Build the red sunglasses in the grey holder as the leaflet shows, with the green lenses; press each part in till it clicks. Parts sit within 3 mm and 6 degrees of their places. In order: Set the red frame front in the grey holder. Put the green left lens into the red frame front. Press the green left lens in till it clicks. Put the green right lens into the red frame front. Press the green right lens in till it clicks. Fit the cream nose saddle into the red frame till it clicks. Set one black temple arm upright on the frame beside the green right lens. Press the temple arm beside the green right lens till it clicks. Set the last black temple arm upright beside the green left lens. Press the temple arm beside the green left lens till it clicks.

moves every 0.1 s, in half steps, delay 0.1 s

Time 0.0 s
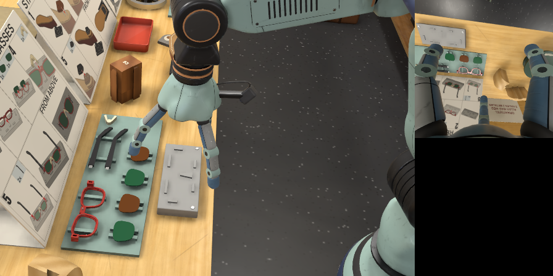C541 R509653419500600500457500410142t500418647i571541647m429541647e594579428

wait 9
R497502502t500501500i499500500m501500500
R487514512500502500500t500512500i490494500m510494500
R470528524500504500500
R453542537500506500500t500511499i491495499m509495499
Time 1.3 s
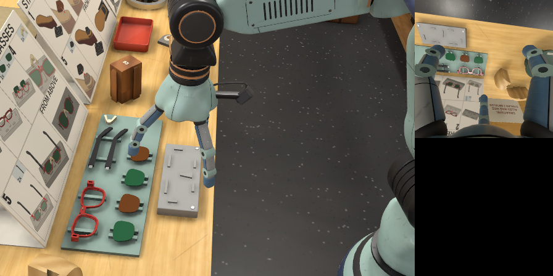C541 R506656422500600500455500410129t500428647i563536647m437536647e590580428

R441554548500508500500t500507499i491495499m509495499
R438560550500508500500t500506500i490495500m510495500
R437564553501508502500t500505500i490494500m510494500
R438566550501506502500t500506500i489494500m511494500
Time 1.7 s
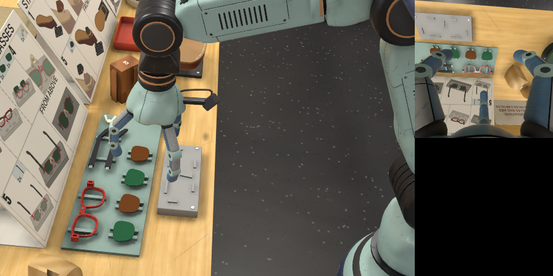C541 R492669433501600500450500413107t500436647i552530647m448530647e576587430

R441566548501506502500t500507500i490494500m510494500
R441570545501508502500t500508500i490494500m510494500
R443572541501508502500t500508500i490494496m510494496
R445576533t500508500i490494493m510494493
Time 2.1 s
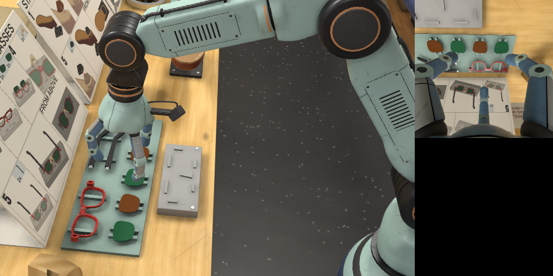C541 R478686444501600500445500416079t500446646i538522645m462522645e561596434

R446582524501502502500t500509500i492495492m508495492
R451582514501502502500t500510499i495497494m505497494
R458578506t500512494i496498495m504498495
R468558501t500512490i498499497m502499497
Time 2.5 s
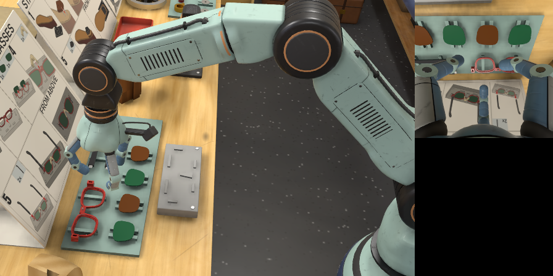C541 R469701447501600500445500417060t500457645i531518637m469518637e548609436

R480536500t500509496i495497497m505497497
R490518500t500511499i486492493m514492493
Rt500499501i501500500m499500500
Rt500501495i501501500m499501500
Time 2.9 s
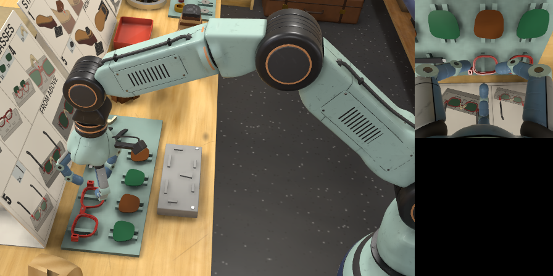C541 R466706447500600500445500417039t500469640i522513632m478513632e545613436

Rt500496496i508504503m492504503
Rt500499497
Ri503502501
hold
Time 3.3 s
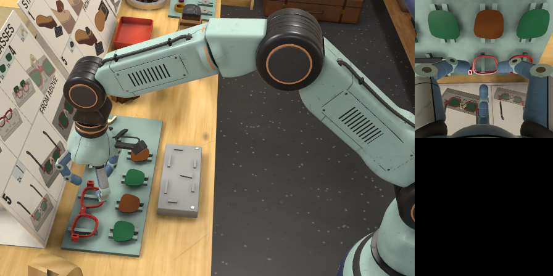C541 R466706447500600500445500417052t500465636i529517635m471517635e545612436

hold
R499518498498500501500
R498536497
R498538497
R498530497
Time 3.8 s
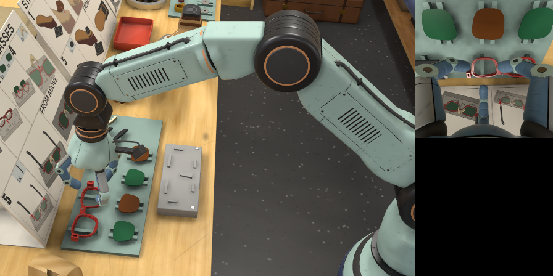C541 R466711446500600499445499417053t500466636i530517635m470517635e544615436

R499522498
R500512500
hold
hold
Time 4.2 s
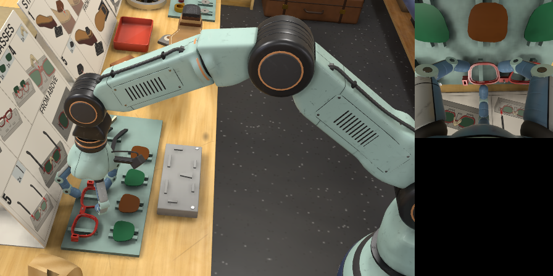C541 R465715446500600499445499417053t500466636i530517635m470517635e543616436

Rt500505497i496497497m504498497
Rt500506496
Rt500505497i496497498m504498498
Rt500498500i499500500m500501500
Rt500500501i497498499m503498499
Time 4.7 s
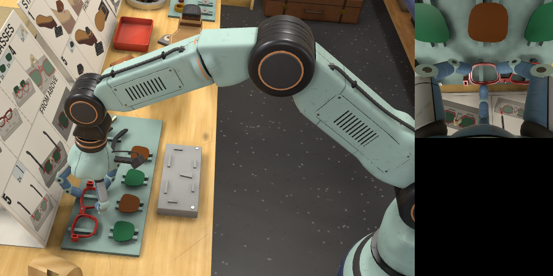C541 R465715446500600499445499417046t500469633i527516633m473516633e543616436

Rt500502500i495497498m505497498
Rt500502500i496498499m504498499
Rt500504497i495497497m505497497
Ri494497497m506497497
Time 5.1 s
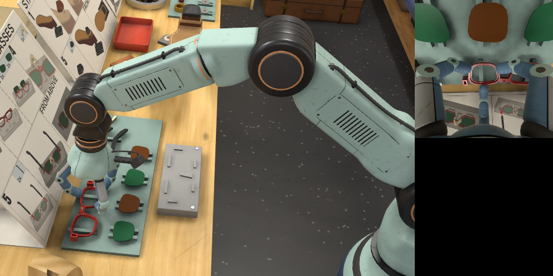C541 R465715446500600500445499417046t500469634i527515633m473515633e543616436

hold
hold
R500474500
R505450504
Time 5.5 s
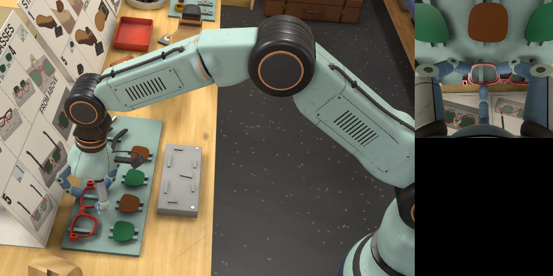C541 R465711446500600499445499417047t500468633i527516633m473515633e544615436

R531448519
R560462538
R579480551500498500500
R588494557
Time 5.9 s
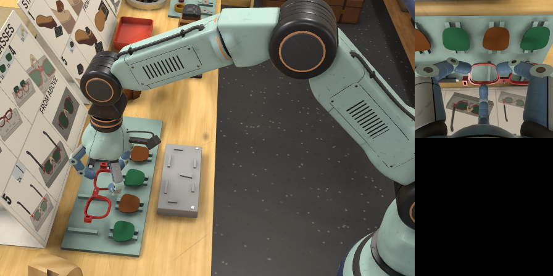C541 R477705453499600500445499416047t500469633i527516633m473515633e553604439

R591502560500498500500
R590502559
R590502559
R588502557500498497500
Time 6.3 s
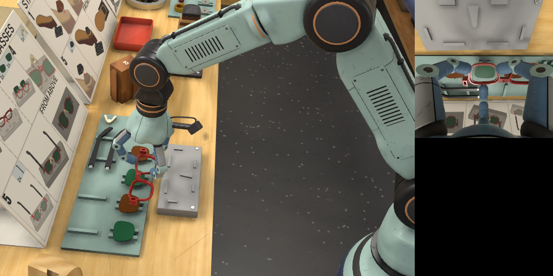C541 R497705466498600499446498416046t500469633i527516633m473515633e566595443

R578506550
R565514542
R538524525
R513530508
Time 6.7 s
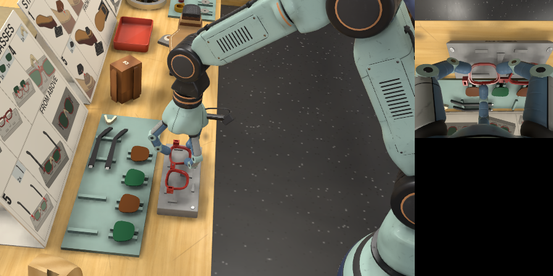C541 R511708474499600499446499416046t500469633i527516633m473515633e571592445

R501522502
hold
R500500500
Ri495496497m507498497
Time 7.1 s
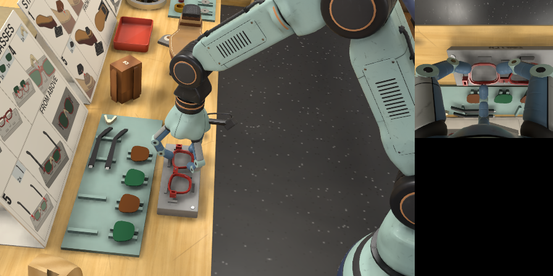C541 R511711474499600499446499416046t500469633i527516633m473515633e570593446

hold
R500504500500498503500
R500510500498498504500
R500510500
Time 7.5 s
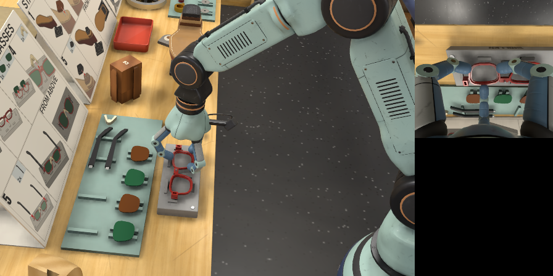C541 R511712474498600499447498415047t500469633i527515633m473516633e570593446

R498510501t500503499i495497498m505498498
Rt500501499i498499499m502499499
R500502500t500499501i501501501m499501500
Rt500498503i503502503m498501502
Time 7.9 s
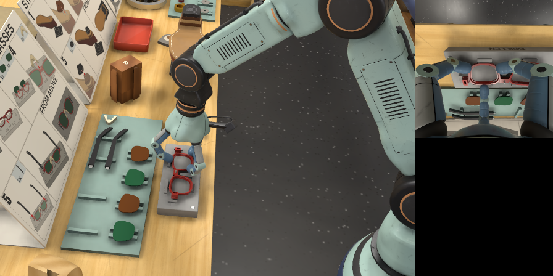C541 R511713474498600498447498415047t500468633i527515632m473516633e570593446

Rt500498503
Rt500499501i502501502
R500500500500498500500m498501501
Rt500501499
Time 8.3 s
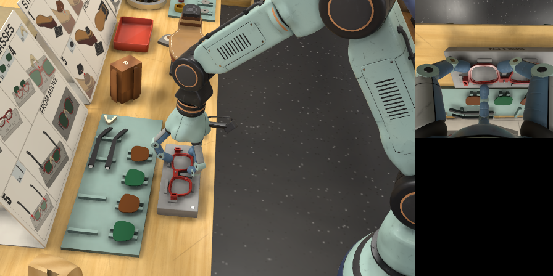C541 R511713474498600499448498415050t500466635i529516635m473516634e570593446

R500502500
Rm497501501
Rm497502501
R500498500
R497474500
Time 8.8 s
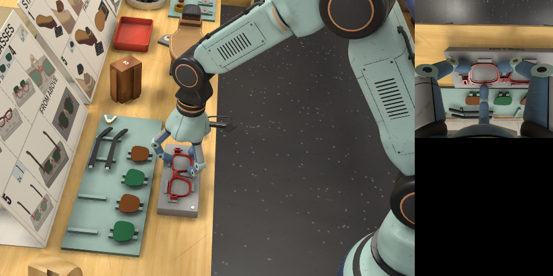C541 R511713474498600499448497415051t500467635i529517635m471517634e570593446

R489452495t500500499i499500498m500499499
R458458476502502499500t500502499i497499499m504497499
R423478459502504499500t500500499i499500500m501499500
R404496453502504499500i499500499m501499499
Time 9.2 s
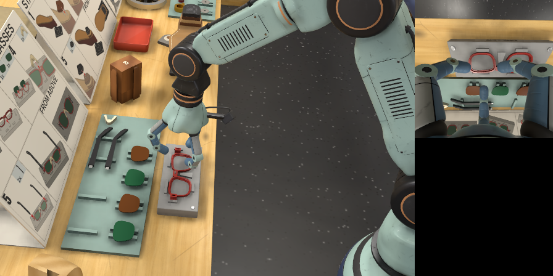C541 R505705471498600499447498415049t500468634i528516634m472516634e568593444

R410506454500504497500i500500499
R431508463
R455508476
R477504489
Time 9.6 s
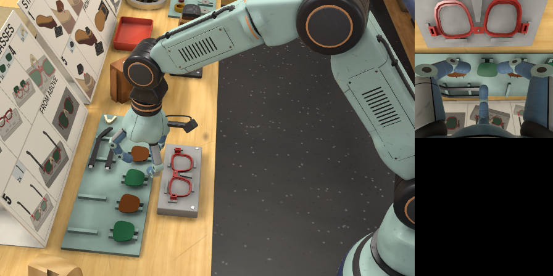C541 R487706463500600500445500416049t500467633i528516633m472516633e558601442

hold
hold
R500500500
R500502500
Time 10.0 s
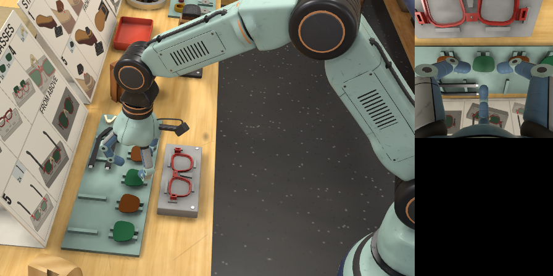C541 R486706462499600500445499416049t500467633i528516633m472516633e558601442

R500518500
R500536500501502502500
R500540500
R500534500
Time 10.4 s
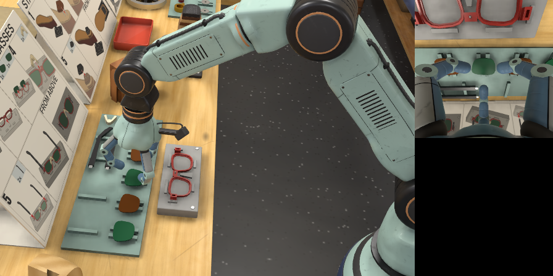C541 R486711462499600500444500417049t500467633i528516633m472516633e556603442

R500522500
R500512500
hold
hold
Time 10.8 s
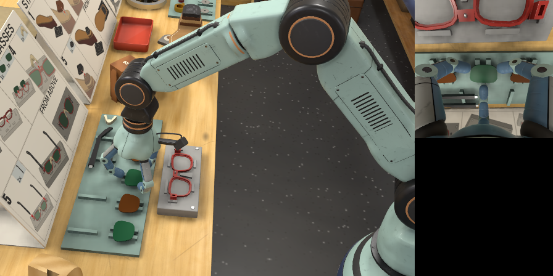C541 R485715462499600500444499417049t500467633i528516633m472516633e555604443

Rt500505499i496498499m504498499
hold
Ri496498500m504498500
Ri496497500m504498500
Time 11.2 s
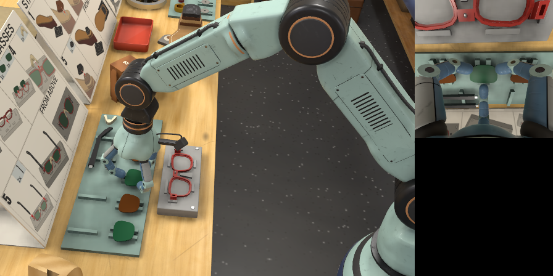C541 R485715462499600500444499417041t500472632i524514632m475514632e555604443

Rt500507500i496497500m504498500
Rt500506500i496497500m504498500
Rt500502499i497499498m502499498
Rt500503497i494496496m505496496
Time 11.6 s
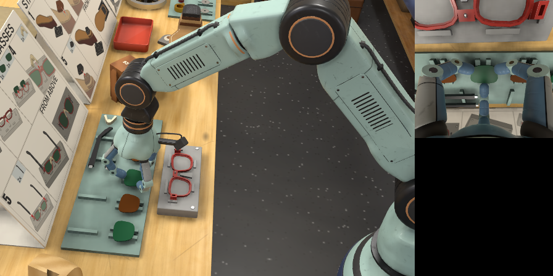C541 R486715462499600500444499417039t500473634i524514634m476515634e555604443

hold
hold
R500478500i494497497m505497498
R504454499
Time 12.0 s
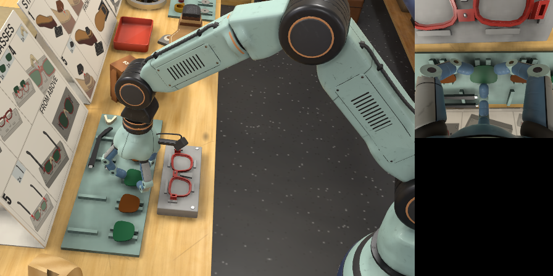C541 R485712462499600500444499417039t500472633i524514633m476514633e555603443

R527446493
R554452486
R576472482
R589494480
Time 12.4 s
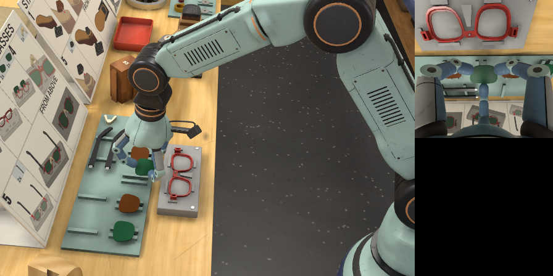C541 R496704459498600500444499417039t500473633i524514633m476514633e566594440

R582508480
R564514483
R536524491
R513530498
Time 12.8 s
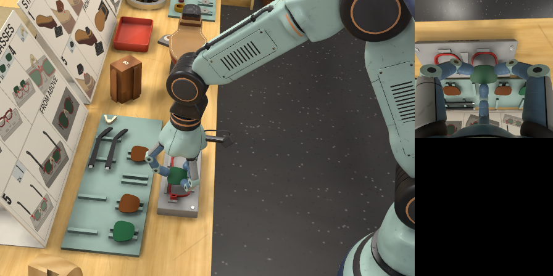C541 R510708456498600500444499417039t500473633i524514633m476514633e574589438

R500522500
R500508500499500498500
hold
hold
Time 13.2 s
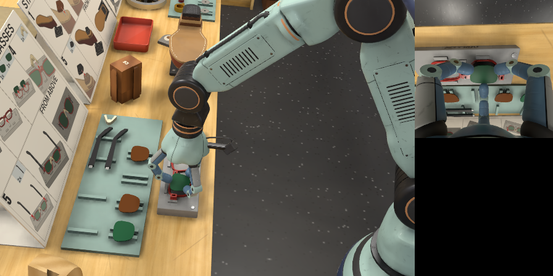C541 R510710456499600500444499417039t500473633i524514633m476514633e572590439

R500506500
R500512500500498503500
R500512500
R500506500t500503499i496498498m504498498
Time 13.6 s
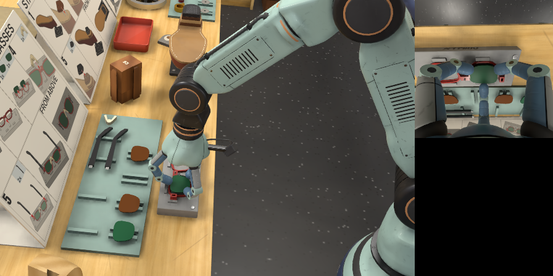C541 R510712456498600500445498416039t500473633i524514633m476514633e572590439

R500504500t500501499i498499499m501499499
Rt500499500i501501500m499501500
Rt500496500i503502500m497502500
Rm497502500
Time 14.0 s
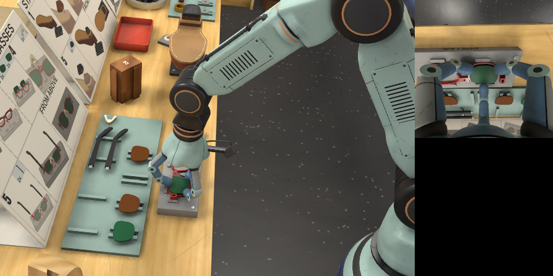C541 R510713456498600500445498416041t500471633i524514633m475514633e571590439

hold
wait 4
R499498498
R497496500500500497500
R496498501t500510500i495497500m504497500
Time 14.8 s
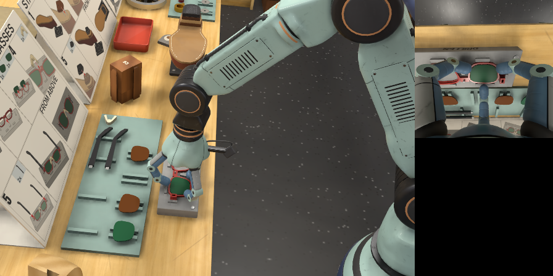C541 R510712456498600500445499416046t500469633i527516633m473516633e571591439

hold
Rt500506500m504497500
Rt500503500i495497500m505498500
Rm505498500
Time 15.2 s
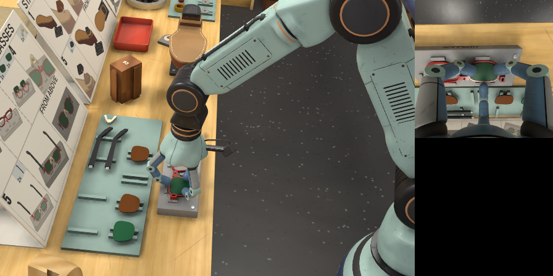C541 R510712456499600500445499416034t500477633i522513633m477513633e571591439

Rt500501499i496498498m503498498
Rt500507496i490494493m510494494
Rt500501499i496497498m504497498
R500502500t500505497i492495496m508495496
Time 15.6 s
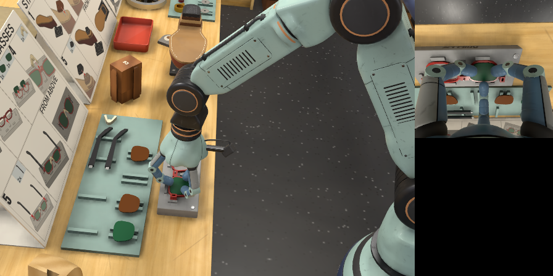C541 R510712456499600500445499416020t500481631i515509630m484509630e571591439

R500506500t500496502i505503503m496502503
R500510500t500497502i505503503
R500512500
R500512500i503502502
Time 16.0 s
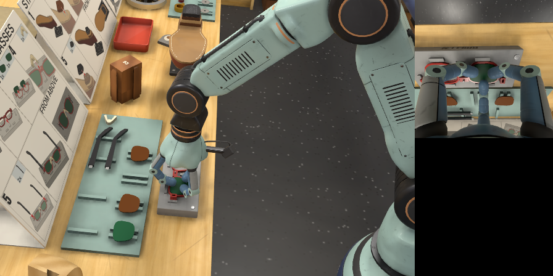C541 R510714456499600500445499416022t500480631i516509631m483509631e570591439

R500516500t500498502i503502502m498502502
R500520500t500497503i504502503
R500524500m497502503
R498500501i505502504
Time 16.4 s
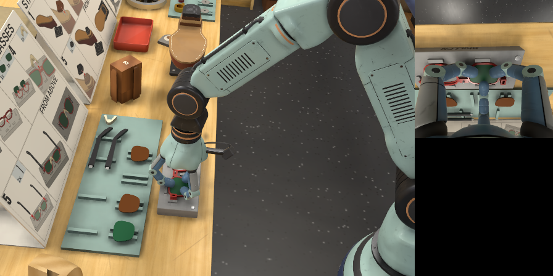C541 R510714456498600500445499417023t500480630i516510630m483510630e569592439

R500500500t500496505i505503505m496502505
hold
Ri502502502
hold
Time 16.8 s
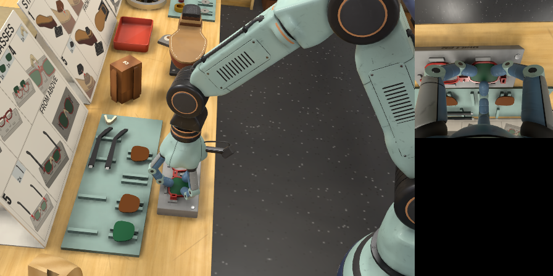C541 R509713456499600500445499416027t500479633i519511633m482511633e570591439

hold
R502486499m498501501
R496466495t500492501i507504501m492504501
R481456477t500489500i509505500m490506500
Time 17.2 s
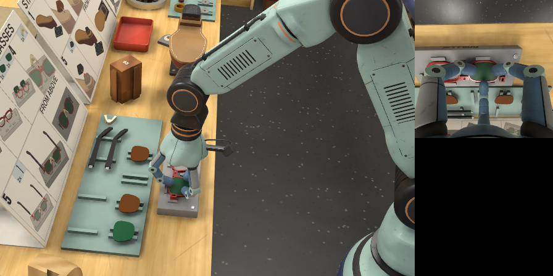C541 R509710455499600500445499416033t500476635i521512634m479512634e572590438

R463462455t500492499i507504499m492505499
R448480439t500496499m496503499
R441496429
R440504427499502498500
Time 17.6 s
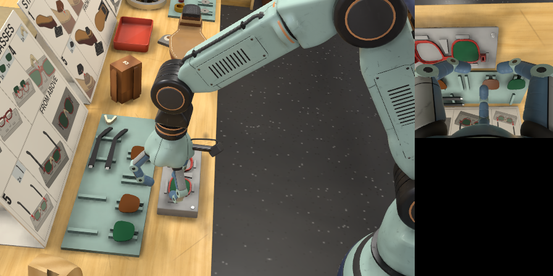C541 R499705443499600500445500416049t500468634i528516633m472517633e568591434

R441506429
R443508432
R451508439
R463506455
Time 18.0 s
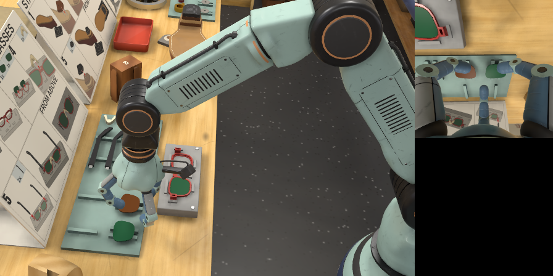C541 R487706429500600500444500417049t500468633i528516633m472517633e559598429

R478502474
R491500487
hold
hold
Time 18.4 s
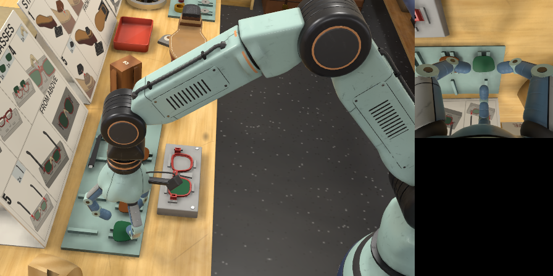C541 R483706425500600500444500417049t500468633i528516633m472517633e557599428

hold
R501520502
R502538503
R500540503
R498532501
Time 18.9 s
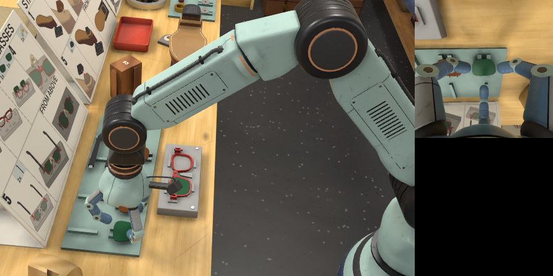C541 R484712425500600500444500417049t500468633i528516633m472517633e555601428

R500522500
R502510499
R503504500
hold
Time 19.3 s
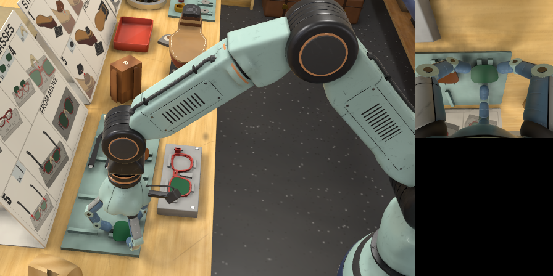C541 R484716425500600500444500417049t500468633i528516633m472517633e553602428

hold
Rt500505499i496497499m505497499
hold
hold
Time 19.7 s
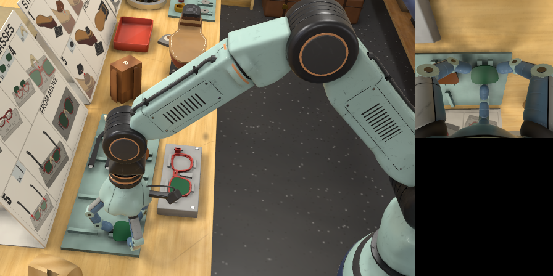C541 R484716426500600500444500417043t500471633i526515633m475515633e553602428

Rt500502500i495498500m504497500
Rt500507500i496498500m504497500
Rt500503500i499500500m500499500
Rt500505498i497498498m504498498
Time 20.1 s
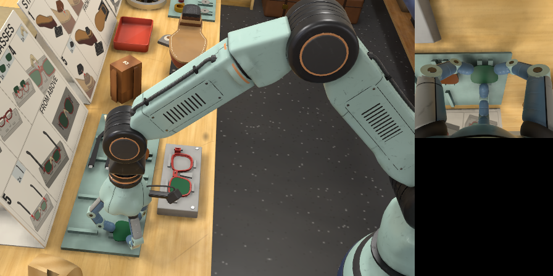C541 R484715426500600500444499417039t500473634i524514633m476514633e554602428

Rt500505497i496496497m505497497
hold
hold
R499480498
R501456502
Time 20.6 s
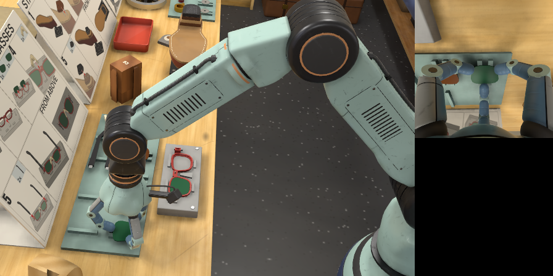C541 R484712425500600500444500417039t500473633i524514633m476514633e554602428

R512446523
R524452547501498502500
R535470566
R543490580500498500500
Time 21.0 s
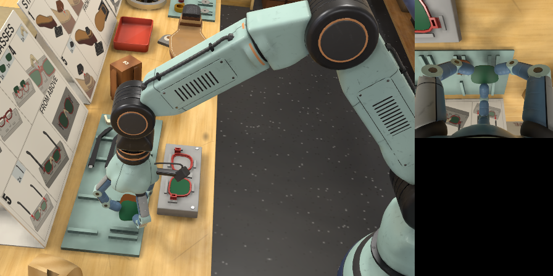C541 R489704434499600500445499416039t500473633i524514633m476514633e562595431

R545502586500496500500
R546502588502496499500
R546502587
R546502587502498499500
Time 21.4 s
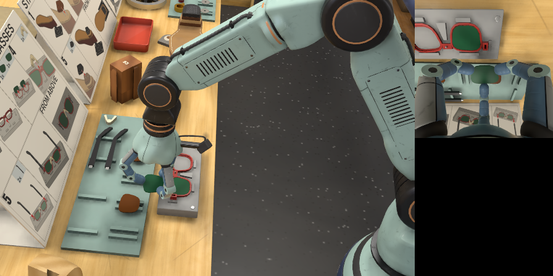C541 R499705453499600500447499415039t500473633i524514633m476514633e568592438

R547504585500496500500
R544504581500496500500
R540508572
R530514555502498499500
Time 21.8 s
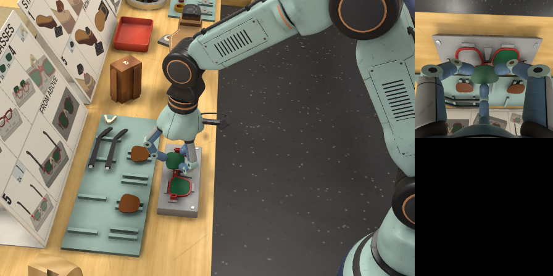C541 R509706471498600499449498414039t500473633i524514633m476514633e572591443

R515524531
R505530511
R501520502
hold
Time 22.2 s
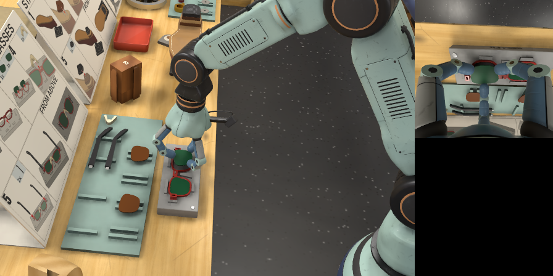C541 R511711475499600500450499414039t500473633i524514633m476514633e571593446

hold
R499506498
R497510500502500499500
R497510500
R497506500t500504498i497497498m504498498
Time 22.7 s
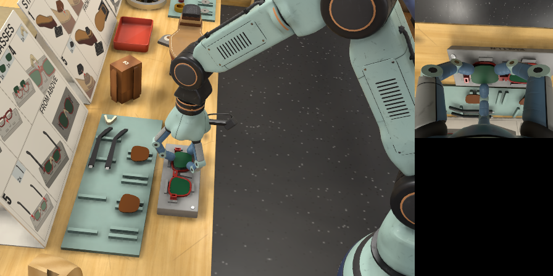C541 R511712475499600501450500414039t500473633i524514633m476514633e569593446

Rt500501499i499499499m502499499
R500500500t500499500i501501500m499501500
Rt500496500i503502500m497502500
Rm496502500
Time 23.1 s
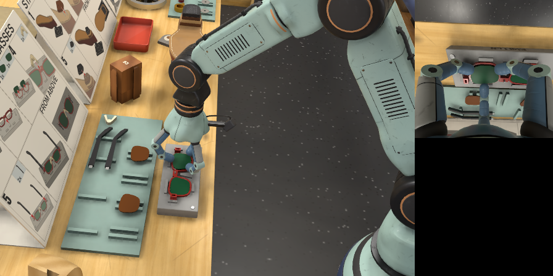C541 R511713475499600501450500414040t500473633i524515633m476515633e569593446

Ri502501500m497501500
Rm499500500
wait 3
R499500498
R496498498498500501500
R496496498t500507500i496497500m505497500
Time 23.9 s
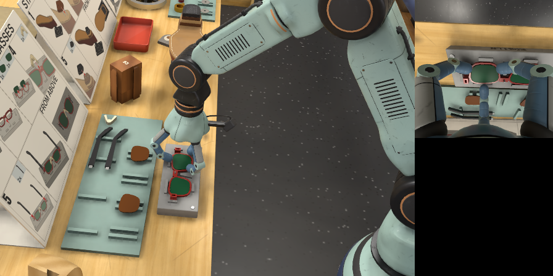C541 R510713474499600500450500414046t500470633i527516633m473516633e569593446

hold
Ri495497500m505497500
Rt500504499i495497499m505497499
Rt500499499i499499499m501499499
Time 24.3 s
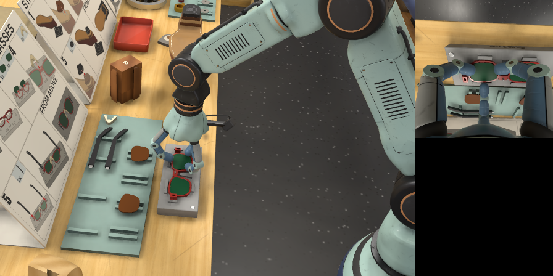C541 R510712474499600500450499414035t500476633i522513633m478513633e569593446

Rt500504497i493496496m507495496
Rt500501500i498499500m502498500
Rt500505498i492495496m508495496
Rt500500501i501500502m499501502
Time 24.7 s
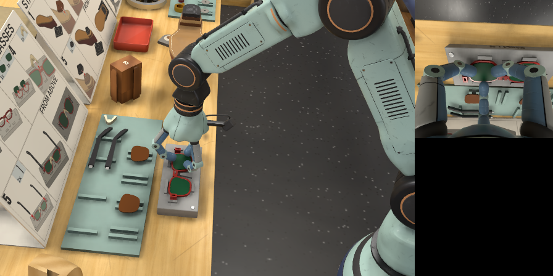C541 R510712474499600500450499414025t500479632i518510631m482510631e569593446

Rt500504498i494497497m506497497
R500502500t500498502i503502503m497502503
R500508500
R500512500
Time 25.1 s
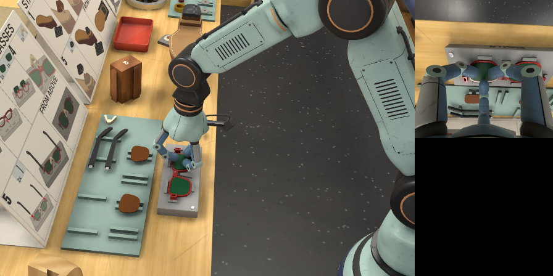C541 R510713474499600500450499414021t500480632i516509631m485509631e569594446

R499512498i502501501
R499514498m498501501
R500518500i502501501m497501501
R500522500
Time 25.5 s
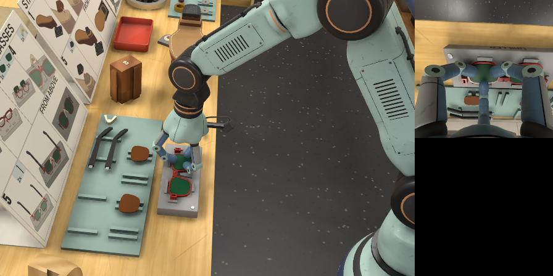C541 R510713474499600500450499414024t500479631i517510631m483510631e569594446

R500526500t500499502i503502502m497502502
R498500501i503502503m496502503
R497500500
Rt500498502
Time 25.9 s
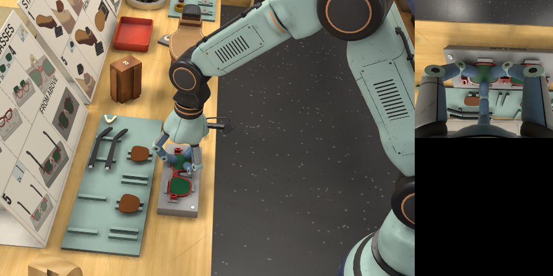C541 R510713474499600500450499414028t500479632i519511632m481511632e569594446

Rt500499501i500500501m499500501
hold
hold
R502480499
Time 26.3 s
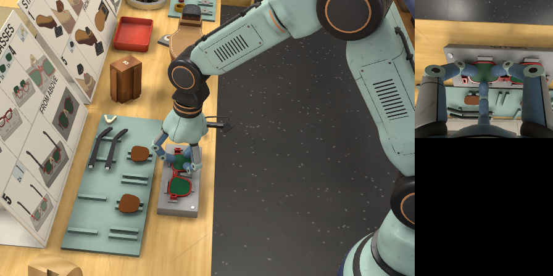C541 R510713474499600500450499414028t500478633i519511632m481511632e569594446

R497458502500498500500
R472454523500492500500t500505498i494496497m506497497
R445468543500484500500t500509495i489494493m511494493
R425486557499478498500t500502498i497498498m503498498
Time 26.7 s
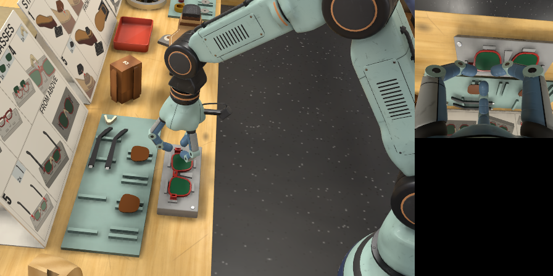C541 R504705479499600500455499410019t500482631i515508631m485509631e568595447

R421498562500474500500t500498501i503502502m497501502
R421504562500474500500m495503504
R420506560501476502500
R420510560501476502500
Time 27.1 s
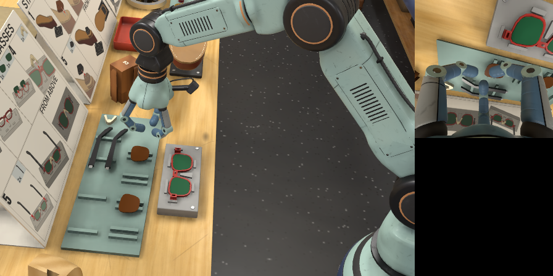C541 R486705493500600499473499404023t500480632i517510632m483509632e556608455

R420512560501474502500
R425512557501476502500
R432510552501480502500
R451508538501486502500
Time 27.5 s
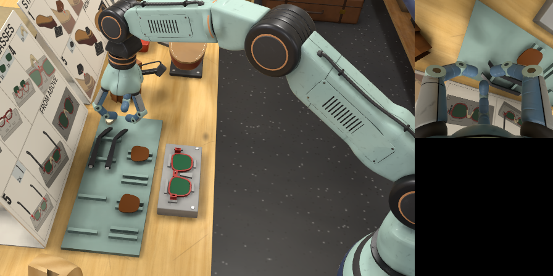C541 R469707507500600499492499400024t500480632i518510633m483510632e544630464

R470506524501490502500
R487502509
hold
R498500501
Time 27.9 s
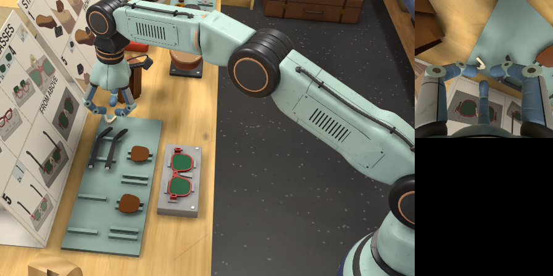C541 R466708509500600499495499400024t500480632i518510633m483510632e541639466

hold
hold
R494518499
R492536499
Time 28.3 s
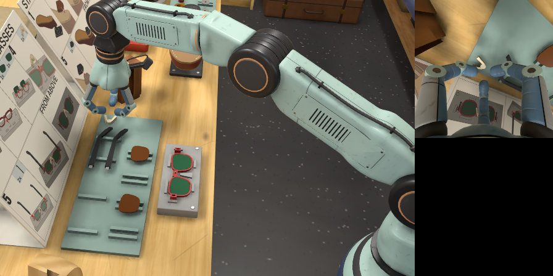C541 R466709509499600500495500400024t500480632i518510633m483510632e541640466

R493542500
R497534500
R499522498
R500510500
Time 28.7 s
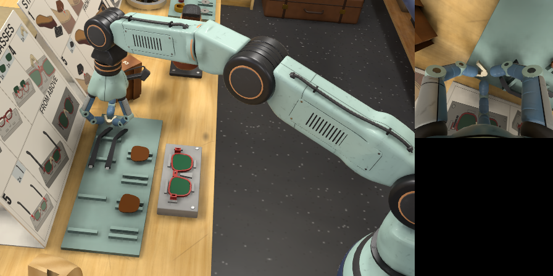C541 R465716509500600500495500400024t500480632i518510633m483510632e540644466

R498504501
hold
hold
Rt500505500i496498500m504498500
hold
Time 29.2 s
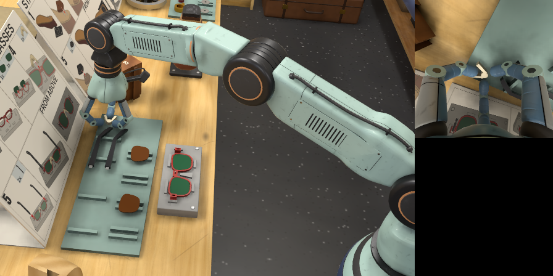C541 R464717509499600500495500400024t500480632i518510633m483510633e539644466

Rt500505500i496497500m504497500
Rt500504500i496497500m504497500
Rt500504500i496497500m504497500
Rt500504500i495498500m505498500
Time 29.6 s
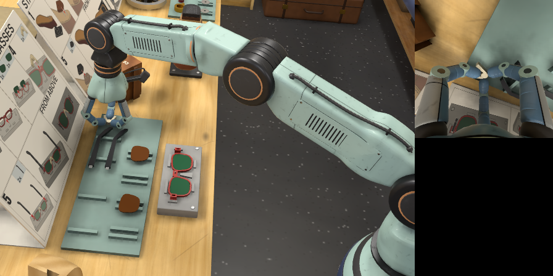C541 R464717509499600500495500400012t500486632i513507633m488507633e539644466

Rt500504500i499500500m501500500
Rt500500499i498499499m502499499
Rt500502498i496497496m504497496
Rt500503496i492495494m508495494
Rt500505497
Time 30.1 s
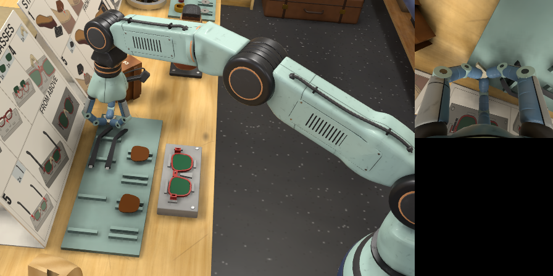C541 R464717509499600500495500400009t500488632i511506633m489506633e539644466

hold
hold
R500476500
R503450498
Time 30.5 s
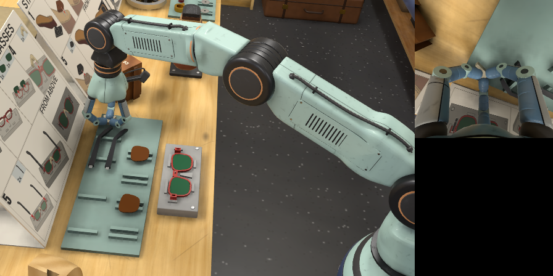C541 R464715509499600500495500400008t500489632i511506632m490505632e540644466

R517438483500508500500
R534444465500518500500
R550462446500526500500
R563486434500532500500
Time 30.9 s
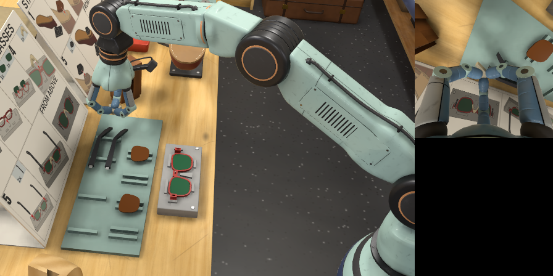C541 R471704502499600500483500401008t500489632i511506632m490505632e546624461

R563498437499536498500
R553500447499536498500
R544502455499536498500
R539500462499536498500
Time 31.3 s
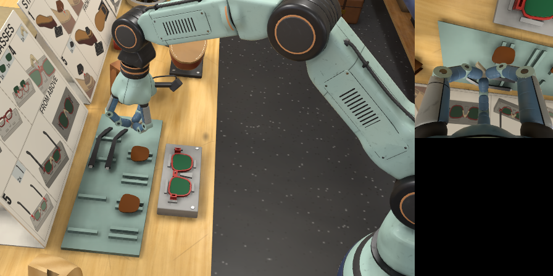C541 R483704489499600500457500410008t500489632i511506632m490505632e555608453

R533500466499536498500
R531500468499536498500
R528500470499534498500
R526500474499534498500
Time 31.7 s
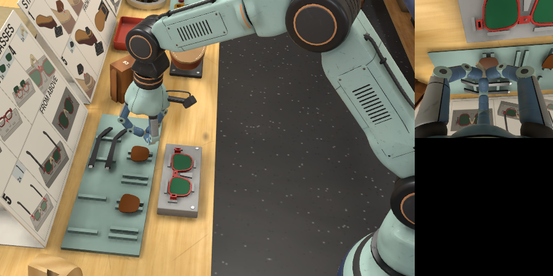C541 R490704482499600500434500425008t500489632i511506632m490505632e560602449

R525500477497536500500
R522500476498536501500
R522500476500536500500
R522500476499534498500
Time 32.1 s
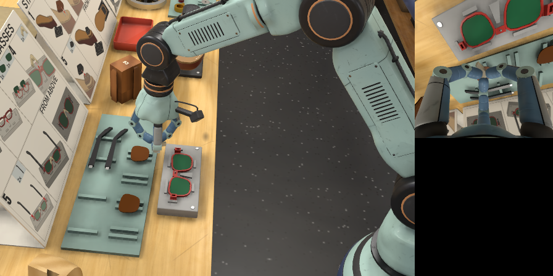C541 R496704476499600500414499448008t500489632i511506632m490505632e564597447

R521500478499536498500
R522500479499536498500
R522500479499536498500
R521500478500536500500
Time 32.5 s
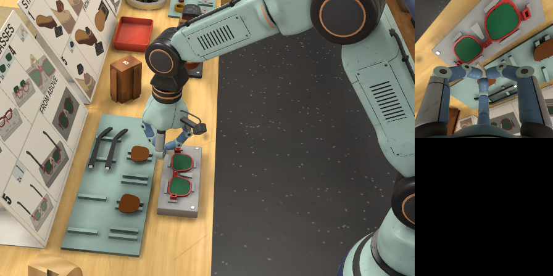C541 R500704472499600499405499470008t500489632i511506632m490505632e567594444

R521500478500536500500
R522500479498534501500
R520506480498532501500
R519512481499528498500
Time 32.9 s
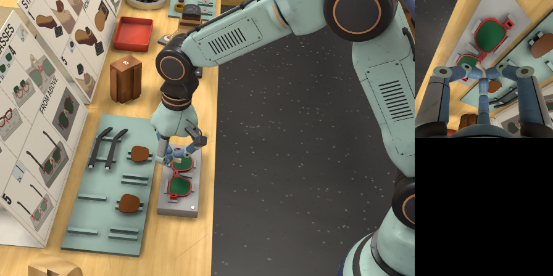C541 R505705467498600499400498496008t500489632i511506632m490505632e571592442

R511522487499518498500
R504530495500508500500
R500522500
hold
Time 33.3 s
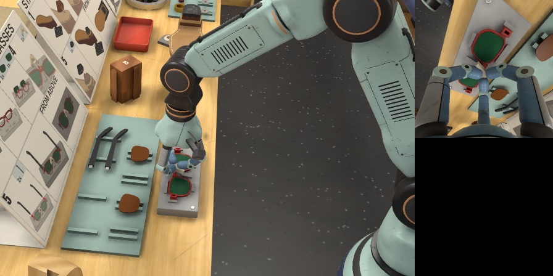C541 R506710465499600499400499505008t500489632i511506632m490505632e569592442

hold
hold
R500502500
R502506499500500497500
R502510499501500494500
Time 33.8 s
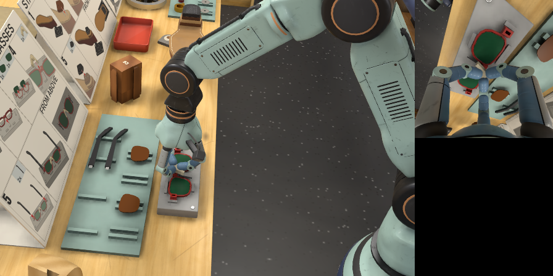C541 R506710465500600500400500505008t500489632i511506632m490505632e569593442

R500510500
R500508500
hold
hold
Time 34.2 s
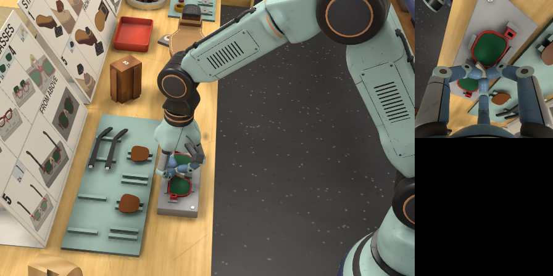C541 R507712465501600500400501505008t500489632i511506632m490505632e567594443

hold
R500502500
R500506500
R500510500
R500516500
R500520500
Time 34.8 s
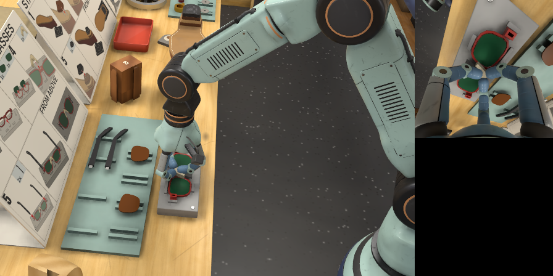C541 R507712465501600500400501505008t500488631i511506632m490505632e567594443

R500522500
R500524500
R500526500
R498500501500500500500
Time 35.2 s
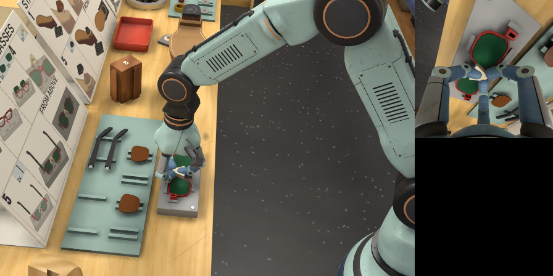C541 R506714465501600500400501505008t500488631i511505631m490505631e566595443

R500500500
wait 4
R502502499t500504497i494497496m506497496
Rt500502499i497499499m503498499
Rt500499500i501500500m499500500
Rt500497500i503501500m498501500
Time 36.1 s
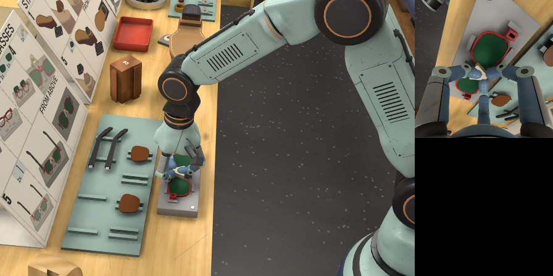C541 R506713465500600500400500505009t500487632i511506632m490506632e567594443

Rt500495500i504502500m496502500
Rt500490500i509505500m491505500
R500500500t500490501i508505501m490506501
Rt500495500i508505501m490506501
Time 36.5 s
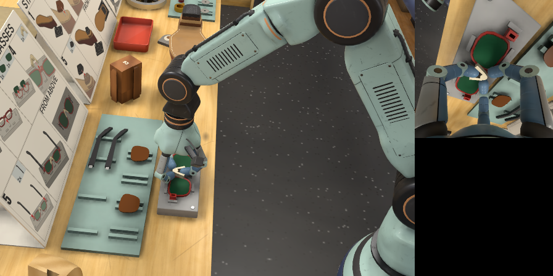C541 R506713465501600500400501505025t500478632i518510632m483509631e567594443

R500498500i506504501m493505501
R500480500499498498500t500501500i504503501
R498456501499494498500t500503500i499500501m500500501
R495454504500484500500i496498500m503498500
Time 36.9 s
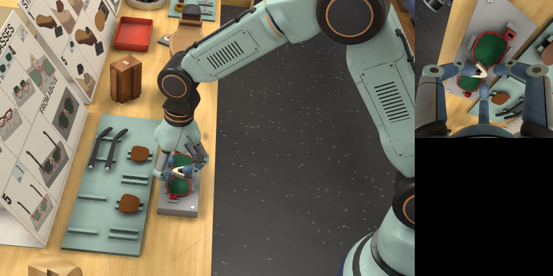C541 R506709465501600500400501503035t500478633i523513633m477514633e569593442

R489470505500470500500
R485486506500464500500t500501500i496498500m504497500
R485492506500462500500t500499499i499499499m501499499
R488496507500462500500t500502499i496498498m504498498
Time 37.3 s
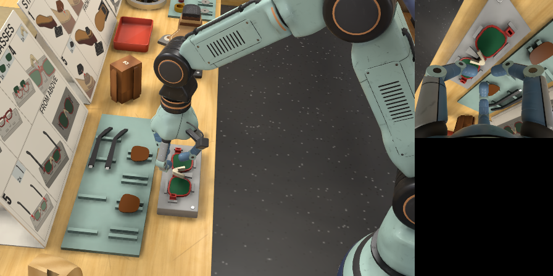C541 R504704467501600500402501478027t500480632i518511633m480511632e569592442

R488498507500462500500t500499500i499499500m501500500
R488500507500462500500t500501500i497498499m503498499
R486502505500462500500t500500501i501500501m501500501
R486500505501462502500t500501500i499499500m501499500
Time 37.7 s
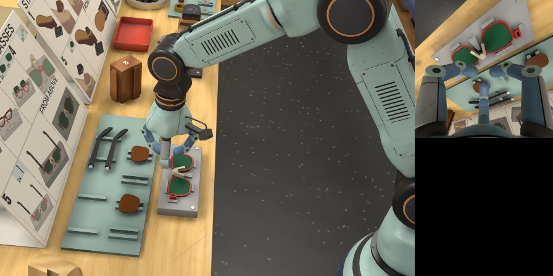C541 R501704468501600500413501451023t500480632i516509632m483510632e567594443

R488500507500462500500t500500501i501501501m500500501
R488502507500464500500
R485502506498462501500
R486500505498462501500
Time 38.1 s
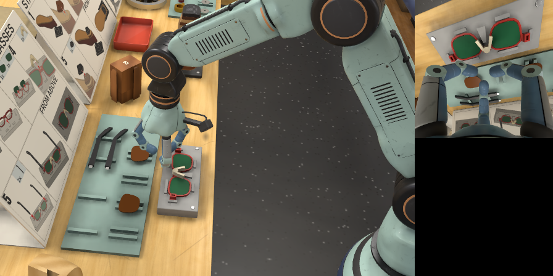C541 R498704469501600500430501428024t500480633i517510632m483510632e565595444

R488500507500462500500
R488500507500462500500
R486502508500462500500
R483500507501462502500
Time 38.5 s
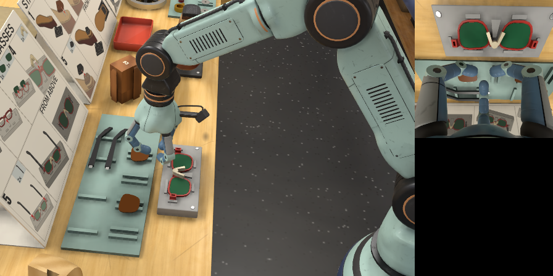C541 R495704471501600500454500411024t500480633i517510632m483510632e563597445

R485500506501462502500
R485500506500464500500
R483502507500464500500
R480502510500464500500
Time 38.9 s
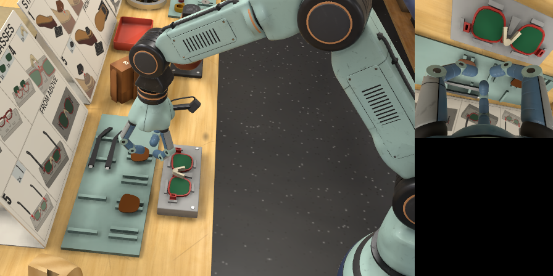C541 R491704472500600500481500402024t500480633i517510632m483510632e561599445

R480502510500462500500
R478502511498462501500
R477500512498462501500
R471502514500462500500
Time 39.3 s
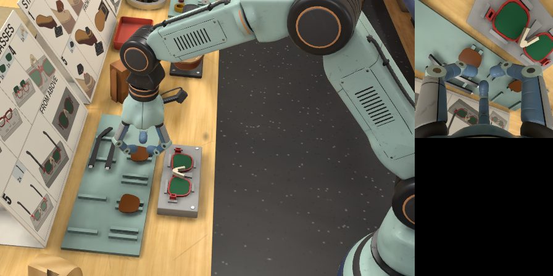C541 R486705475500600500514500401024t500480633i517510632m483510632e558603447

R465504516501462502500
R452506522501464502500
R437506529500466500500
R438508527500474500500
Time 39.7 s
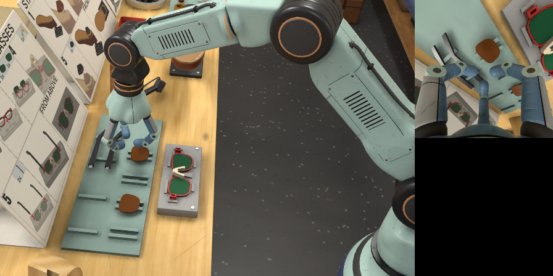C541 R476705480500600500537500407024t500480633i517510632m483510632e550612450

R455506520501484502500
R477502512500490503500
hold
R500500500500500500500
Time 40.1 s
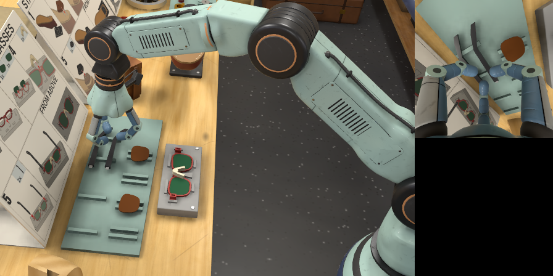C541 R470706483500600500545500411024t500480633i517510632m483510632e546618452

hold
hold
R499520498
R499538498
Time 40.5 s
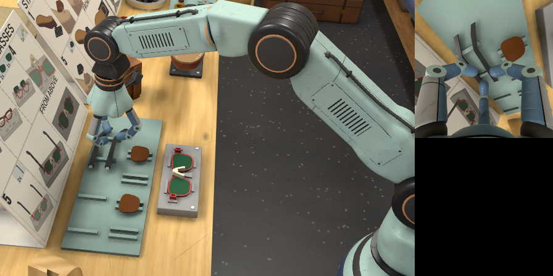C541 R469708483500600500545500411024t500480633i517510632m483510632e545619452

R497540500
R497534500
R500522500501502502500
R500512500
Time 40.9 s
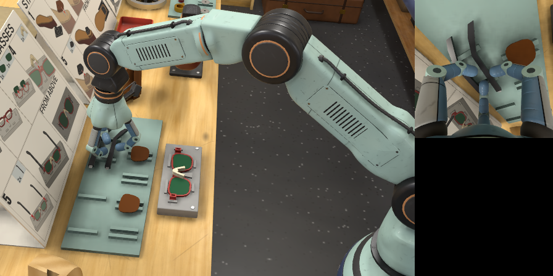C541 R469715483500600500544500410024t500480633i517510632m483510632e544622453

hold
hold
Rt500505500i496497500m504498500
hold
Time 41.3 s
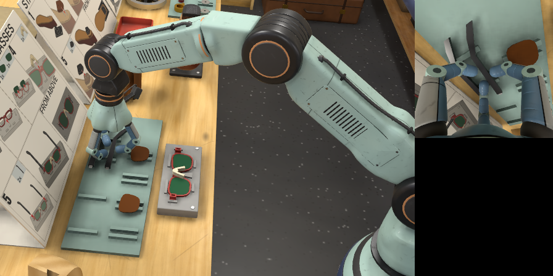C541 R469716483499600500544500410020t500482633i516509633m484509633e544622453

Rt500505500i496497500m504498500
Rt500505500i496498500m504497500
Ri499500500m504497500
Rt500505500m505497500
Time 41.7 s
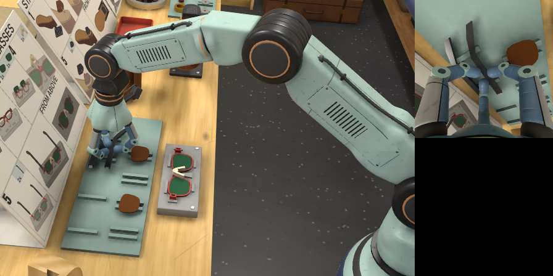C541 R469715483499600500544500410013t500486633i513508633m488506633e544621453

Rt500499499i500500499m505498500
Rm505498500
Rm505498499
Rm506498499
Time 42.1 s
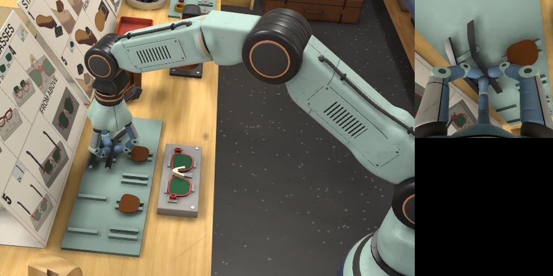C541 R469715483499600500544500410011t500486633i515508633m491504634e544621453

Rt500502499i497499498m503499497
Rt500504498i494497497m505498496
Rt500506497i491496495m507497494
hold
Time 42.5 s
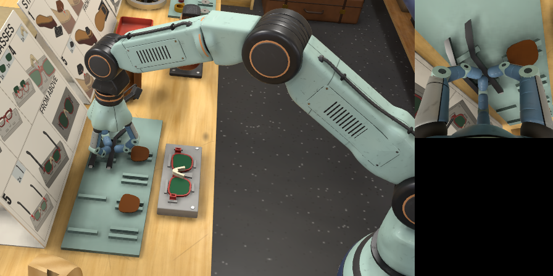C541 R469715483499600500544500410007t500489631i514508632m492502632e544622453

Rt500504498i491496495m508498495
hold
hold
R504480499504500499500i492495495
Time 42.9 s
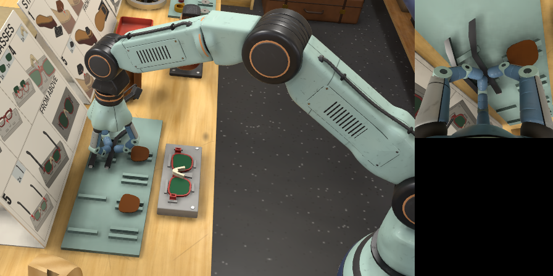C541 R469715483499600500544500410007t500489631i514508633m493501632e544622453

R509460499512498499500m507499496
R516458498524498500500m507500496
R520466498534498500500
R522472496536498499500
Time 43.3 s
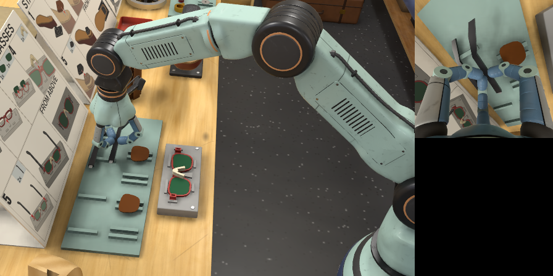C541 R472707483500599517545515412007t500490631i514508633m493501632e548613447

R523474498538498497500
R525474497538500497500
R524474495539500499500
R525478497538498497500
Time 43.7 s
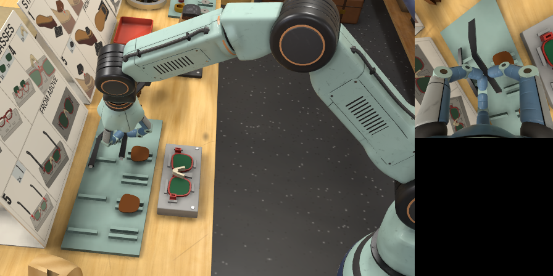C541 R478702483500590543546538420007t500490631i514508633m493501632e552606440

R526478498538498497500
R526478498539498499500
R528482497539498499500
R528484497538500497500
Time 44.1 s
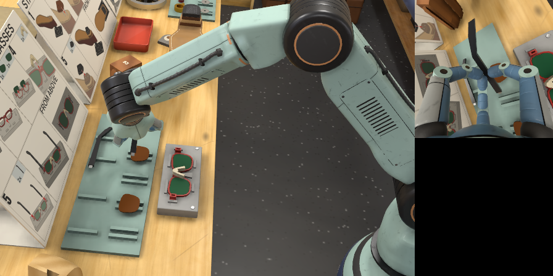C541 R484697483500574567548559435007t500490631i514508633m493501632e555602434

R530484498538500497500
R532486499538500497500i492494494m507501496
R532488499539498499500
R533492498540498498500
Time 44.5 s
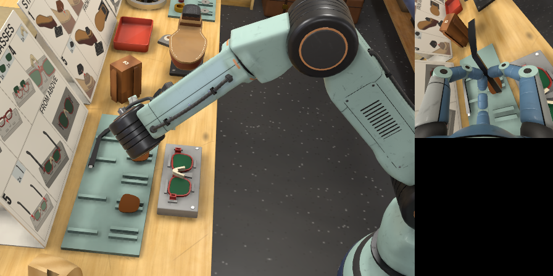C541 R491693483501553585549574454006t500490631i514508633m493501632e554602430

R534494500538500497500
R534496500538500497500
R537498500539498499500
R537498500539498499500
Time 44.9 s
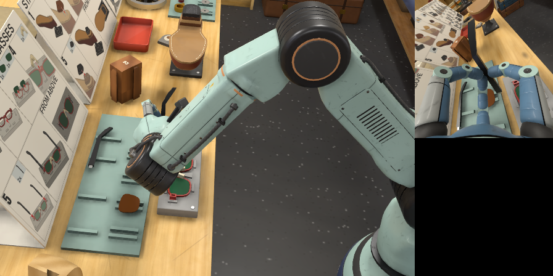C541 R498691484500526596551583477006t500490631i514508633m493501632e550606427

R537500500538498497500m507502497
R533504501533500498500
R526510501527500500500
R516518501517500500500
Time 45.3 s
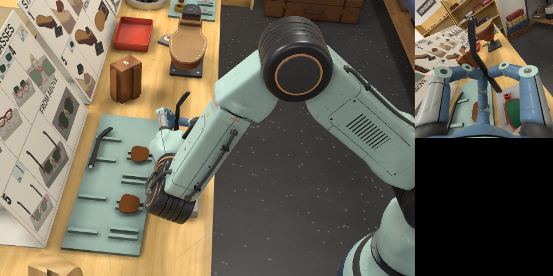C541 R505691484499502600552586499006t500490631i514508633m493501632e544613426

R506524501
R503516500
hold
hold
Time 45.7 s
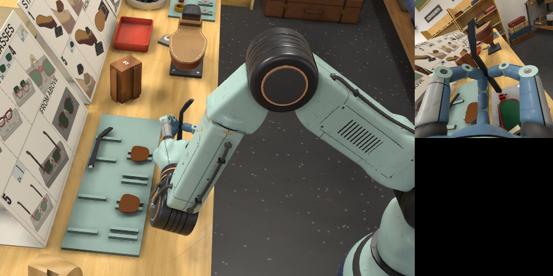C541 R506694484499499600552585501006t500490631i514508633m493501632e542616426

hold
R498502501
R498504501497500500500
R497506500493500500500i492493494m507503497
R497506500493498500500
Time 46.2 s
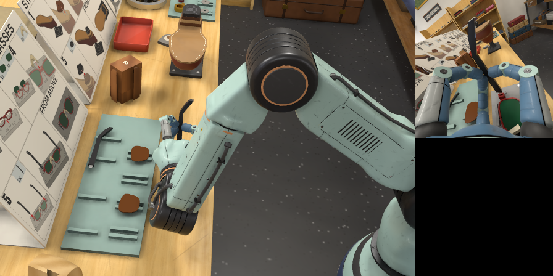C541 R506695484499502600552585499006t500490631i514508633m493501632e542616426

R500508500
R501508502
R500508500
hold
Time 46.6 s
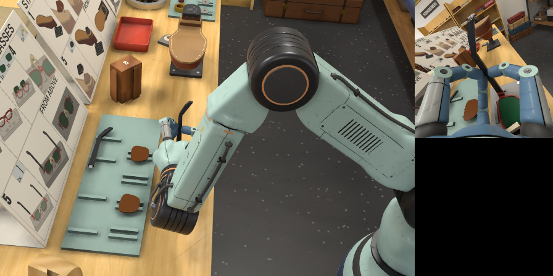C541 R506696484498503600552585498006t500490631i514508633m493501632e542616427

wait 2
Rt500501499i495496497m503501499
Rt500499500i499500500m501500500
Rt500498500i502501500m498501500
Rt500496500i504502500m496502500
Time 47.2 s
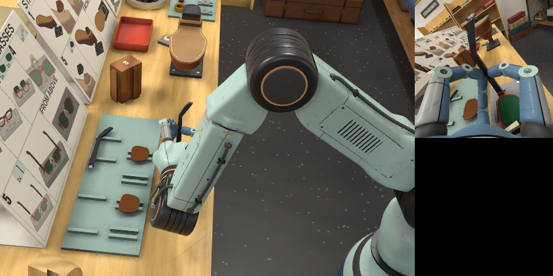C541 R506697484498503600552585498007t500489631i514508633m493501632e542616427

Rt500490502i509506500m487509500
Rt500491501i507504500m488509500
Rt500493501i502502500
hold
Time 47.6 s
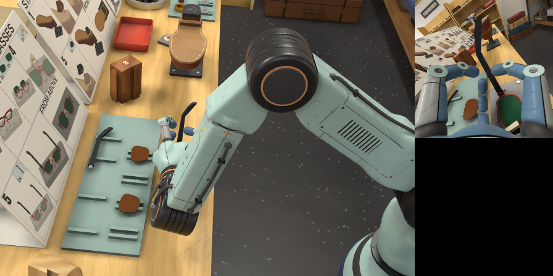C541 R506697484498503600552585498027t500480633i522512633m482509632e542616427

Rm499502501
hold
hold
hold
R500486480
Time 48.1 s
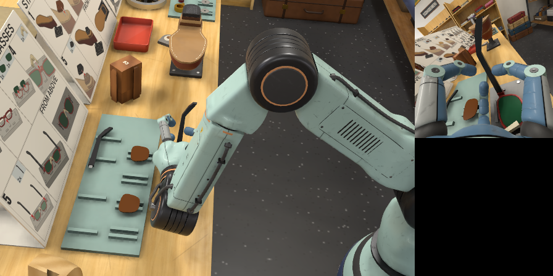C541 R506697484498503600552585498030t500478633i520512633m480512633e542616427

R499466464500502500500
R504436478501506502500
R506412505502508503500
R508416521502508503500
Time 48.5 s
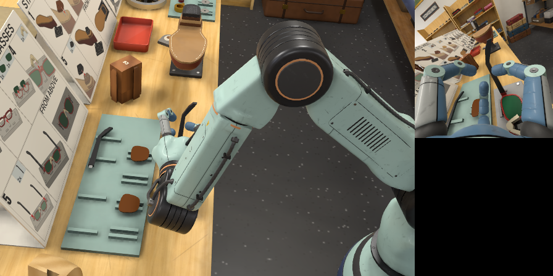C541 R506684480501503600551586497030t500478633i520512633m480512633e548608425

R509434526503506500500
R504464529503504500500
R501490529
R500502520
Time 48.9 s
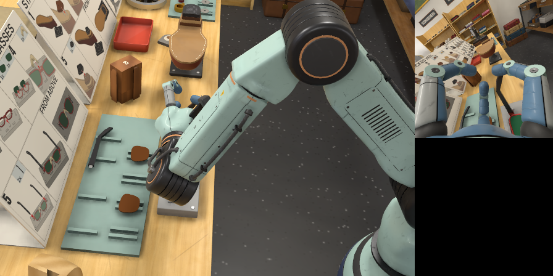C541 R508675486505502600550587496030t500478633i520512633m480512633e553603428

hold
hold
hold
R499502498
R500508497
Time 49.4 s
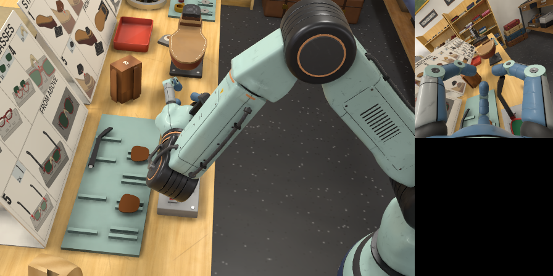C541 R508675487504501600550587497030t500478633i520512633m480512633e553603428

R499510496
R495506496
R492502496
R489502495i499500500
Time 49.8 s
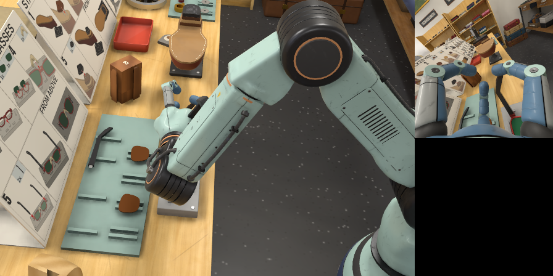C541 R507677486504501600550586497030t500478633i520511633m480512633e551604428

R490504497
R494508499
R497512500
R500514500i497502500
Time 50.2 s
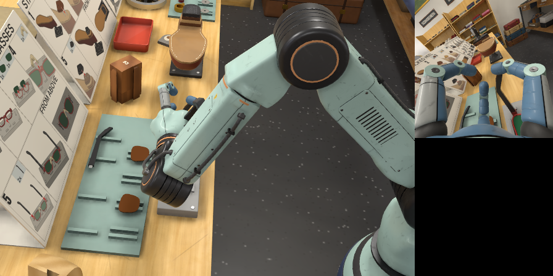C541 R505678486505501600550586497030t500478633i522508633m480512633e550606428

R500514500i496503499
R500514500i495504499
R498516501i494506499
R498518501i492508499
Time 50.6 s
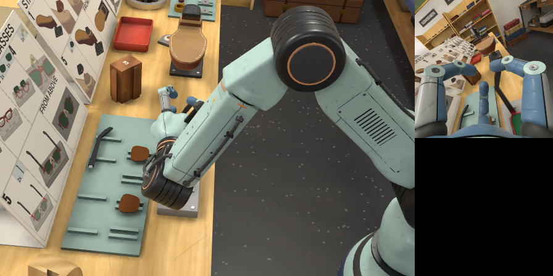C541 R506680486505501600551586497032t500478633i526503633m480512633e549607428

R497520500i491510499
R497520500i489512499
R498522501i487514499
R498500501500500500500i485516498
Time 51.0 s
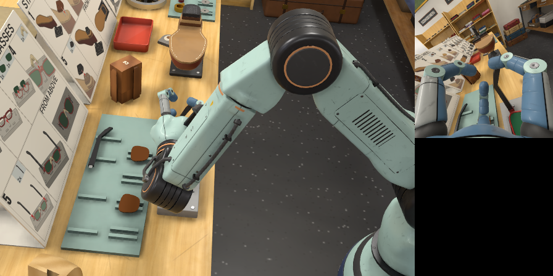C541 R506681486505501600551586497034t500478633i529499632m480512633e548608427

Ri483519498
Ri484518497
R498510501501500504500
Ri485517497
Ri485518496
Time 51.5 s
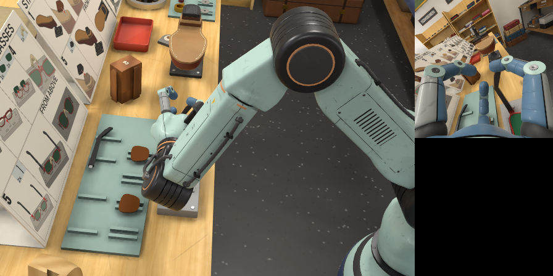C541 R506679486505501600552586497031t500478633i524504632m480512633e549607428

R497504502i484518496
R497488502i484519496
R493476500498500504500i491510499m502499499
R483476497491500504500t500503498i495500498m504497497
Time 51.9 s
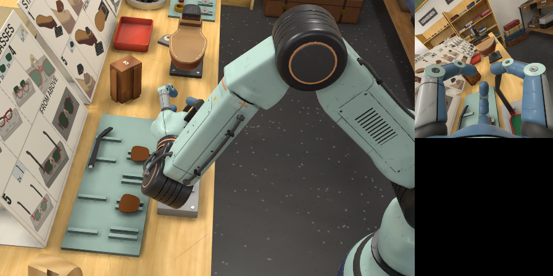C541 R505676486504502600551586496029t500478633i517515632m480511633e552604428

R469480491484500505500t500505497i496493497m507496496
R454484484475500503500t500506497i496492497m507496496
R443490482467500502500
R440494482462500503500t500498502i504501503m497502503
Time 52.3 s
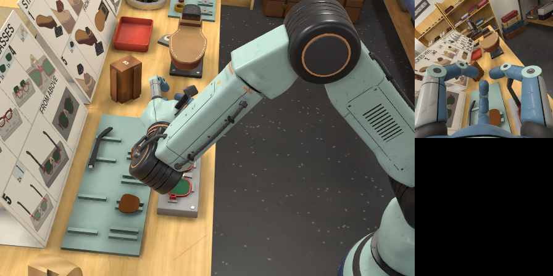C541 R498673484505517598550585483016t500483630i513508629m487508629e555601427

R441500484461498504500
R446506487462498503500
R453512492462500503500
R459520498462500503500
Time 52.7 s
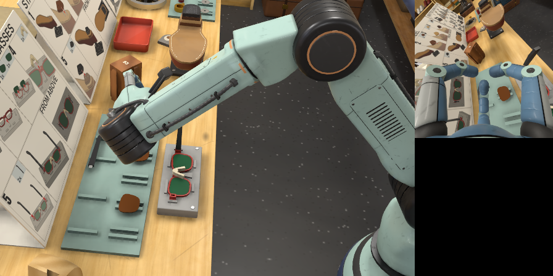C541 R485675480504544590548578460023t500480632i517510632m483510632e555601427

R462524503462498503500
R466528505462498503500
R470532507462500503500
R473536510462500503500
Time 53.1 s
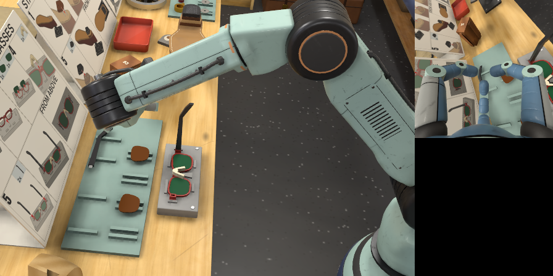C541 R477681480503567574547564439024t500480632i517510632m483510632e553603431

R474538512461498504500
R474538512461498504500
R475536510462500503500
R474540512462500503500
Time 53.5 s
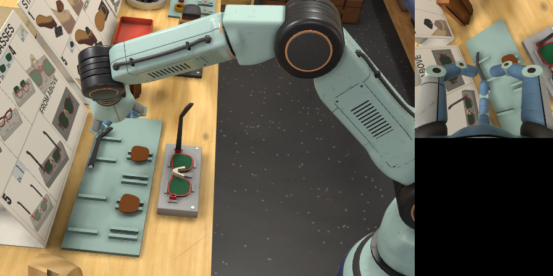C541 R471690482501586552546546423024t500480632i517510632m483510632e550608438

R475540513462500503500
R475540513462500503500
R474538512462500503500
R474540512462500503500
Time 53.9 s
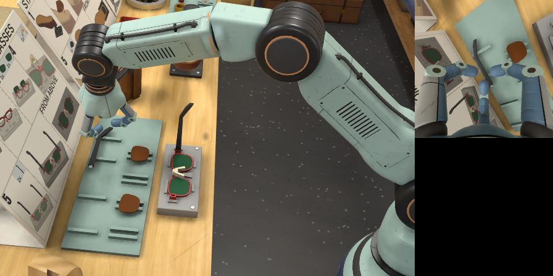C541 R465699484500597526545523414024t500480632i517510632m483510632e545617446

R477538512465500503500
R484530509472500503500
R489518505482500503500
R494510502488500501500
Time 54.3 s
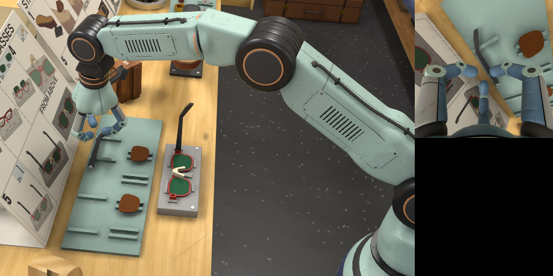C541 R461706485498600503544504410024t500480632i517510632m483510632e541627453

R497506502
hold
hold
hold
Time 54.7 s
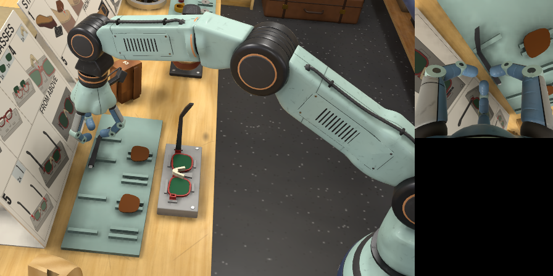C541 R460707485498600500544501410024t500480632i517510632m483510632e540629454

R500520497
R501540494499500498500
R500542497
R500534500499500498500
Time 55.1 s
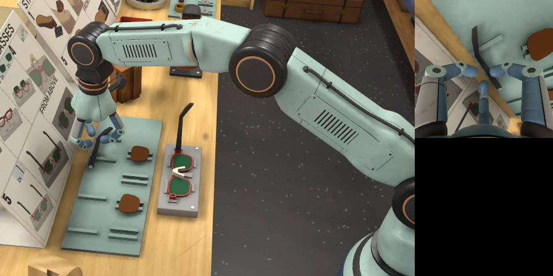C541 R460713485499600499544500410024t500480632i517510632m483510632e539631454

R502524499
R500512500
R500504500
hold
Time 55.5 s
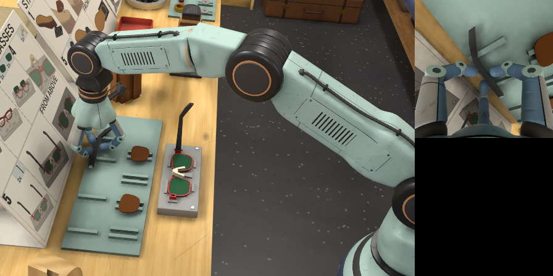C541 R460717485499600499544499410024t500480632i517510632m483510632e538633454

hold
Rt500505500i496498500m504497500
hold
Rt500505500i496498500m504497500
Rt500504500i496498500m504498500
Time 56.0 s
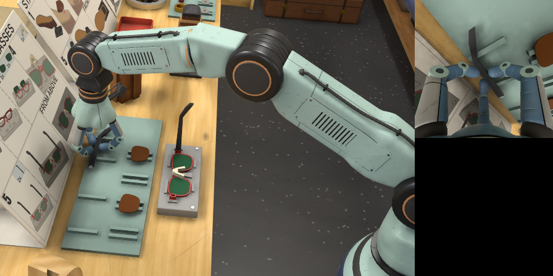C541 R460717485499600499544499410016t500485632i514508632m486507633e538633454

Ri500500501m505498500
Rt500498500m505498500
Ri501500499m505498499
Ri500500499m505497499
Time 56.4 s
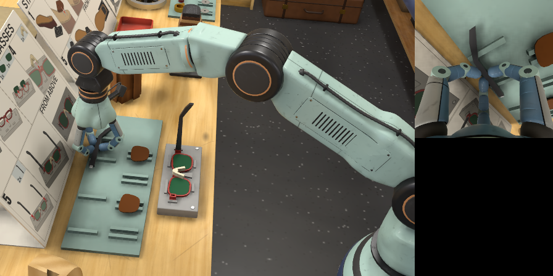C541 R460716485499600499544499410013t500485632i515508633m490505633e538633454

Rm503499499
Rt500503499i496498498m503499498
Rt500505498i493496496m505498496
Rt500506497i491495495m506497494
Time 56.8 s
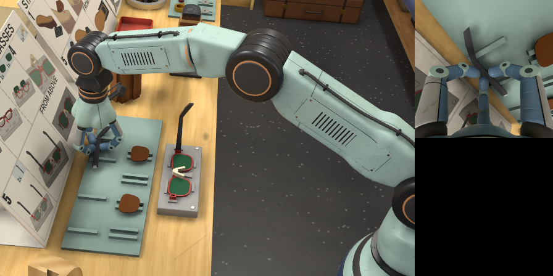C541 R460717485499600499544499410010t500486632i515508633m492504632e538633454

hold
hold
R504478495507500500500m505499497
R510458490514500499500
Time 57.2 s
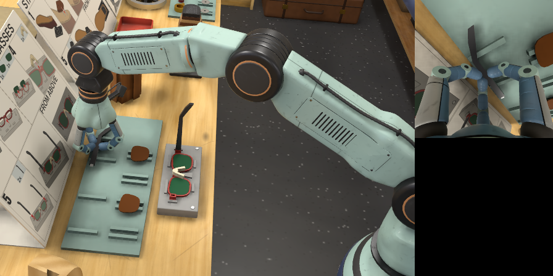C541 R460715484499600501544501410007t500488630i514507632m493501630e539631453

R519456481524500500500
R527466476533502498500
R529470472538502497500
R530472470538502497500
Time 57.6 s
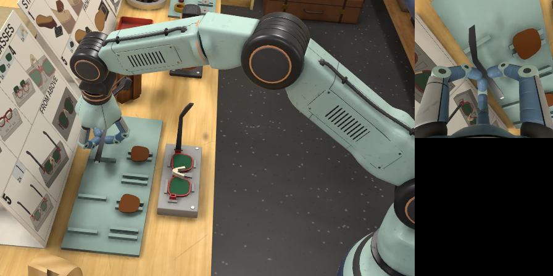C541 R466707480500597523544521413007t500488630i514507632m493501630e544617444

R530472473538502497500m506500497
R530472473539502499500
R529474472539502499500
R530476470538502497500
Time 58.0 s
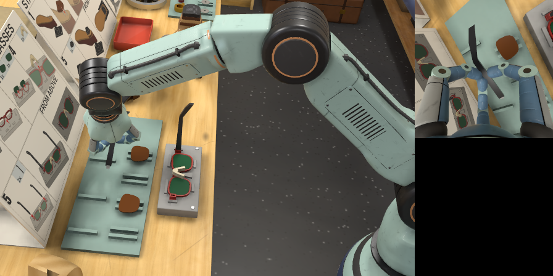C541 R473700474501585553543547423007t500488630i514507632m493501630e549609435

R533478471538502497500
R535478470538502497500
R535480470538504497500
R535482470538504497500
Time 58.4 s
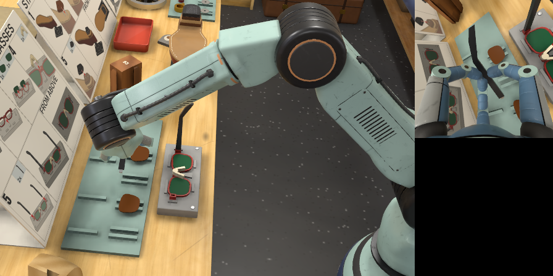C541 R480695469504570572542564436007t500488630i514507632m493501630e550606427

R536486469540502498500
R540488466539502499500
R543490464538502497500
R541492465538502497500
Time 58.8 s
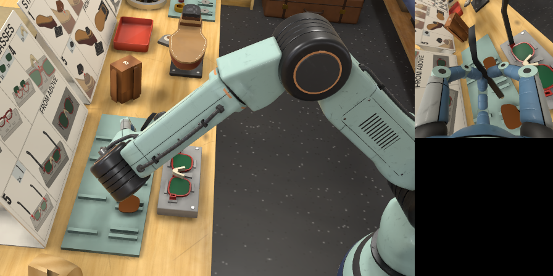C541 R489691462505546589543579456007t500488630i514507632m493501630e549606420

R543494464539504499500
R546494464539504499500
R544496465538502497500
R544498465538502497500
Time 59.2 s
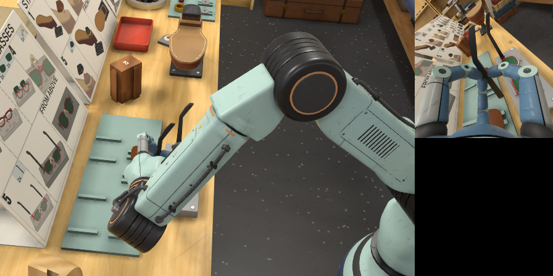C541 R498689455507519598543588480007t500488630i514507632m493501630e546611412

R538504470532504496500
R530510476525504497500
R518518487514502499500
R508522497
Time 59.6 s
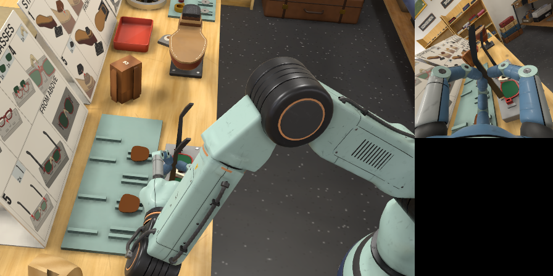C541 R505691449508500600544590496007t500488630i514507632m493501630e542618407

R503516500
hold
hold
hold
R498502501500504497500
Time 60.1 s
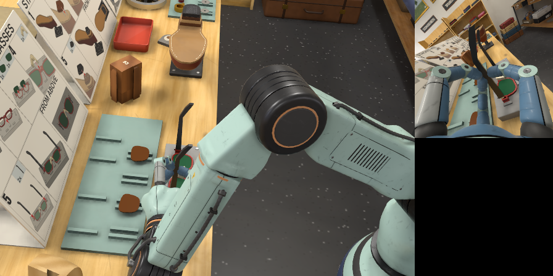C541 R505692449508500600544590496007t500488630i514507632m493501630e541620407

R498506504503510493500
R498508504501510492500
R497508502503508493500
R500510503502506496500
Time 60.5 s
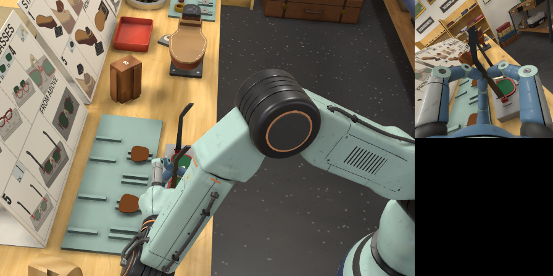C541 R505694450514499599548588494007t500488630i514507632m493501630e539623407

R500510503
R500508500
R500504500
hold
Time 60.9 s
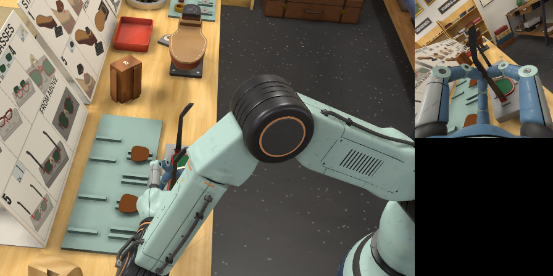C541 R505695450516498599549587494007t500488630i514507632m493501630e538625407

hold
Rt500501500i496498498m503500499
Rt500500501i499500500m501500500
Rt500498500i502501500m498501500
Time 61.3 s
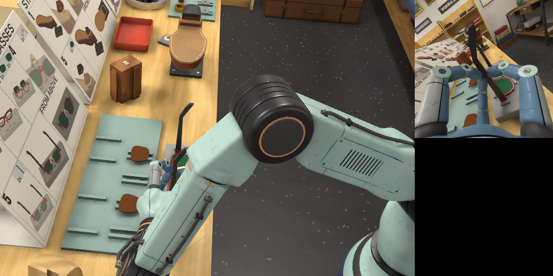C541 R505695450516498599549587494007t500488631i514507632m493501630e538625407

Rt500496500i503502500m496502500
Rt500490500i507505499m489508500
Rt500491501i507505499m488510501
Rt500494501i503503500m491508502
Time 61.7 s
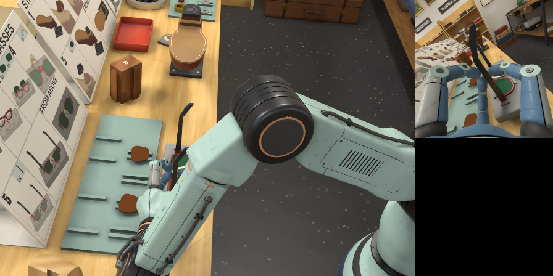C541 R505695450516498599549587494020t500481631i519510632m487505630e538625407

Rt500498501i499500501m496504502
hold
hold
hold
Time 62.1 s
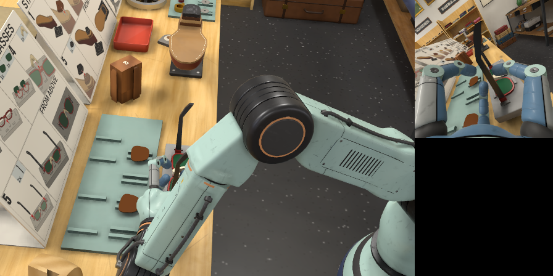C541 R505695450516498599549587494029t500478632i520511633m480511632e538625407

R500488480
R499470461
R501440467497492500500
R505416486497486500500
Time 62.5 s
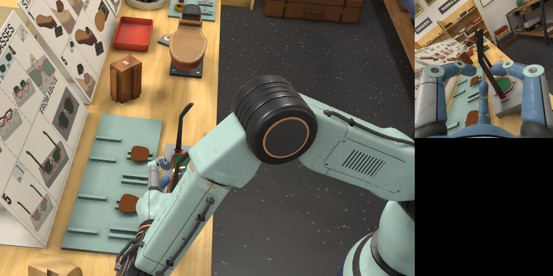C541 R505691445515498599549587494029t500478632i519511633m480511633e541620405

R508418501497486500500
R507436510497488500500
R501466519
R502490526
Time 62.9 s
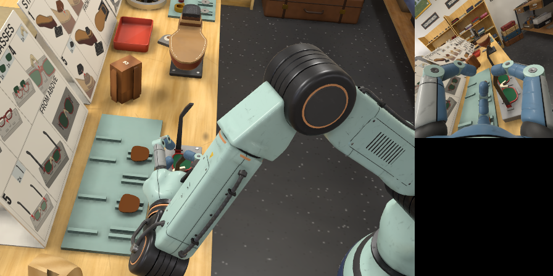C541 R506675446505501600550587497029t500478632i519511633m480511633e550607408

R500502520
hold
hold
hold
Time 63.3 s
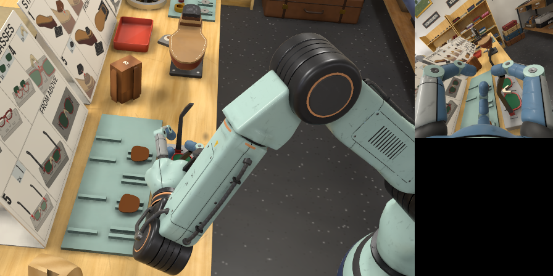C541 R506675449505501600550587497029t500478632i519511633m480511633e550607409

hold
R502504499
R502508499
R498508501
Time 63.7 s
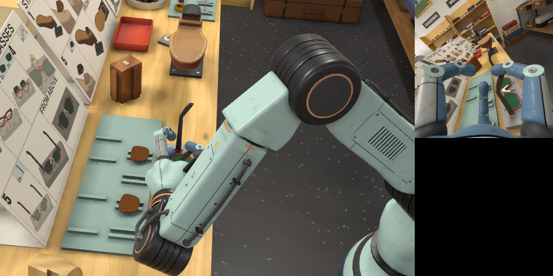C541 R506676449505500600550587497029t500478632i519511633m480511633e550607409

R494504505
R492502506
R492504506i500501499
R495508504
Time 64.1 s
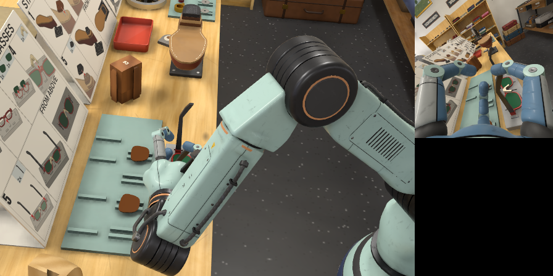C541 R505677450505501600550587497029t500478632i520509633m480511633e549608409

R498512501i499503499
R498514501
R498514501i497504500
R498514501i494506500
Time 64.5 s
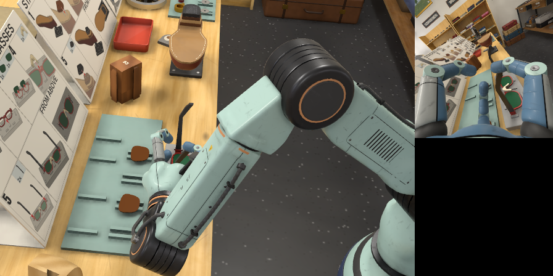C541 R505679450505500600550587497031t500478632i525506633m480511633e548610409

R497516500i492508499
R497518500i490510499
R497520500i488511498
R498522501i487513498
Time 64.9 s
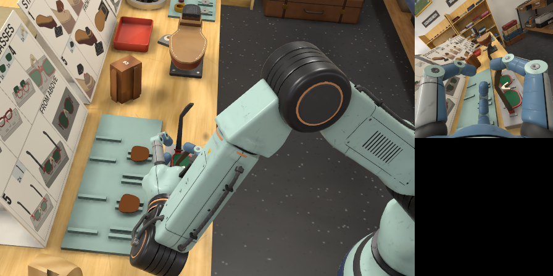C541 R505681450505500600551586497033t500478632i529502633m480511633e547611409

R498498501500500500500i484516498
Ri482518498
R497502500501500504500i484516497
R497510500i485515497
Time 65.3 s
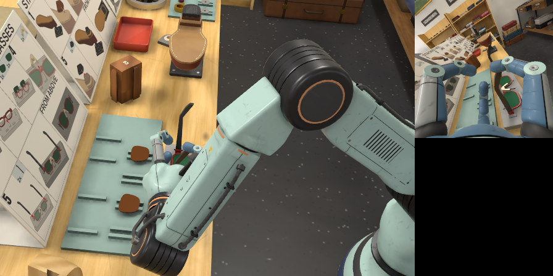C541 R505679450505501600551586497030t500478632i524505633m480511633e548610409

Ri485516497
hold
R496506501i484517496
R496492501i484518496
R496478498t500493500i491522496m494504500
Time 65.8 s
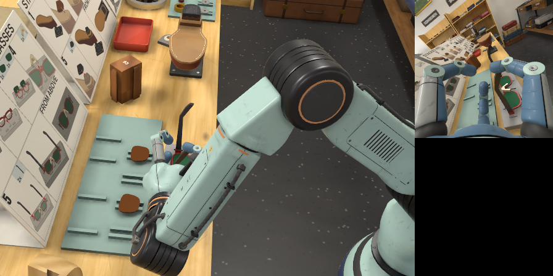C541 R505678450505501600551586497029t500478632i522507633m480511633e548609409

R496472488496498505500t500488504i500525502m489507505
R496468474491498504500t500488504i506522503
R498466450482500503500i508517504m493504504
R499466434477500502500i508507503
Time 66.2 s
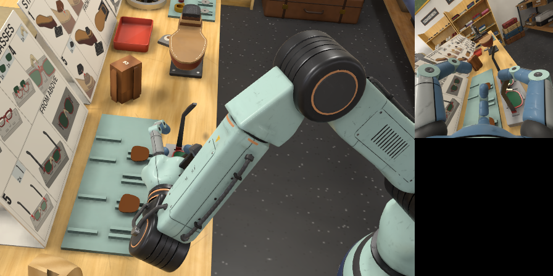C541 R504672446504506600550586492054t500466636i520532634m471517637e554603408

R499472444481500501500i508490503
R498482467488500501500i506485502
R498492484i504487501
Rt500499501i502492500
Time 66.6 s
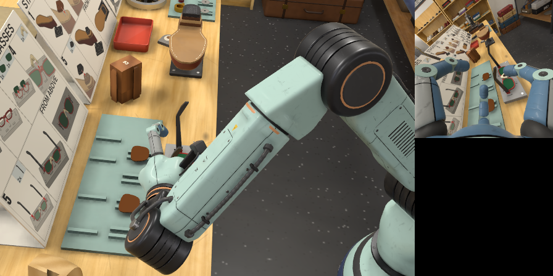C541 R503667436504519598549585482057t500465636i529525637m469518637e558600406

Ri502495500
hold
R503502500498502501500t500497504i507502508m493504508
R513504501492506503500t500492509i508504509m491505509
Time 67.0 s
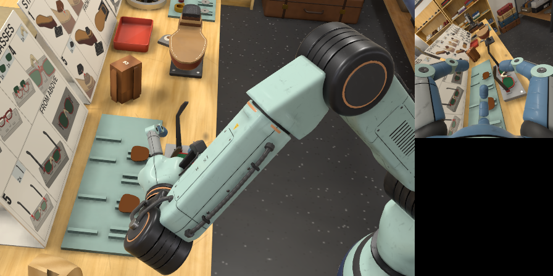C541 R504667435504519598549585482057t500464638i532519638m469518638e558600406

R525504504486508508500
R539508506481514514500
R550510508475518516500
R553512508472520516500t500499500
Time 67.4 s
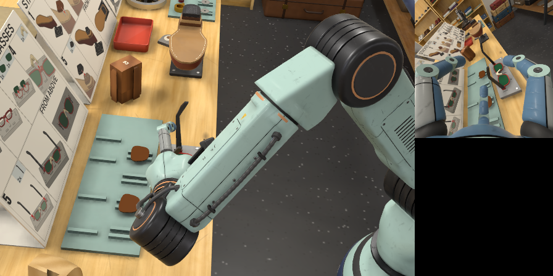C541 R510669436510530595540586468075t500456646i539523646m460523646e564595410

R553512511473520517500t500499500
R548514515473520517500
R543518518470520517500
R538520525470520517500
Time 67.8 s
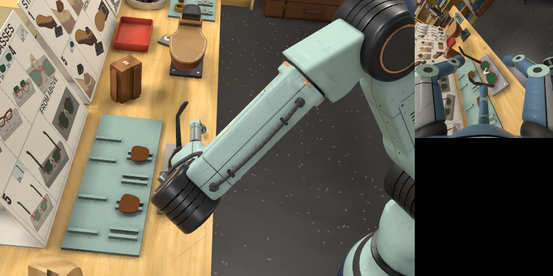C541 R523674439518554582521580443075t500455646i539523646m460523646e573588417

R534522530470520517500
R529524533473520517500
R526526536473520517500
R523528538472520516500
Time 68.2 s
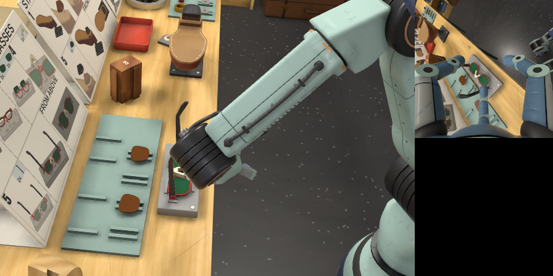C541 R529679445521570569503570428075t500455646i539523646m460523646e582583424

R521528542470520517500
R517530544471520518500
R517532544471520518500
R516532545473520517500
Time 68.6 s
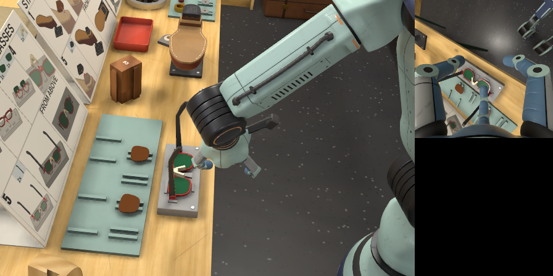C541 R534686453520585548483552416075t500455646i539523646m460523646e590581429

R517532547473518517500
R513534545473518517500
R509536543473520517500
R503542545471520518500
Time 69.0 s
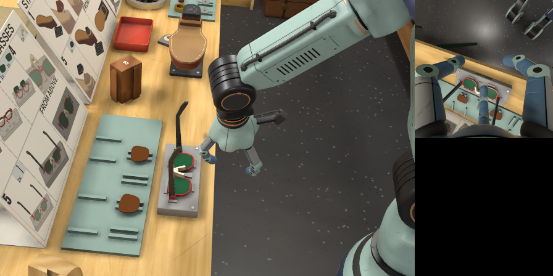C541 R537694462514595527464530411075t500455646i539523646m460523646e593580432

R496546542473518517500
R485548538475518516500
R479546532479516515500
R480536524485510511500
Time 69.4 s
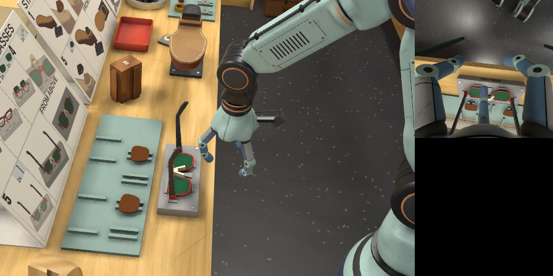C541 R535704470504600506449507414075t500455646i539523646m460523646e587583439

R487524517490506507500
R495512506495504504500
hold
hold
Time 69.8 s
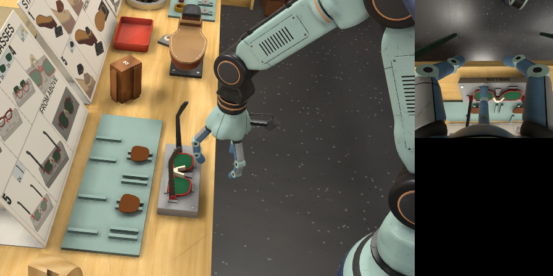C541 R532709473499600499445499416075t500455646i539523646m460523646e584585441

hold
R496500501501500502500
R491502501
R490504500
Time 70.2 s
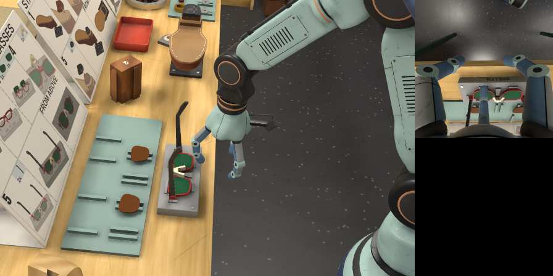C541 R531709473499600500445499416075t500455646i539523646m460523646e583585441

R490504500500498500500
R493502500
R496502501
R497502500
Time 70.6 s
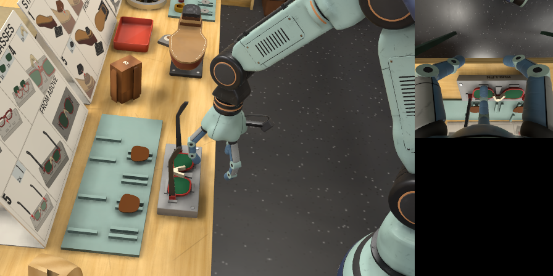C541 R530709473499600500446499416075t500455646i539523646m460523646e582585442

R497500500
R496500501
R496500501
R497500500
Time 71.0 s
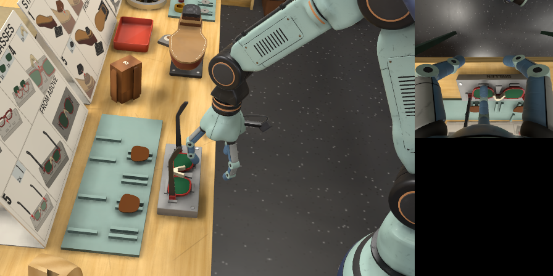C541 R529709473499600500446499416075t500455646i539523646m460523646e582586442

hold
hold
R514482499t500492500i506503500m494504500
R529462499
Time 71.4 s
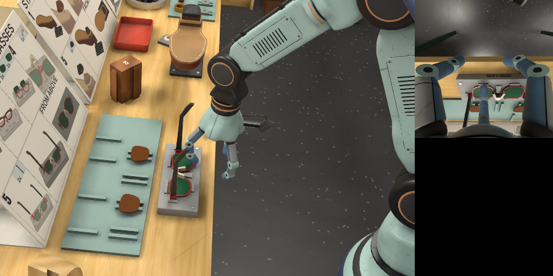C541 R530708473498600500446499416077t500453646i540523646m460523646e583585441

R542446499i506503500
R546438499
R539450499
R524470500
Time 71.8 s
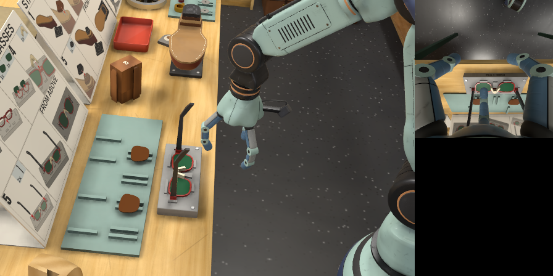C541 R539696473498600500446499416090t500447646i546526646m455527646e595580435

R512486499
hold
R500500500
hold
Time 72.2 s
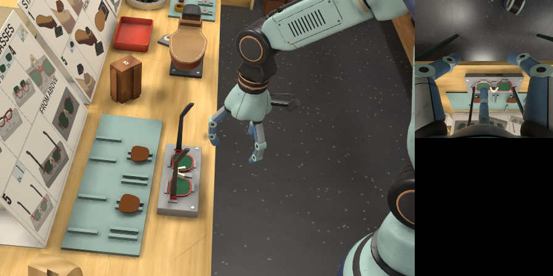C541 R540694472498600500446499416090t500447646i546526646m455527646e597579434

hold
hold
hold
hold
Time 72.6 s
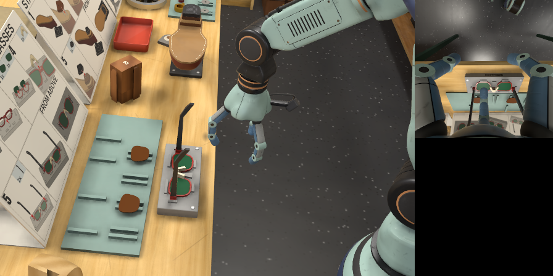C541 R540694473499600500446499416090t500447646i546526646m455527646e597579434

hold
hold
hold
hold
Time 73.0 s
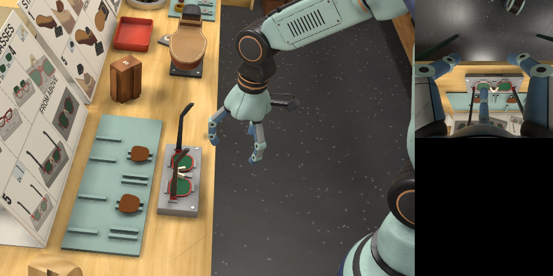C541 R540694473499600500446499416090t500447646i546526646m455527646e597579434

done
